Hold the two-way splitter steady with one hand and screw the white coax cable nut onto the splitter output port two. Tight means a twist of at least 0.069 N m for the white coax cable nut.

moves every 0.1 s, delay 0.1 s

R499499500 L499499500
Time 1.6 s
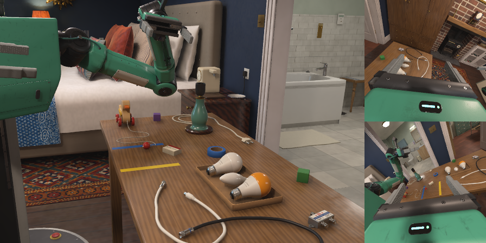C516 R410523448585513552546531417110e313589393 L488511499532529410409485462110e476562612

B503497501
B509490503
B518481506
B527472509
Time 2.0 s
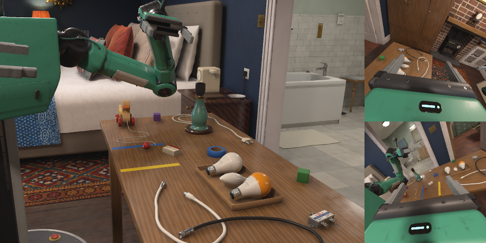C516 R411522445584513552546531417110e314589391 L489511497533529410409484462110e476562610

B535465512
B540460514
B542457515
B543457515
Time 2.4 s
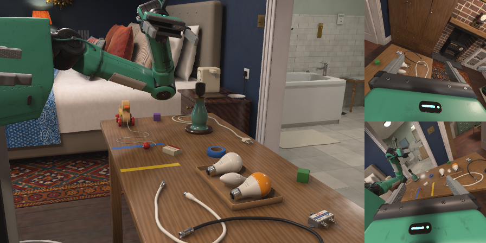C516 R416523424582513555550532419110e320589369 L492511479536529412411484458110e475562594

B541458514
B538461513
R498499502 L498499502 B533467511
B525475508
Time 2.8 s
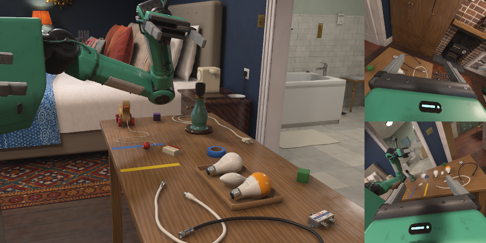C516 R422523405580513558553532421110e330589343 L495511462540529413412485455110e474562574

B516483505
B507493503
hold
hold
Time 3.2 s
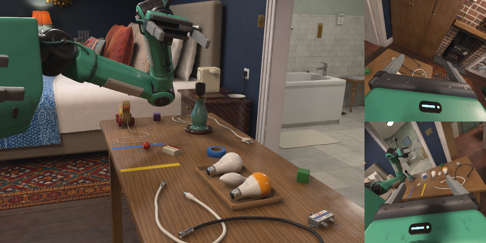C516 R425523395579512560554532422110e334589332 L497510454541529414413485453110e474562566

hold
hold
hold
hold
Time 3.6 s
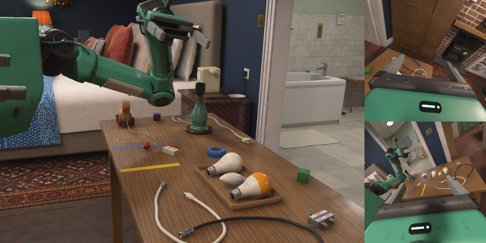C516 R425523396579513560554531422110e334589332 L498511454541529414413484453110e474562566

hold
R507503505497497500487 L506505496502500500495
R516508510494494501475 L515511491503500501489
R526513516492491502500 L525517487505500502500
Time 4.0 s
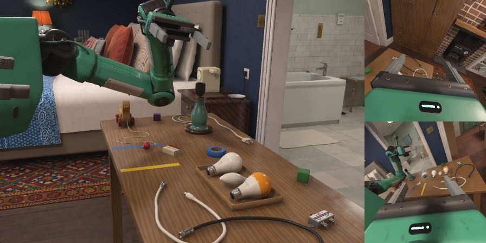C516 R427524397577515562557529423089e336589332 L499512453541531414413485453099e475562566

R532517521490489502487 L531522485506499501495
R538520526487487502500 L536527482507499501500
R540523529485485502488 L540531480508499502495
R541525532485485503500 L542533478509500502500
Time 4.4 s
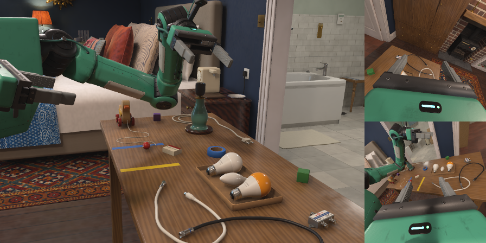C516 R443532407564528571569519430062e353586333 L514523446541540418414487451089e478563560

R540525534485485503488 L541533478509500502494
R537525536485485502500 L540533479509499502500
R535525538486486502487e550485524 L540534479509499502495
R533526539486486502500e547486527 L540535479508499502500
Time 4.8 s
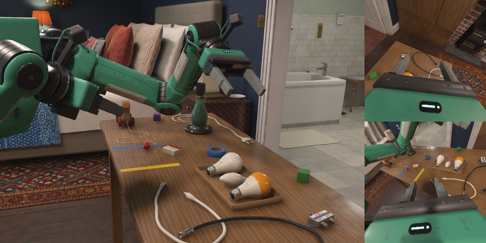C516 R461543423545547576583508445038e376579339 L533539436539553425414491449078e483565548

R530527541487487502493 L540536479508499502497
R527528543487488502500 L539537479508499502500
R524530543488489502500 L537538480508499501500
R521535540489489502500 L536540481508499501500
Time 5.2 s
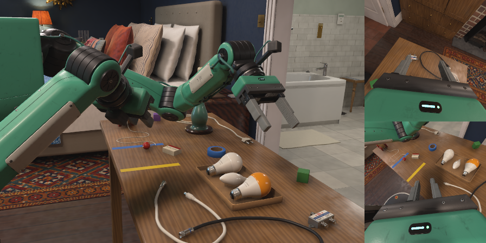C516 R475556441528563572592502462028e395572351 L551556427538563432415494448075e487566535

R519540536491490501500 L535541482508499501500
R516547530492492501500 L532543482507499501500
R512551523494494501500e508511526 L529545484506499501500
R507547515496497500500e500516519 L522542488505499501500
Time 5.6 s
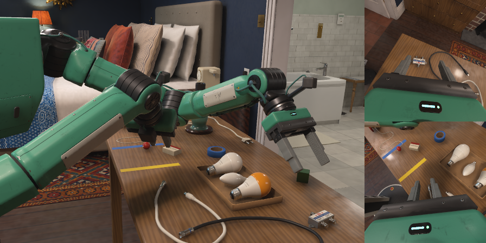C516 R483575456516573566597501475028e406570364 L567575420536571440415498447075e489566521

R503542509498498500500 L514538492
R501532504 L507529495502499500500
R500522501 L503520499
R498511500 L500510499
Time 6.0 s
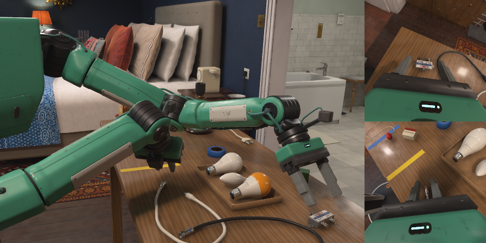C516 R485592460514575565598501478028e406576370 L573591416536575444416500446075e489568512

hold
R499499500499500499500
hold
hold
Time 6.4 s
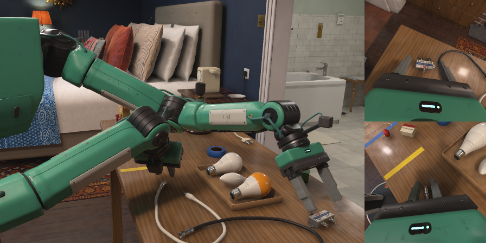C516 R485594460515575564598500478028e405577370 L573593416536574444416500446075e488569512

hold
hold
R498498499 L498497500
R498497499 L497497500
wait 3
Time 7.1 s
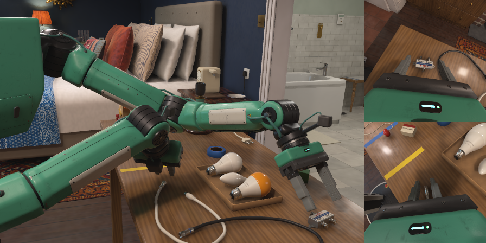C516 R485594459515575564598500478028e405577370 L573593416536574444416500446075e488569512

R498500500 L499499500500500500494
R497502499 L499501500
R497503498 L498503500e498505495
R498503498501500500500 L498504500
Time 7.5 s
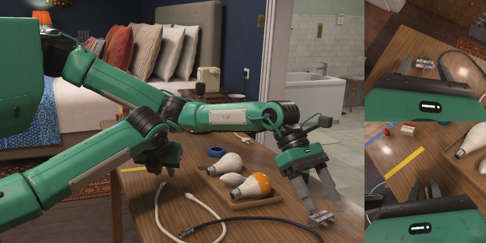C516 R485595459515575564598500478028e405577370 L573593417536575444416500445069e488569512

R498503498 L499504500
R498503498 L499503500
R497504499 L498503500500500499500
R498504499 L498503500
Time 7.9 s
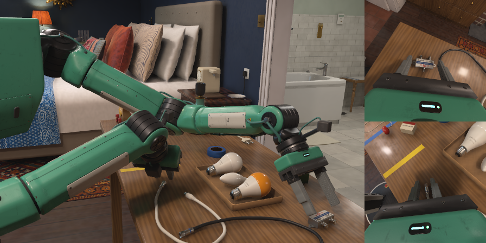C516 R484596459515575565598500478028e404579369 L573596416536574444416500446069e488571512

R498503499 L499504501
R499503499 L499504500
R499503500 L499504500
R499503500 L498504500
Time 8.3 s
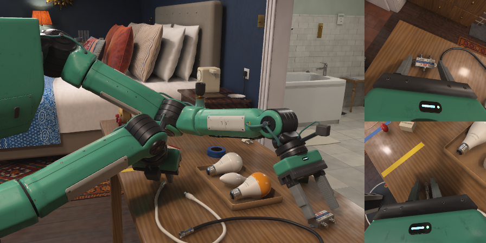C516 R484598458515575565598500478028e403580369 L573598417537574444416500446069e487572512

R499503500 L498504500
R499503499 L499503500
R498503499 L499502500
R498502500
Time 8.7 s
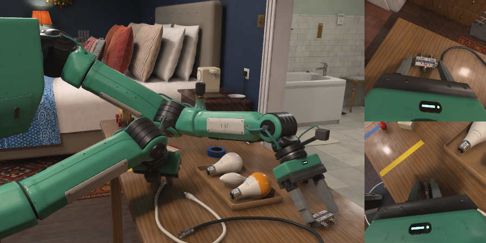C516 R484600458515575565598500478028e402580369 L573600417537574444416500446069e487573512

R499501500500499500500
R499499500500500500500
L499499500
hold
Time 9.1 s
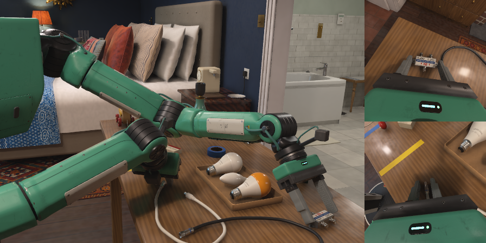C516 R484601458515575565598500478028e402580369 L572601417537574444416500446069e486573512

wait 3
R499499500500500500472 L499498500500500500460
L499498500500500500460
R499499500500499500500 L498499500500500500460
L498499500500500500490
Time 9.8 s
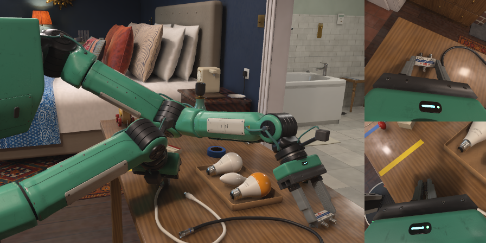C516 R484601458514575565598500478012e402580369 L573600417537574444416500446054e487573512

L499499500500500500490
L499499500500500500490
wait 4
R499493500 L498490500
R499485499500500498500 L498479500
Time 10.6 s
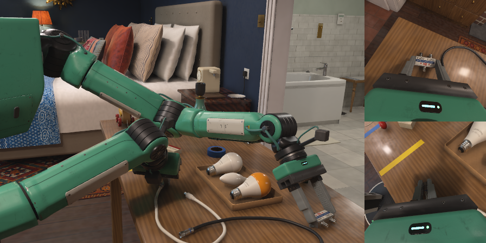C516 R484600458514575565598500479011e402580369 L572600417536574444416500446054e486573512

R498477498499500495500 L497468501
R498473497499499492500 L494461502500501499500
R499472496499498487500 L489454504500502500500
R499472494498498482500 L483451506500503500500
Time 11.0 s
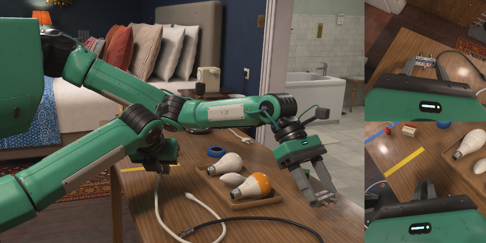C516 R484591457520574564597491480011e403577367 L571586417536574444416501446054e489569514

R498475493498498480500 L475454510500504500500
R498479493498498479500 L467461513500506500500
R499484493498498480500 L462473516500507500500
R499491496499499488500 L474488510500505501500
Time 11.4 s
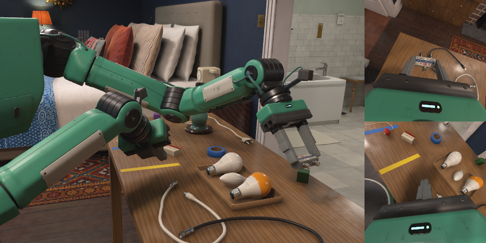C516 R484581454541567562590461483000e400576360 L559568422533574441412501452054e490564521

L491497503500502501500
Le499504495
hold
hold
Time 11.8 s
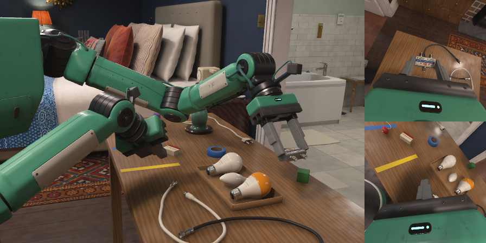C516 R484580454545565562588455484000e398577358 L555567424530574440411500455054e490565525

hold
R501503502501502505514
R504508503502504510523
R507513506503506515500
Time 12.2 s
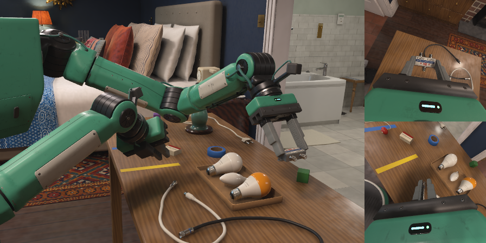C516 R485581454542566562590460482021e398577359 L555567424530574440411500455054e490565525

R509516507503508519504
R510518508503508520500
R509518507504508518500
R506516505503506514500
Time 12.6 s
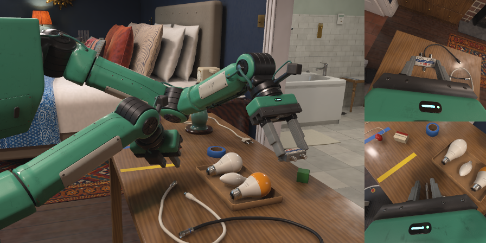C516 R489589457529573562595487470027e404576366 L555567424530574440411500455054e490565525

R503513503502504510500
R501507502501502505500
R499501501500501501500
hold
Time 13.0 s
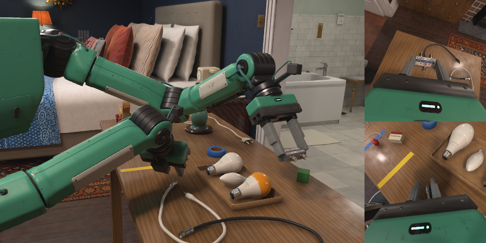C516 R491593459523575563594500465027e406577371 L555567424530574440411500455054e490565525

hold
hold
R500501500
R500503500
R499504499
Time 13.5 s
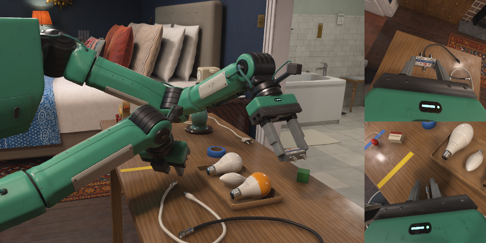C516 R491594459524575562594500465027e406577371 L555567424530574440411500455054e490565525

R499504499
R499503499
R499503500
R499504500
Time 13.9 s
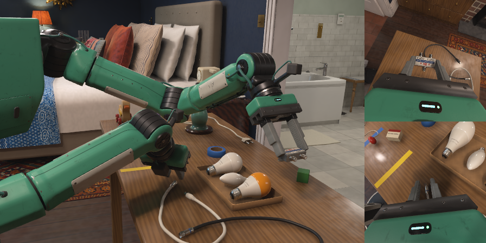C516 R492596459524575562594500465027e405577371 L555567424530574440411500455054e490565525

R499504500
R499503500
R499503500
R499503500
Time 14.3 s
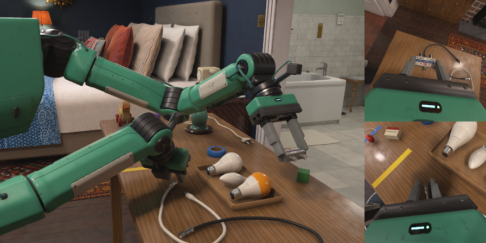C516 R492598459524575562594500465027e405578371 L555567424530574440411500455054e490565525

R499504500
R498504500
R498503500
R499502499
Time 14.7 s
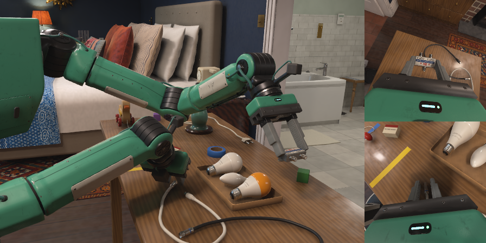C516 R492600459524575562594500465027e404579371 L555567424530574440411500455054e490565525

R499502499
hold
R499499500
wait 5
R499499499500500500473
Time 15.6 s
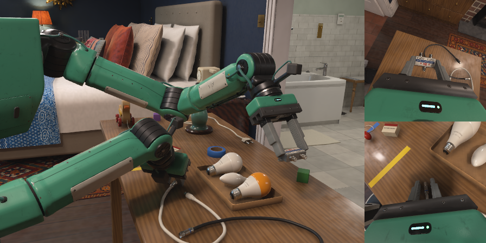C516 R492601459524575562594500465027e404579371 L555567424530574440411500455054e490565525

hold
hold
hold
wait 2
R498490500500500499500 L491498504500501500500
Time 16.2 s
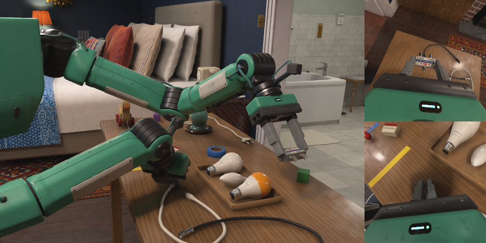C516 R492601458524575562594500465011e404579371 L555567424530574440411500455054e490565525

R498479499499500496500 L483498508500503500500
R497469497498499490500 L475497512500504500500
R496465494497497484500 L469496515500505500500
R496467492496496479500 L462496518500507500500
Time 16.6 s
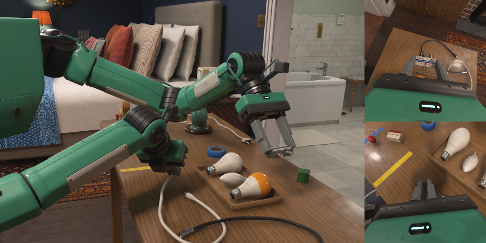C516 R491591458531573561593489466011e405577369 L547566428528574439409500459054e488566531

R495471491496496475500 L458496520500508500500
R494475490496495473500 L456496521500508500500
R494479490495495473500 L456497521500508501500
R494482490495496473500 L456497521500508501500
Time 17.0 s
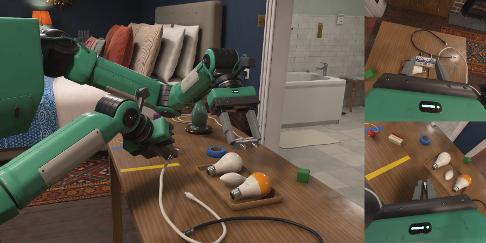C516 R490580454550564559586457473011e400576359 L532565436522574436405501468054e484567545

R493483491495496472500 L456497520500508500500
R492484491495495473500e477514488 L455497519501508500500e487497527
R492485491496495473500e477515489 L455496519501508501500
R493486491496495473500 L455497519500508501500
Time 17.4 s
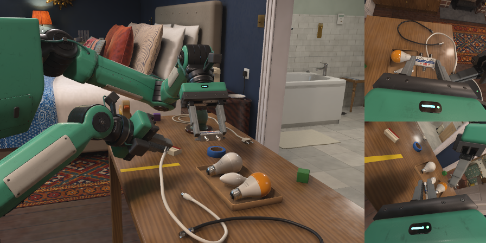C516 R487572449570540558559421484011e390580352 L511564446514574434402501480054e478565559

R492487491495495472500 L454497518500509500500
R491487492495496473500 L454497516500509500500
R490489492496496474500e477512494 L454498514500508500500
R491490493496496476500e479514498 L458499509500507501500
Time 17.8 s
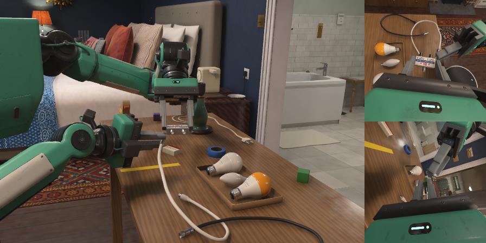C516 R483567446578514561522403494011e380586348 L491563453505574433400501493054e471559572

R492492493497496479500e483513500 L465500503500507501500
R494494494498497485500e488509500 L476501495500505500500
R496496496498498489500e493504500 L486501491
R497497499e497501500 L493500493500501500500
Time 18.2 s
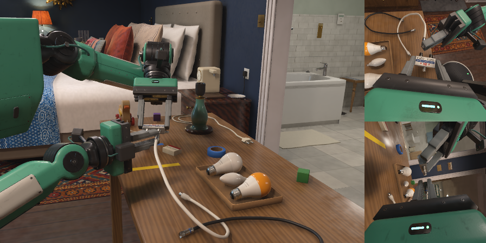C516 R481564443576495565494400499011e372591347 L478563454500574433400500501054e468557576

R498498500500500498500
hold
hold
hold
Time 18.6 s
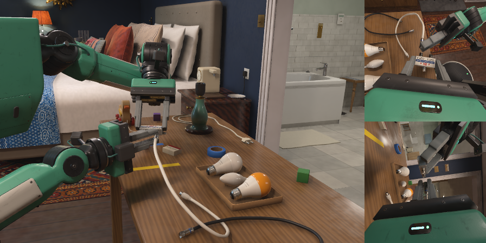C516 R480563443576493565491400500011e371592347 L477563453499574433400500501054e469558574

R498500501
R497500503
R497499504e499507507
R498499504
R498499503
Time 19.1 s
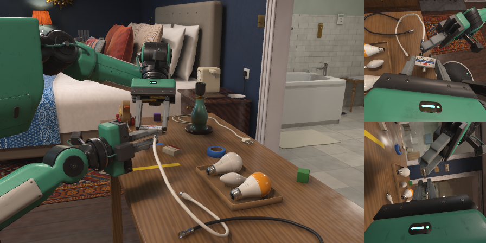C516 R480564444576493565491400500011e371593349 L477564453499574433400500501054e469558574

R499499503
R499499503
R498499502
R498499501
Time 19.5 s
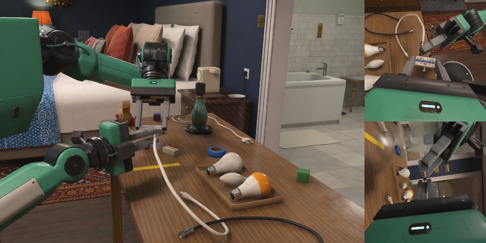C516 R480564445576493565491400500011e371595351 L477563453499574433400500501054e469558574

R499499501
R499499502
hold
R498499502
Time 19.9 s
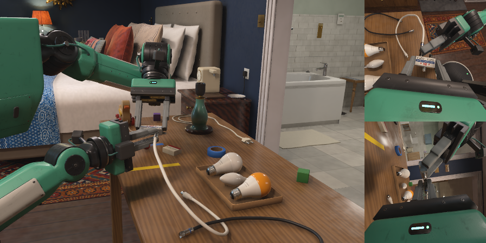C516 R480564446576493565491400500011e371595352 L477563453499574433400500501054e469558574

hold
R499499501
R499499501
R499499501
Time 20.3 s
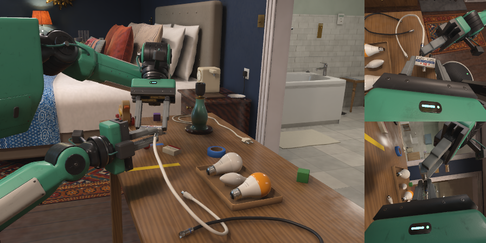C516 R480564447576493565491400500011e371596352 L477564453499574433400500501054e469558574

R498499502
R498499502
R499499500 L499499500
hold
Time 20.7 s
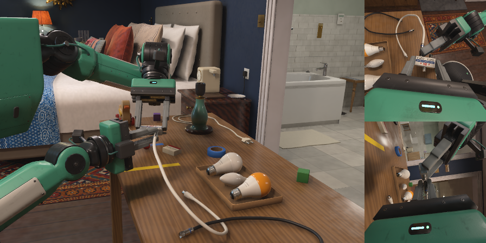C516 R480564447576493565491400500011e371597353 L477564453499575433400500501054e469558574

hold
hold
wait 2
R498499500500500510500
R498499501500500522500
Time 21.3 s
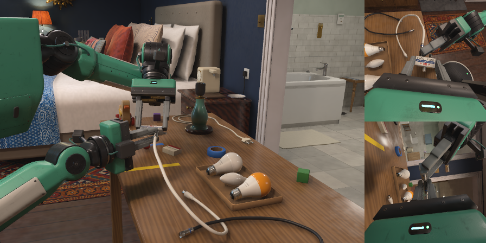C516 R480564447576493565491400500011e372596353 L478564453499574433400500501054e469558575

R499498501500500532500
R499498501500500540500
R499499500501500543500
R500499500501500544500
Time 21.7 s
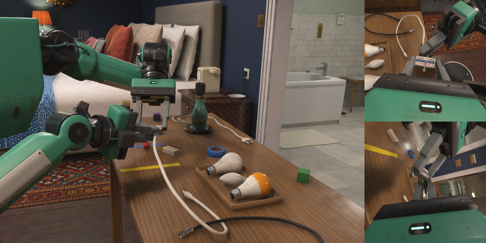C516 R480563447571528565537407500011e382588352 L477563453500574433400500501054e469558575

R500499500500501543500
R499499500500501544500
R499499500501501543500
R499498500500501543500
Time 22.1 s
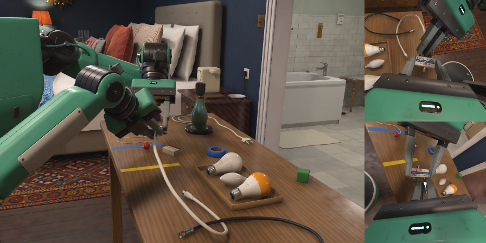C516 R480564447538565566587451499011e399571354 L478564453500574433400501501054e469558575

R499498500500501543500
R499498500500501543500
R499499500500501543500
R499499500500501542500e523469528
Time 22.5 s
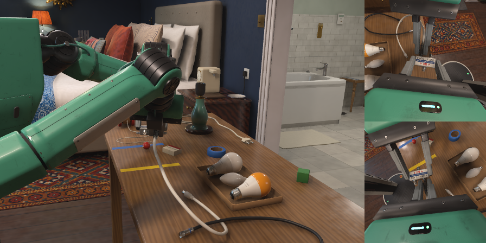C516 R480564447489574566599516499011e413558365 L478564453500574433400501501054e469558575

R499499499500501535500e518467520
R499498499500501525500e513474516
R499498499499501513500
hold
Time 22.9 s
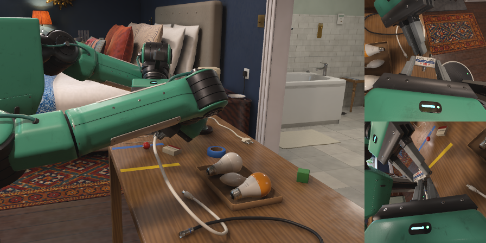C516 R480564448452557567576565500011e421546375 L478564453499574433400500501054e469558575

hold
hold
R499499499500500500514
R499499500500500500508
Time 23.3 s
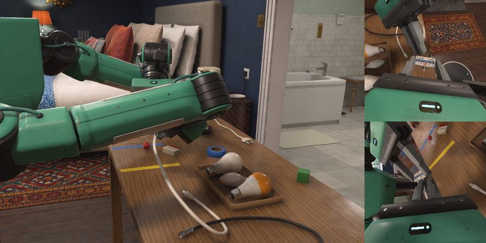C516 R480564448451556567574567499011e421545376 L478563453499574433400500501054e469558575

L498499500
hold
R498499499500500497500
R498500499500500487500
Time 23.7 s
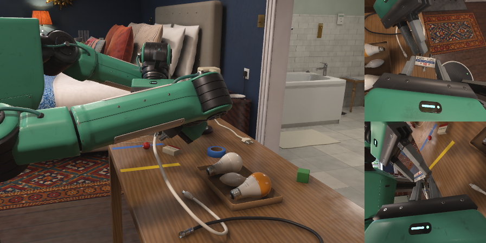C516 R480564448451556567574567499019e421545376 L477564453499574433400500501054e469558575

R498501498500500474500
R498502498500500460500
R498503497500500449500
R499502498500500445500
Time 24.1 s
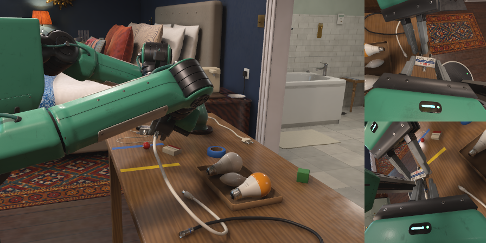C516 R480564447475570566594535499019e416547364 L478564453499574433400500501054e469558575

R500500499500500444500
R501498500500500444500e463531468
R501498500500499444500
R500497501500499445500
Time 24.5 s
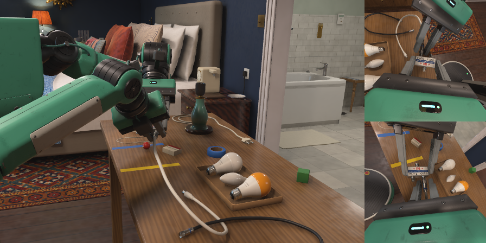C516 R481565446537566565588452499019e400557345 L477564453499574433400500501054e469558575

R500497501500500444500
R500497501500500444500
R498498501500499446500e455568524
R498499501500500454500
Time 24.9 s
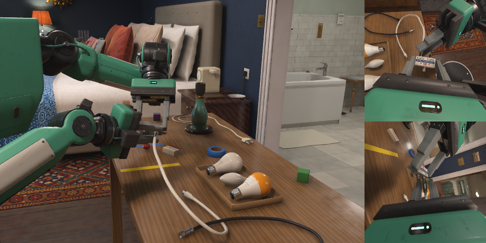C516 R481563447574517565522403500019e382580343 L477564453499574433400500501054e469558575

R499501499501501464500
R500501499501500480500
R501501499501500494480
hold
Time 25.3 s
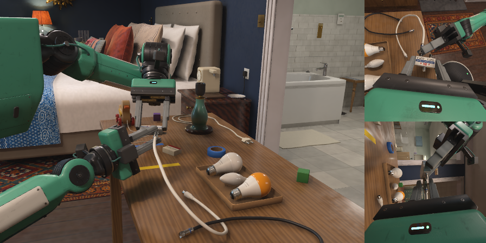C516 R481563447572478565470405501019e371595352 L477564453499574433400500501054e469558575

hold
hold
R499499500500501501500
R499499499500501510500e500501502
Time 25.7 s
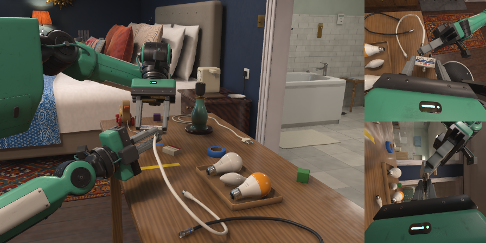C516 R481563447572477565469405500010e371596352 L478564453499574433400500501054e469558575

R499500499500500520500e503500502
R499500500500500530500
R500501500501500538500e521487502
R500501500501500542500
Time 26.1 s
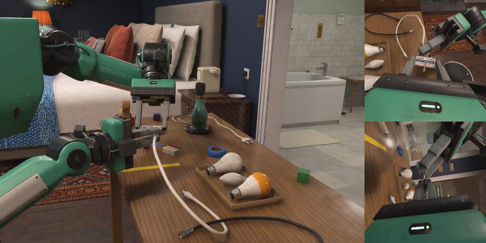C516 R481564447576504565505400500010e373596353 L477564453499574433400500501054e469558575

R499501499500501542500e539461491
R499501499500501542500
R499501499500501542500
R499501499500501542500
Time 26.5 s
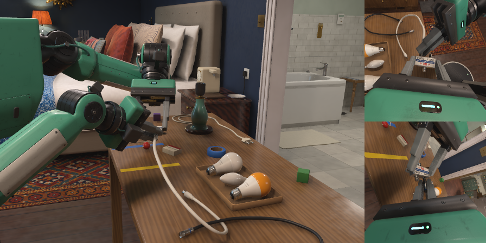C516 R481564447558548566564423499010e388581350 L478564453500574432400501501054e469558575

R499500499500501543500
R498500499500501543500
R498500499499502542500
R498500499499501542500
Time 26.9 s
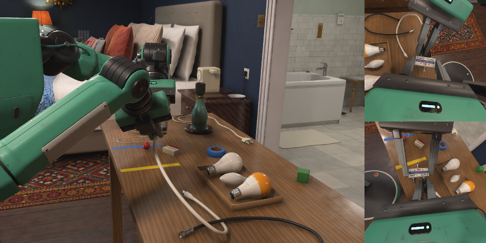C516 R480565447516573567598479499010e404566356 L477564453500574433400501501054e469558575

R498499499499501542500
R498499499499501542500
R497499499499501540500e522476530
R497499499499501533500e517473521
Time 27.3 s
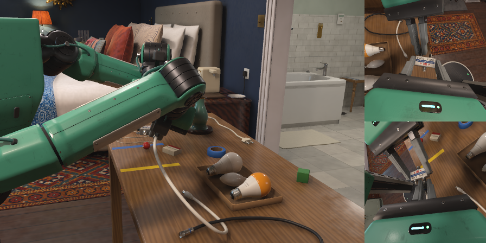C516 R479565447468567567590543500010e415556368 L478564453500574433400501501054e469558574

R498498499499501524500e513476516
R498498499499500512500
R499499499499500503500 L498499501501500500500
hold
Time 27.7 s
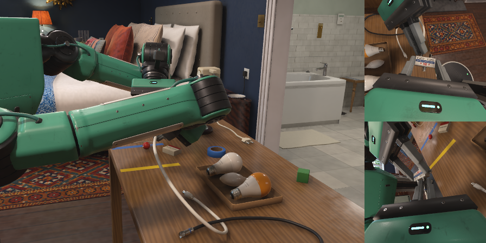C516 R479564447450554567573568500010e421547375 L478563453499574433400500501054e469558575

hold
R499500499499501500515
R499499499499501500509
hold
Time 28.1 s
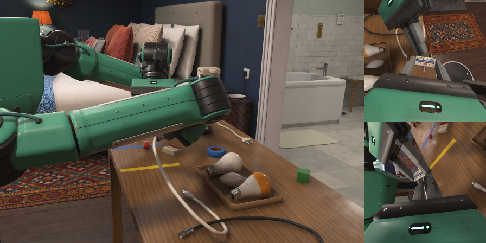C516 R479564447450554567573569499010e421547375 L477563453499574433400500502054e469558575

hold
hold
hold
R499500499500500495500
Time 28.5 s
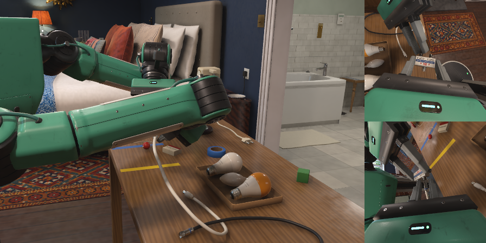C516 R479564447450554567573569499019e421547375 L477564453499575433400500501054e469558574

R499500500500500484500
R499500500500500472500
R499500500499500458500
R500500500499500449500
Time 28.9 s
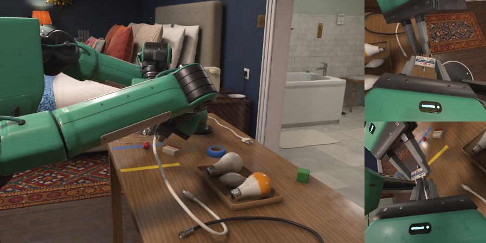C516 R480565447469568567591542498019e418548368 L477564453499575433400500501054e469558574

R501500500500500446500
R502499500500499446500
R501498499500499446500
R501498500500500446500
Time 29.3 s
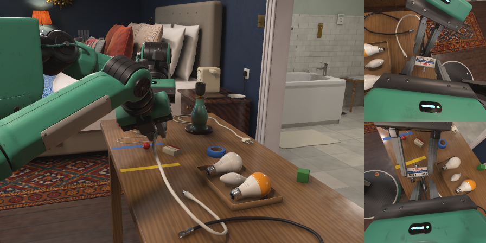C516 R481565447529570565593463499019e404553349 L477564453499575433400500501054e469558575

R500498500500500446500e460548486 L499499499
R500496500500499446500
R500496500500499445500
R499497501501499446500e454568523
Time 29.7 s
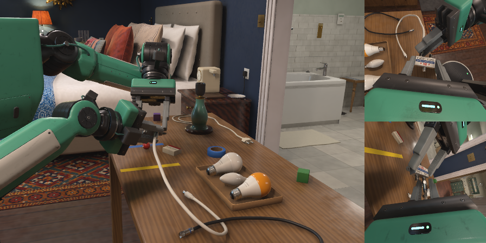C516 R481564447571527565535407500019e387572342 L477564453499575433400500501054e469558574

R498499501501500448500e461561531
R499500500500501451500
R499500499500501458500e498509509
R500500499501500466500e513491500
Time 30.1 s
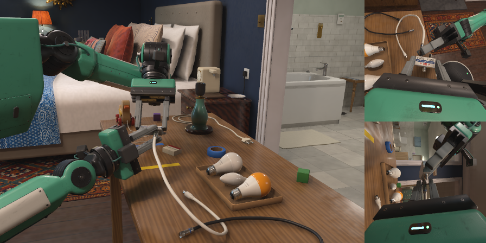C516 R480563447569471566461408501019e372596352 L477564453499575433400500501054e469558574

R501499497501501480500
R499499499500500494481
hold
R499498500501500500500
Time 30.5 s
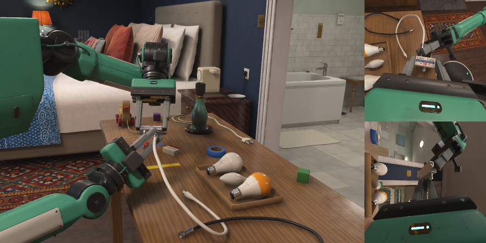C516 R481563447561455566440420501011e375593352 L477564453499574433400500502054e469558574

hold
R500499499500500501500 L499499500
R500499499500500510500e499495494
R500499499500501520500
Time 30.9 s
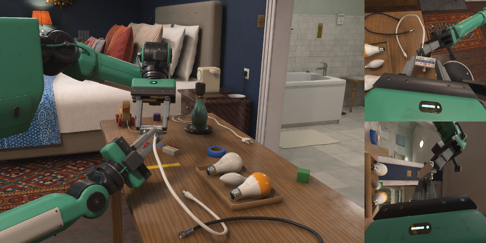C516 R481563447562457565442419501010e375593352 L478564453499575433400500501054e469558574

R499499500500501529500
R499500501501500535500
R499501501501500539500e498523530
R499501500501501541500
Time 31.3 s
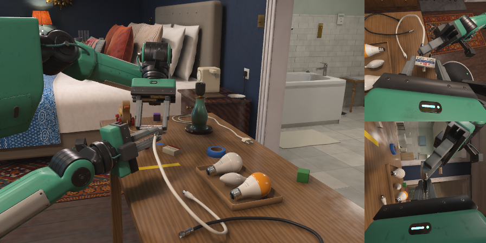C516 R481563447575490566486401501010e370599355 L477563453499574433400500502054e469558575

R500501499500501542500
R500501499500501542500
R499501500500501542500
R499501500500501542500
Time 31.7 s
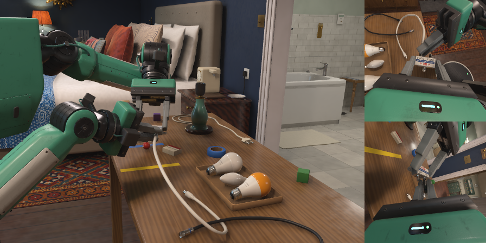C516 R481564447566536565548412499010e381597362 L478564453499574433400501501054e469558575

R498501500500501542500
R498501500500501543500
R498500500500501543500
R498500500499501542500
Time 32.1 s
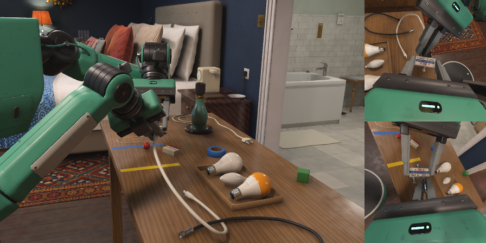C516 R480565447531568566592460499010e399581364 L478564453500574433400501501054e469558574

R497499500499501542500
R497499500500500542500e527461512
R497499500500500541500e525451504
R497499499499501541500e522451507
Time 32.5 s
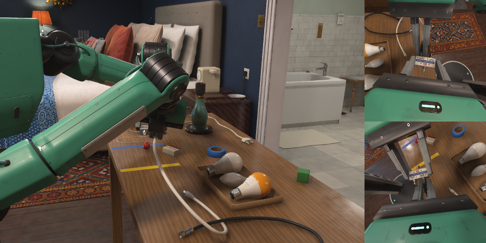C516 R480565447488573567599516499010e412566371 L477564453500575433400500501054e469558574

R497498499499501535500e518462513
R498498500499501526500e514472514
R498498500499501515500
R498498499
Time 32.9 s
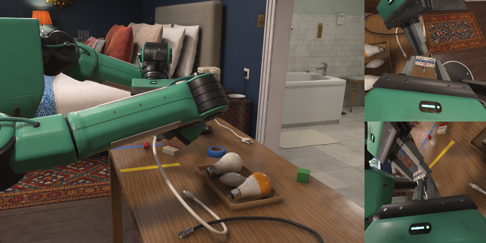C516 R479565447451556567574567500010e420549375 L478564453499574433400500502054e469559574

hold
hold
R499499500500500500515
R499499500500500500509
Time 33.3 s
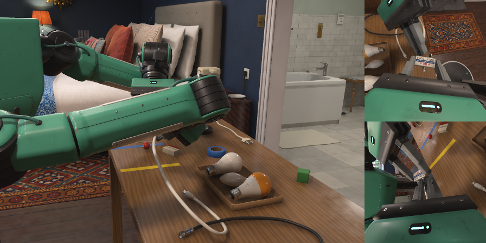C516 R479564447450555567573568499010e421548376 L477563453499574433400500502054e469559574

hold
R499499499500501492500e498491488
R499500499500501479500
R499500499499500465500e485494462
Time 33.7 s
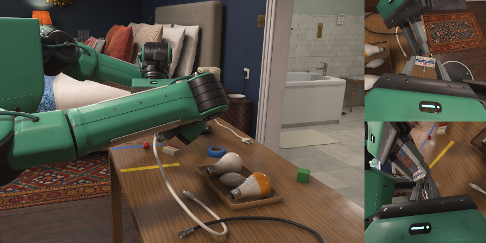C516 R479564447455559567579561499019e420547374 L478564453499575433400500501054e469558574

R500501500499500454500
R501500500500500447500
R501499499500500446500
R502498499500499446500e466525465
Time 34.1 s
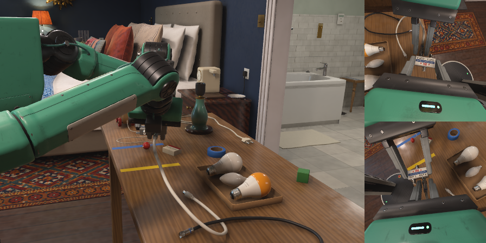C516 R480565447505575566600495498019e410547355 L477563453499575433400500501054e469558574

R501498500500499445500e464538474
R500498500500500445500
R500497500500500446500
R500497500500500446500e458562503
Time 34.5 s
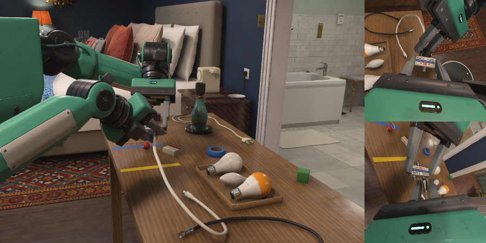C516 R481564447559548565564423499019e394561342 L477564453499575433400500501054e469558574

R500497501500500446500
R499497501500499446500e457568527
R498498501500499447500
R499500499500500452500e483531523
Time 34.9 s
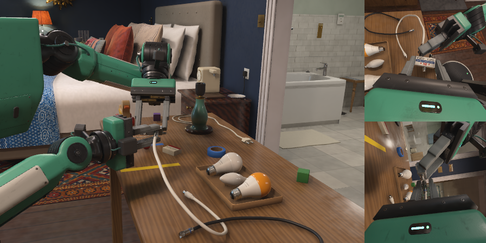C516 R481563447575491566487401501019e376588347 L477563453499575433400500501054e469558574

R499500499500501460500e502507511
R500500498501501473500
R500499498501501488500
R499499499501500498481
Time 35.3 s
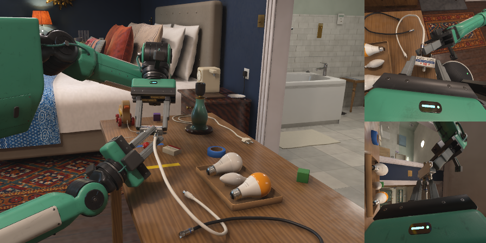C516 R481563447562457565441419502019e374595353 L478564453499575434400500501054e469558574

hold
R499499500500500500500
hold
R500499500500500505500e502495495
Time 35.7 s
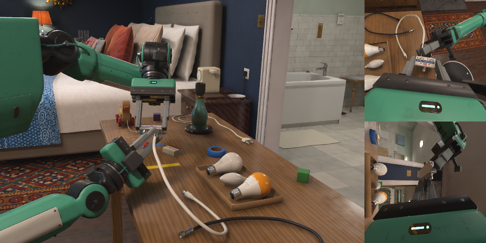C516 R481563447561455565440420501010e374595353 L477563453499575433400500502054e469558574

R500499500500500515500e499495492
R500499500500500526500
R500500500500500535500
R499501501500500540500
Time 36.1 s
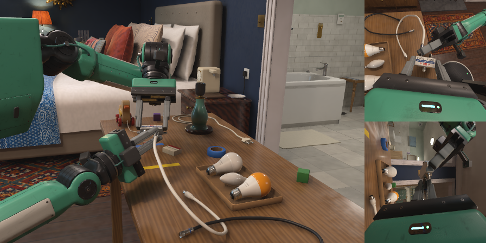C516 R481563447571475565466406501010e372595352 L478563453499574433400500501054e469558575

R499501501501501541500
R500501500501501542500e524496516
R500501500500501542500e538472497
R500501499500501542500
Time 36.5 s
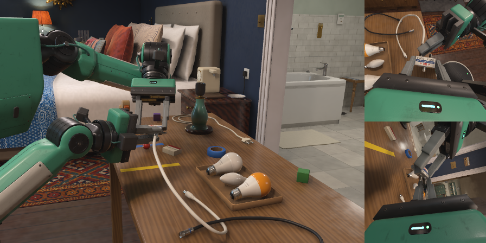C516 R481564447574516565521402500010e376599360 L477563453499574433400500501054e469558575

R499501500500501543500
R499501500500501543500
R498500500500501542500
R498500500500501542500
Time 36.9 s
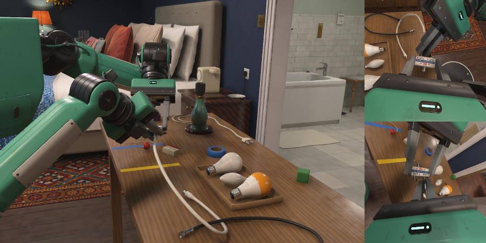C516 R480565447545560566581441499010e394583359 L478564453500574433400501501054e469558575

R498500500500501543500
R498500500499501543500
R498499500499501542500
R497499501499501542500e525466520
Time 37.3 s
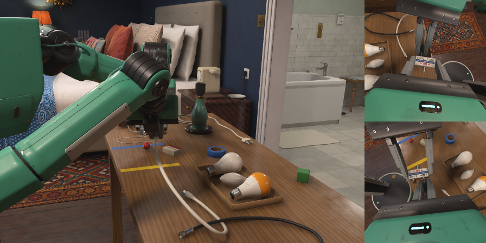C516 R480565447498575567600503499010e408568366 L478564453500574433400501501054e469558574

R497499500500501541500e523459513
R497498500500501537500e520459512
R498498500499501529500e515468514
R498498500499501518500e510481512
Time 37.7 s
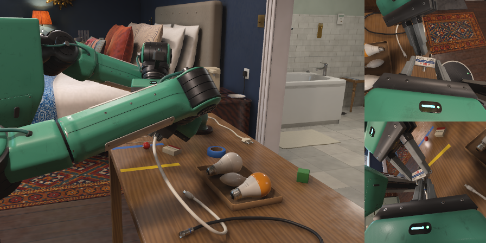C516 R479565447456560567580560500010e418552373 L478564453499575434400500502054e469558574

R498498500499501507500
hold
hold
hold
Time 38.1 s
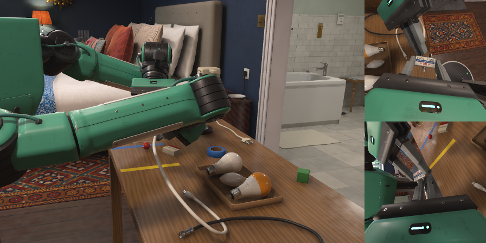C516 R479564447450555567573568499010e421548376 L477563453499574433400500502054e469558574

R499500500500500500515
R499499500500500500509
hold
R498499500500501500500
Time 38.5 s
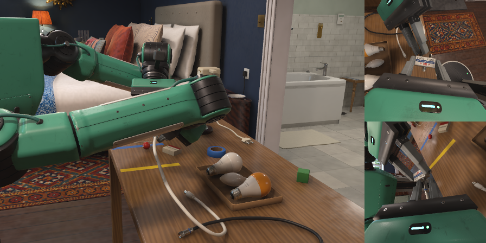C516 R479564447450555567573568499019e421548376 L478564453499575433400500501054e469558574

R499499499500501496500e499497495
R500500499500500485500e495490481
R499500499499500472500
R499500499499500458500
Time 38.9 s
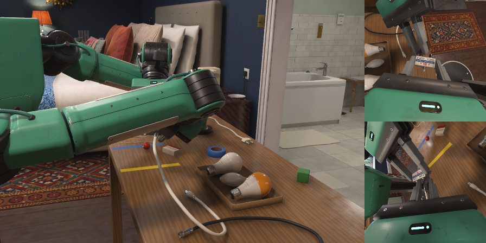C516 R480565447459562567583556498019e420546372 L478564453499575433400500501054e469558574

R501500499500500449500
R501500499500500446500
R502499499500499446500
R501498500500499446500e465532470
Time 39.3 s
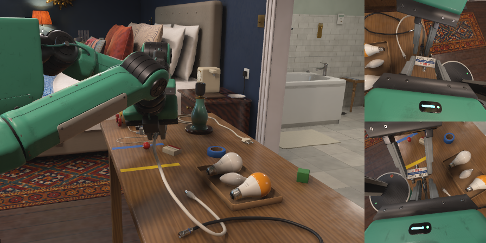C516 R480565447506575566600493498019e408548352 L477563453499575433400500501054e469558574

R501498500500500445500
R500497500500500446500e460550486
R500497500500499446500
R500497500500500446500
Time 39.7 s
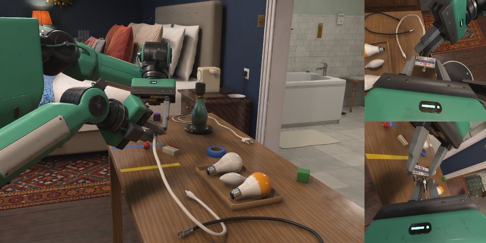C516 R481564447564541565554416500019e392565342 L477563453499575433400500501054e469558574

R499497501500500446500e456569522
R498498501500499447500e461563531
R499500500500500449500
R500500498501501457500e495515515
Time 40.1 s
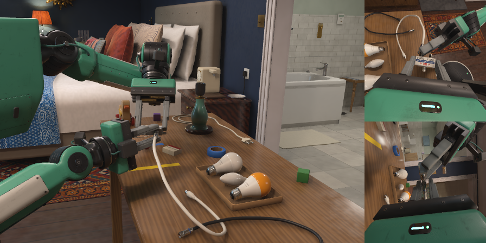C516 R481563447573483566476403501019e374592349 L477563453499575433400500501054e469558574

R500501498501500467500e509496504
R500500497501501482500
R499499499500501495481
hold
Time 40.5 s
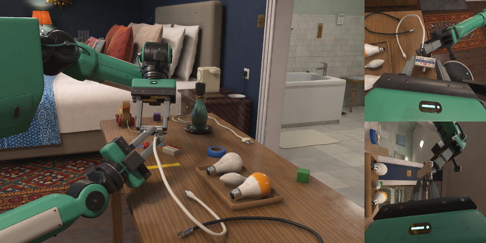C516 R481563447561455565440420502019e374595353 L478564453499575434400500501054e469558574

hold
hold
R500499500501500502500e503496497
R500499500501500511500e501495493
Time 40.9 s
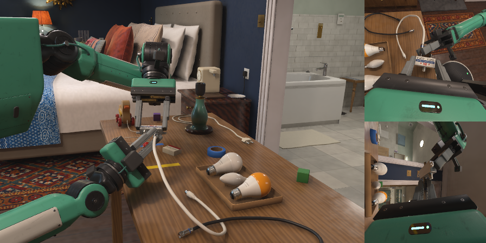C516 R481563447561455565440420501010e374595353 L478563453499574433400500502054e469558574

R500500500500500521500
R500500500500500531500
R500500501500500539500
R499501501500500542500e503515526
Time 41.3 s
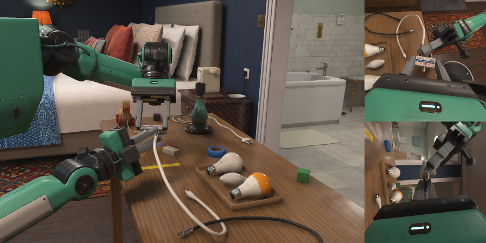C516 R481563447573481565474403501010e371596353 L478563453499574433400500501054e469558575

R499501501501501542500
R500502500501501542500e534480502
R500502500501501542500
R500501500500501542500
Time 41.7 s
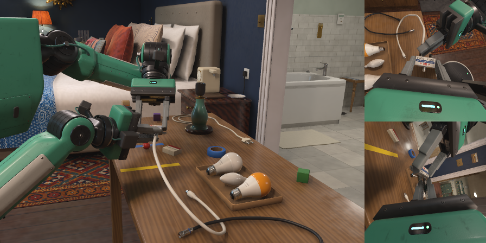C516 R481564447570528565538407500010e378597359 L477564453499574433400500501054e469558575

R499500500500501543500
R499500501500501543500
R499501500500501543500
R498500500500501542500
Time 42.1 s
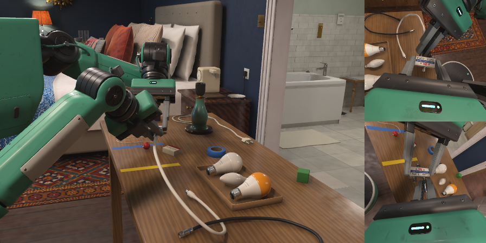C516 R480565447544561566582443499010e396581360 L478564453500574433400501501054e469558575

R498500500500501543500
R498500501500501542500
R498500501499501542500e526468522
R497499501499501542500e524459515
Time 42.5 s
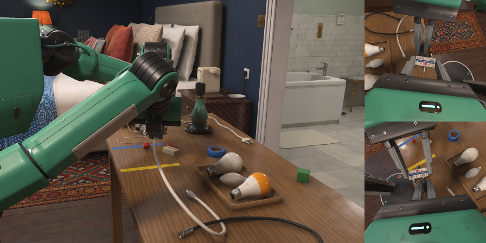C516 R480565447491574567599513499010e410567368 L477564453500575434400500501054e469558574

R497499500499501540500e522455512
R498499500499501533500e517464514
R499499500499501524500e512476515
R499499500499501512500
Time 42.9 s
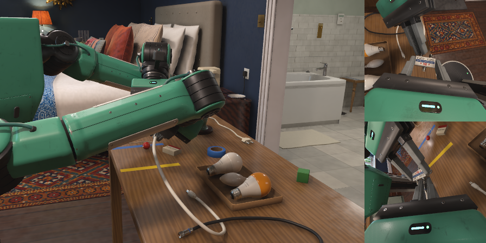C516 R479565447453557567577564500010e419550374 L477564453499575433400500502054e469558574

hold
R498499500
hold
R499499500500501499514
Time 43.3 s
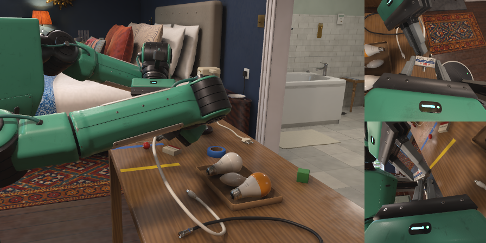C516 R479565447449554567573568499010e421548376 L477563453499574433400500502054e469558574

R499500500500501500509
hold
hold
R499498500500500498500
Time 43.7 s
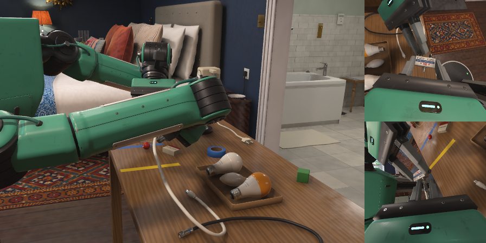C516 R479565447450554567573568499019e421548376 L478564453499575433400500501054e469558574

R499498500499500489500e498488486
R499499500499500477500
R499501498500500463500
R500501498500500452500
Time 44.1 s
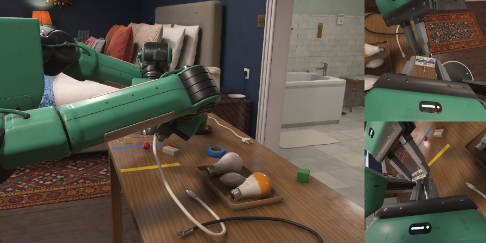C516 R479565448465566567587549498019e419545369 L478564453499575433400500501054e469558574

R501499499500500447500
R502499500500500446500
R502499500499499446500
R501498500499499445500e463537474
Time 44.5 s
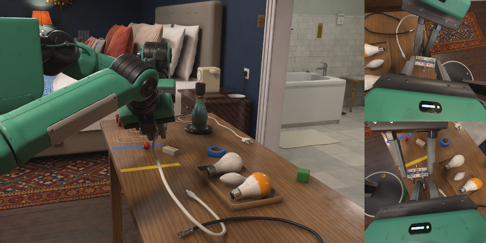C516 R481565447523572565596471498019e406550350 L477563453499575433400500501054e469558574

R500498500500500445500
R500497500501500446500
R500497500500499446500
R499497500500499446500
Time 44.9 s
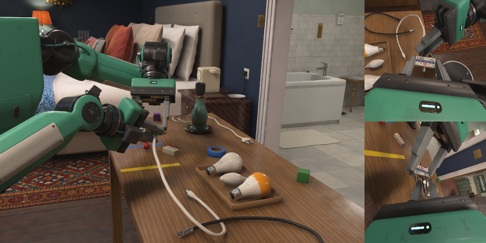C516 R481564447569532565543410500019e389568341 L477563453499575433400500501054e469558574

R499497501500499447500e457569530
R499499500500500448500
R499501499501501454500e487527521
R499501499501501462500e505504508
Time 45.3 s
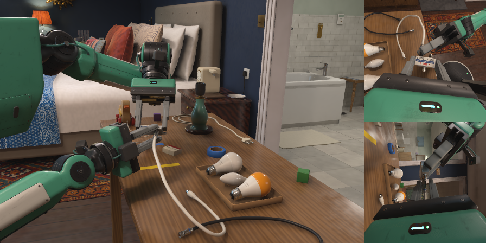C516 R481563447571475566465406501019e373594351 L477563453499575433400500501054e469558574

R501500497501501476500
R500499498500500490481
hold
hold
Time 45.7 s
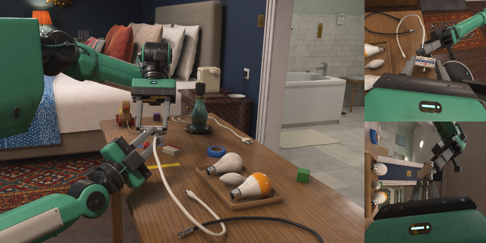C516 R481563447561455566440420502019e374594353 L478564453499575434400500501054e469558574

hold
hold
hold
hold
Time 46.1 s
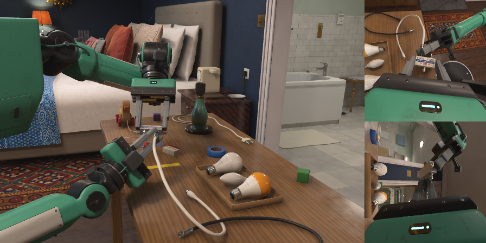C516 R481563447561455566440420501011e374594353 L477564453499575433400500501054e469558574

R499499500501501507500e499499498
R500500500501501517500
R500500500500500528500
R500500500500500537500
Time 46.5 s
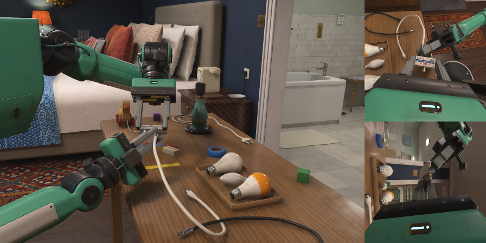C516 R481563447568467565455411501011e373595352 L478563453499575433400500501054e469558574

R499501501500500541500e498518524 L498499500500500500500
R499502501501500541500 L498500500
R499502500501501541500e528488508
R499501499501501542500e539470495
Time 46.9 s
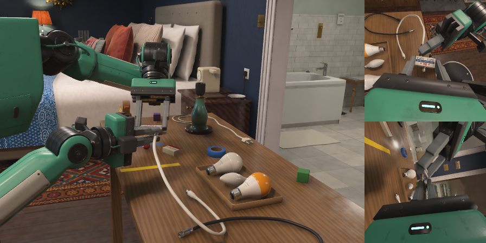C516 R481564447575512565516401500011e373600360 L477564453499574433400500501054e469558575

R500501500500500543500
R499501500500500543500
R498500500500501542500
R498500500500501542500
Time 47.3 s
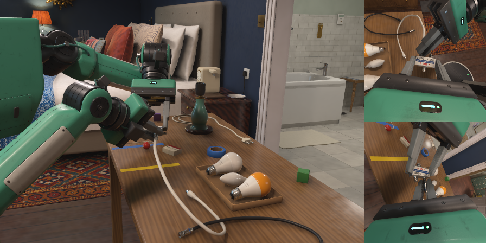C516 R481565447552554566573432499010e390586358 L478564453500574433400501501054e469558575

R498500500500500542500
R498500500500500542500e533469521
R498500500500501542500
R497499500499501542500
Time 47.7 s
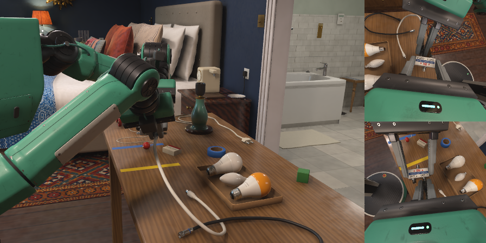C516 R480565447508574567599490499010e406571364 L478564453500574433400501501054e469558575

R497499500499501542500e525463517
R497499501500501542500e523456512
R498498500499501536500e519459513
R498498500499501527500e514470514
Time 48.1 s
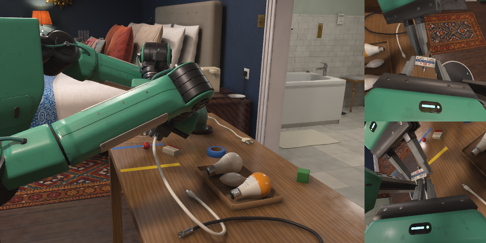C516 R479565447461563567585552500010e417556372 L478564453499575433400500501054e469558574

R498498500499501515500
R498499500500501506500
hold
R499499499
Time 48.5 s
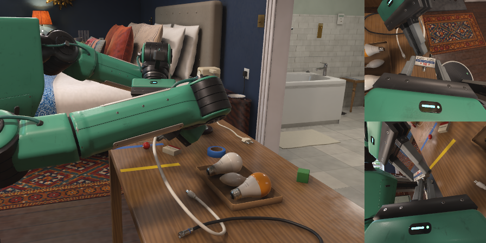C516 R479565447450554567573569499010e421548376 L478564453499574433400500502054e469558575

hold
R499499500
R499499500500500499515
R499499500500500499509
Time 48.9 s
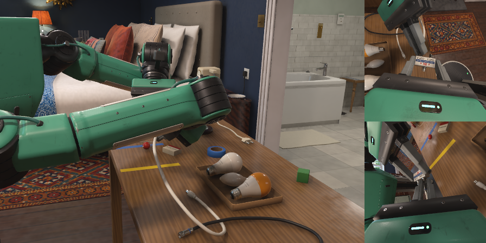C516 R479565447450554567573568499010e421548376 L478564453499574433400500502054e469558574

hold
hold
Re500496499
R499499499499501490500e497489484
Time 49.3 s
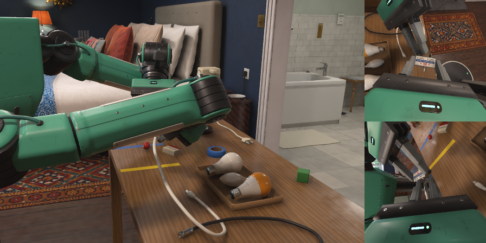C516 R479565447450555567573568499019e421548376 L478564453499575433400500501054e469558574

R499499499499500477500
R499500499500500464500
R500500500500500453500
R501499499500500448500
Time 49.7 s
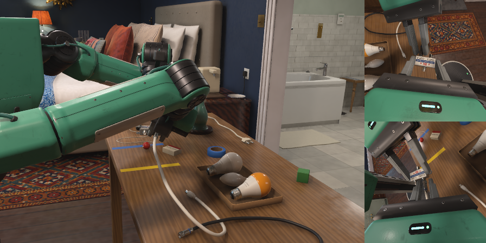C516 R480565447477571566594533498019e416546365 L478564453499574433400500501054e469558574

R501499499500500447500
R501500499500500447500
R501499500500499446500e464535473
R500497500500499446500
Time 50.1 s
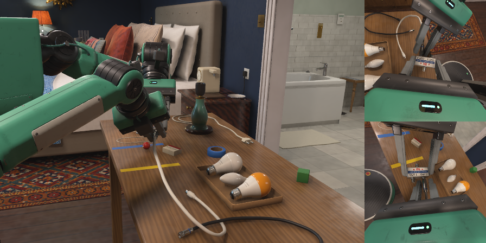C516 R481565447536567565589454498019e403552346 L477564453499574433400500501054e469558575

R500497500500500448500
R499497500500500454500
R499498500500500463500
R499499500500500478500
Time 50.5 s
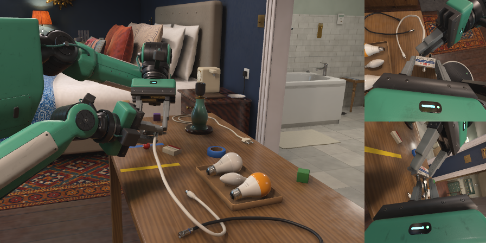C516 R481564447569531565541409500019e386572342 L477564453499574433400500501054e469558575

R500500500500500492488
hold
hold
hold
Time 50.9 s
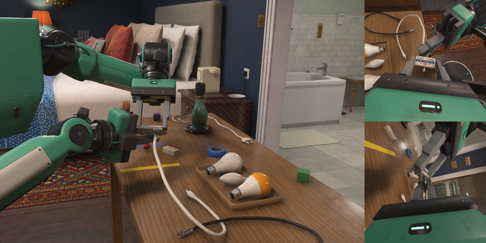C516 R481564447574517565522402500011e382580343 L478564453499574433400500501054e469558575

hold
R499499499500501506496
R499500499500501513500
R500500500500500520500
R500501500500500526500
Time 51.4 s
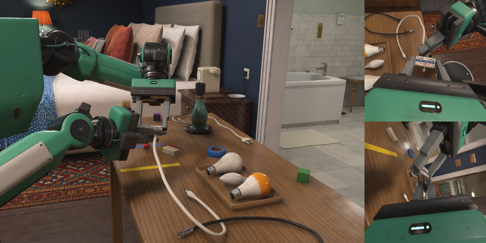C516 R481564447573522565529404500011e384577342 L478564453499574433400500501054e469558575

R499500500500501529500
R499500499500501530500
R499500499500501530500
R499500499500501530500
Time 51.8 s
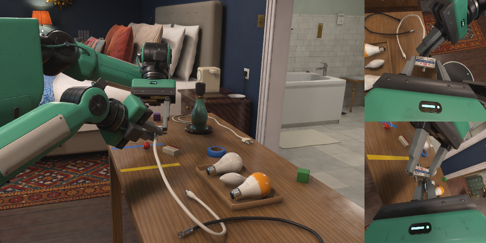C516 R481564447559547565563422499010e393562341 L478564453500574433400500501054e469558575

R498500500500501530500
R498500500500501530500
R498500500500501530500
R498500499500501530500
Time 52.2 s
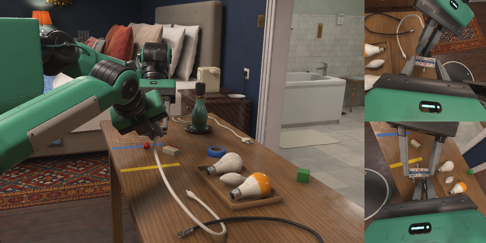C516 R480565447532568566591458499010e403552346 L478564453500574433400501501054e469558575

R498500499500501530500 L498498500
R498499500500501530500
R498499500499501530500
R498499500499501529500
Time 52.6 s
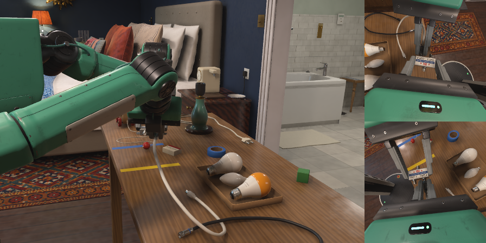C516 R480565447494574567600509499010e411547356 L478564453499575433400500501054e469559574

R498499500500501525500
R498499500500501519500
R498499499499501511500
hold
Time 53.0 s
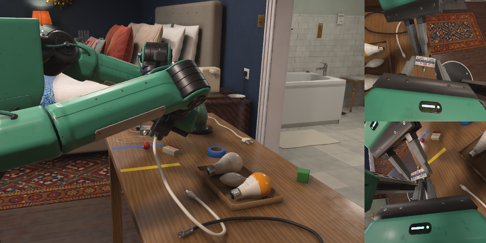C516 R480565448467567567589545499011e417545365 L478564453499575434400499501054e469559574

R498499500500500501500
hold
R499500500500500501500
hold
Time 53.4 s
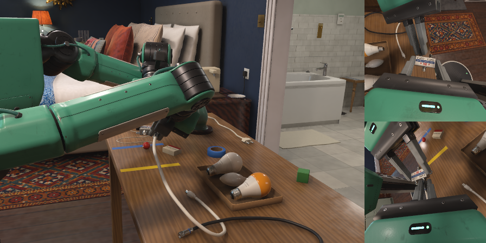C516 R479565447466566567588548498011e418545366 L477564453499575433400499501054e469559574

R499499500500500501514
R498499500500500501509
R498499500
hold
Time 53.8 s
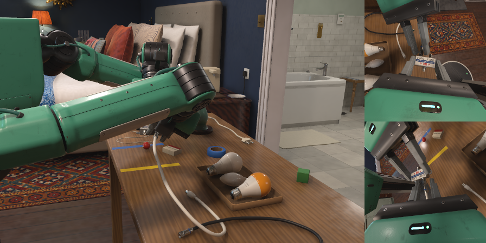C516 R480565448465566567587548499021e418545367 L478564453499575433400500501054e469558574

R499497498
R501493494500500499500
R504489489
R505484485500500499500
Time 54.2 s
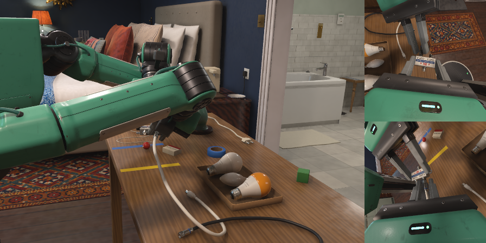C516 R480564446465566567588548499020e418544366 L478564453499574433400500501054e469558574

R505480481500500497524 L499501501
R505476477500500496500 L500505504500501500500
R503475474500500495500 L501509508
R502474474500500493500 L503515512500502499500
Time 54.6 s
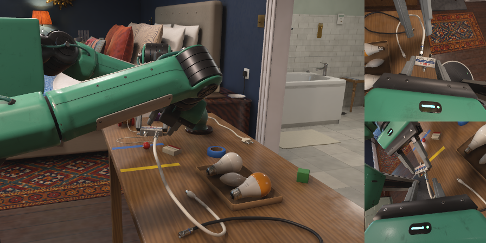C516 R483556438467567567589545499044e417539364 L478565454499574433400500502054e468558576

R501475475500500492500 L504519514500503499500
R499477478500500492500 L505524517500503500500
R498482482500500494500 L506527518500503500500
R498486487500500495500 L505528518500503500500
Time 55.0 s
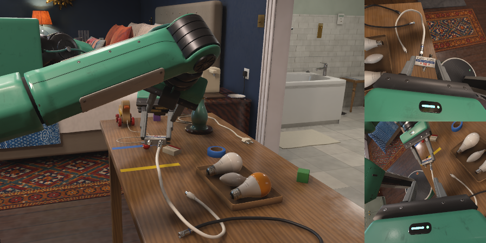C516 R484545428475570567594535498044e414533357 L480574460497574433400500506054e462551585

R498491492500500496500 L505529517500503500500
L504530515500503500500
R499498499 L504529512500502499500
L502525509500501499500
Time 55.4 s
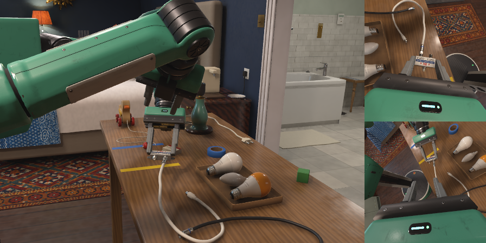C516 R483541423479572567596529498044e412531353 L483587467493574433401500511054e457543591

L501521506500501500500
L499515503
L499510501
hold
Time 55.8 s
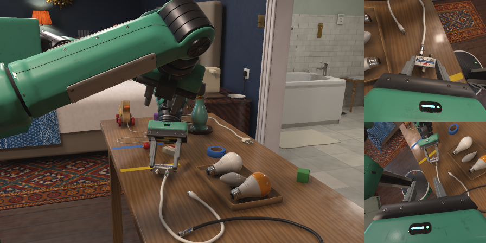C516 R484541424479571567596530498044e413531354 L484596469492574433401501512054e454546592

hold
hold
L498499501
L499501501
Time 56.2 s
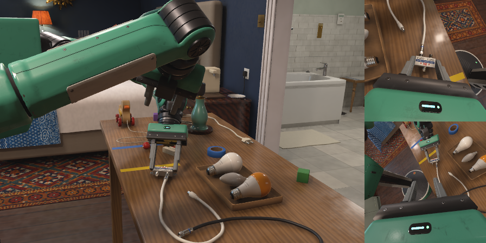C516 R484541424479571567595530498044e413531354 L484598470492574433401501512054e454547592

L499502500
L499503500
L499503500
L498503500
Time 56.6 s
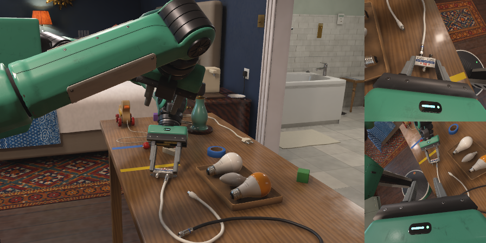C516 R484541424479571567595530498044e413531354 L484600470492574433401501512054e454548592

L499499500
hold
hold
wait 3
L498499500500500500517
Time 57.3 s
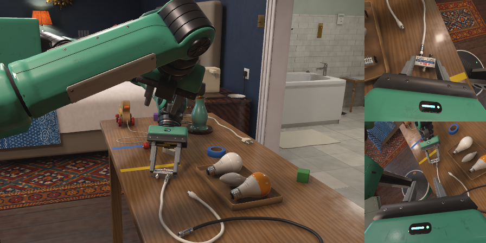C516 R484541424479571567595530498044e413531354 L484600470492574433401501512054e454548592

hold
hold
hold
hold
L499494501
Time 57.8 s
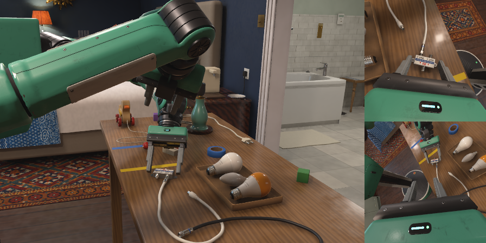C516 R484541424479571567595530498044e413531354 L484600470492574433401500512071e454548592

L499487502
L499479505
L499473508e498479506
L500467511e488503507
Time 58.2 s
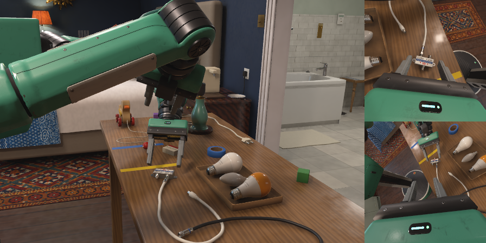C516 R484541424479571567595530498044e413531354 L484595471492574433401501512071e455542593

L501463516500500499500e480525506
L501464518
L500469517
L500476513
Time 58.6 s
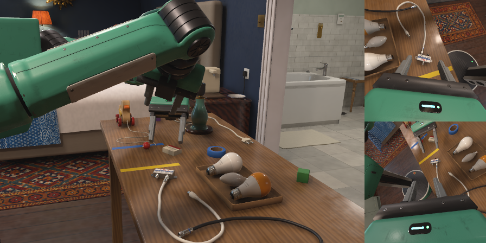C516 R484541424479571567595530498044e413531354 L485578478493574433401501512071e447549596

L500482509501500500500
L500489505
L499495502
hold
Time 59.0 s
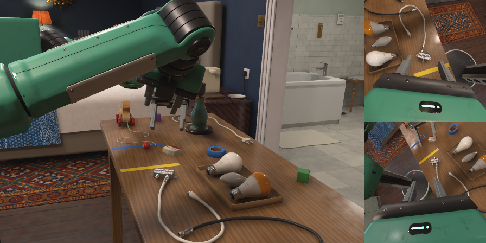C516 R484541424479571567595530498044e413531354 L485572481493574434401501512071e444553596

hold
hold
hold
hold
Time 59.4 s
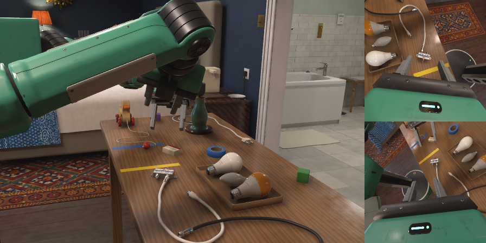C516 R484541424479571567595530498044e413531354 L485572481493574434401501512071e444553596

hold
hold
hold
hold
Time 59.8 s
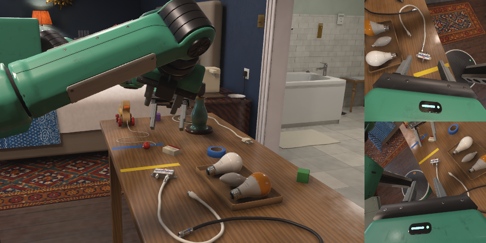C516 R484541424479571567595530498044e413531354 L485572481493574434401501512071e444553596

done
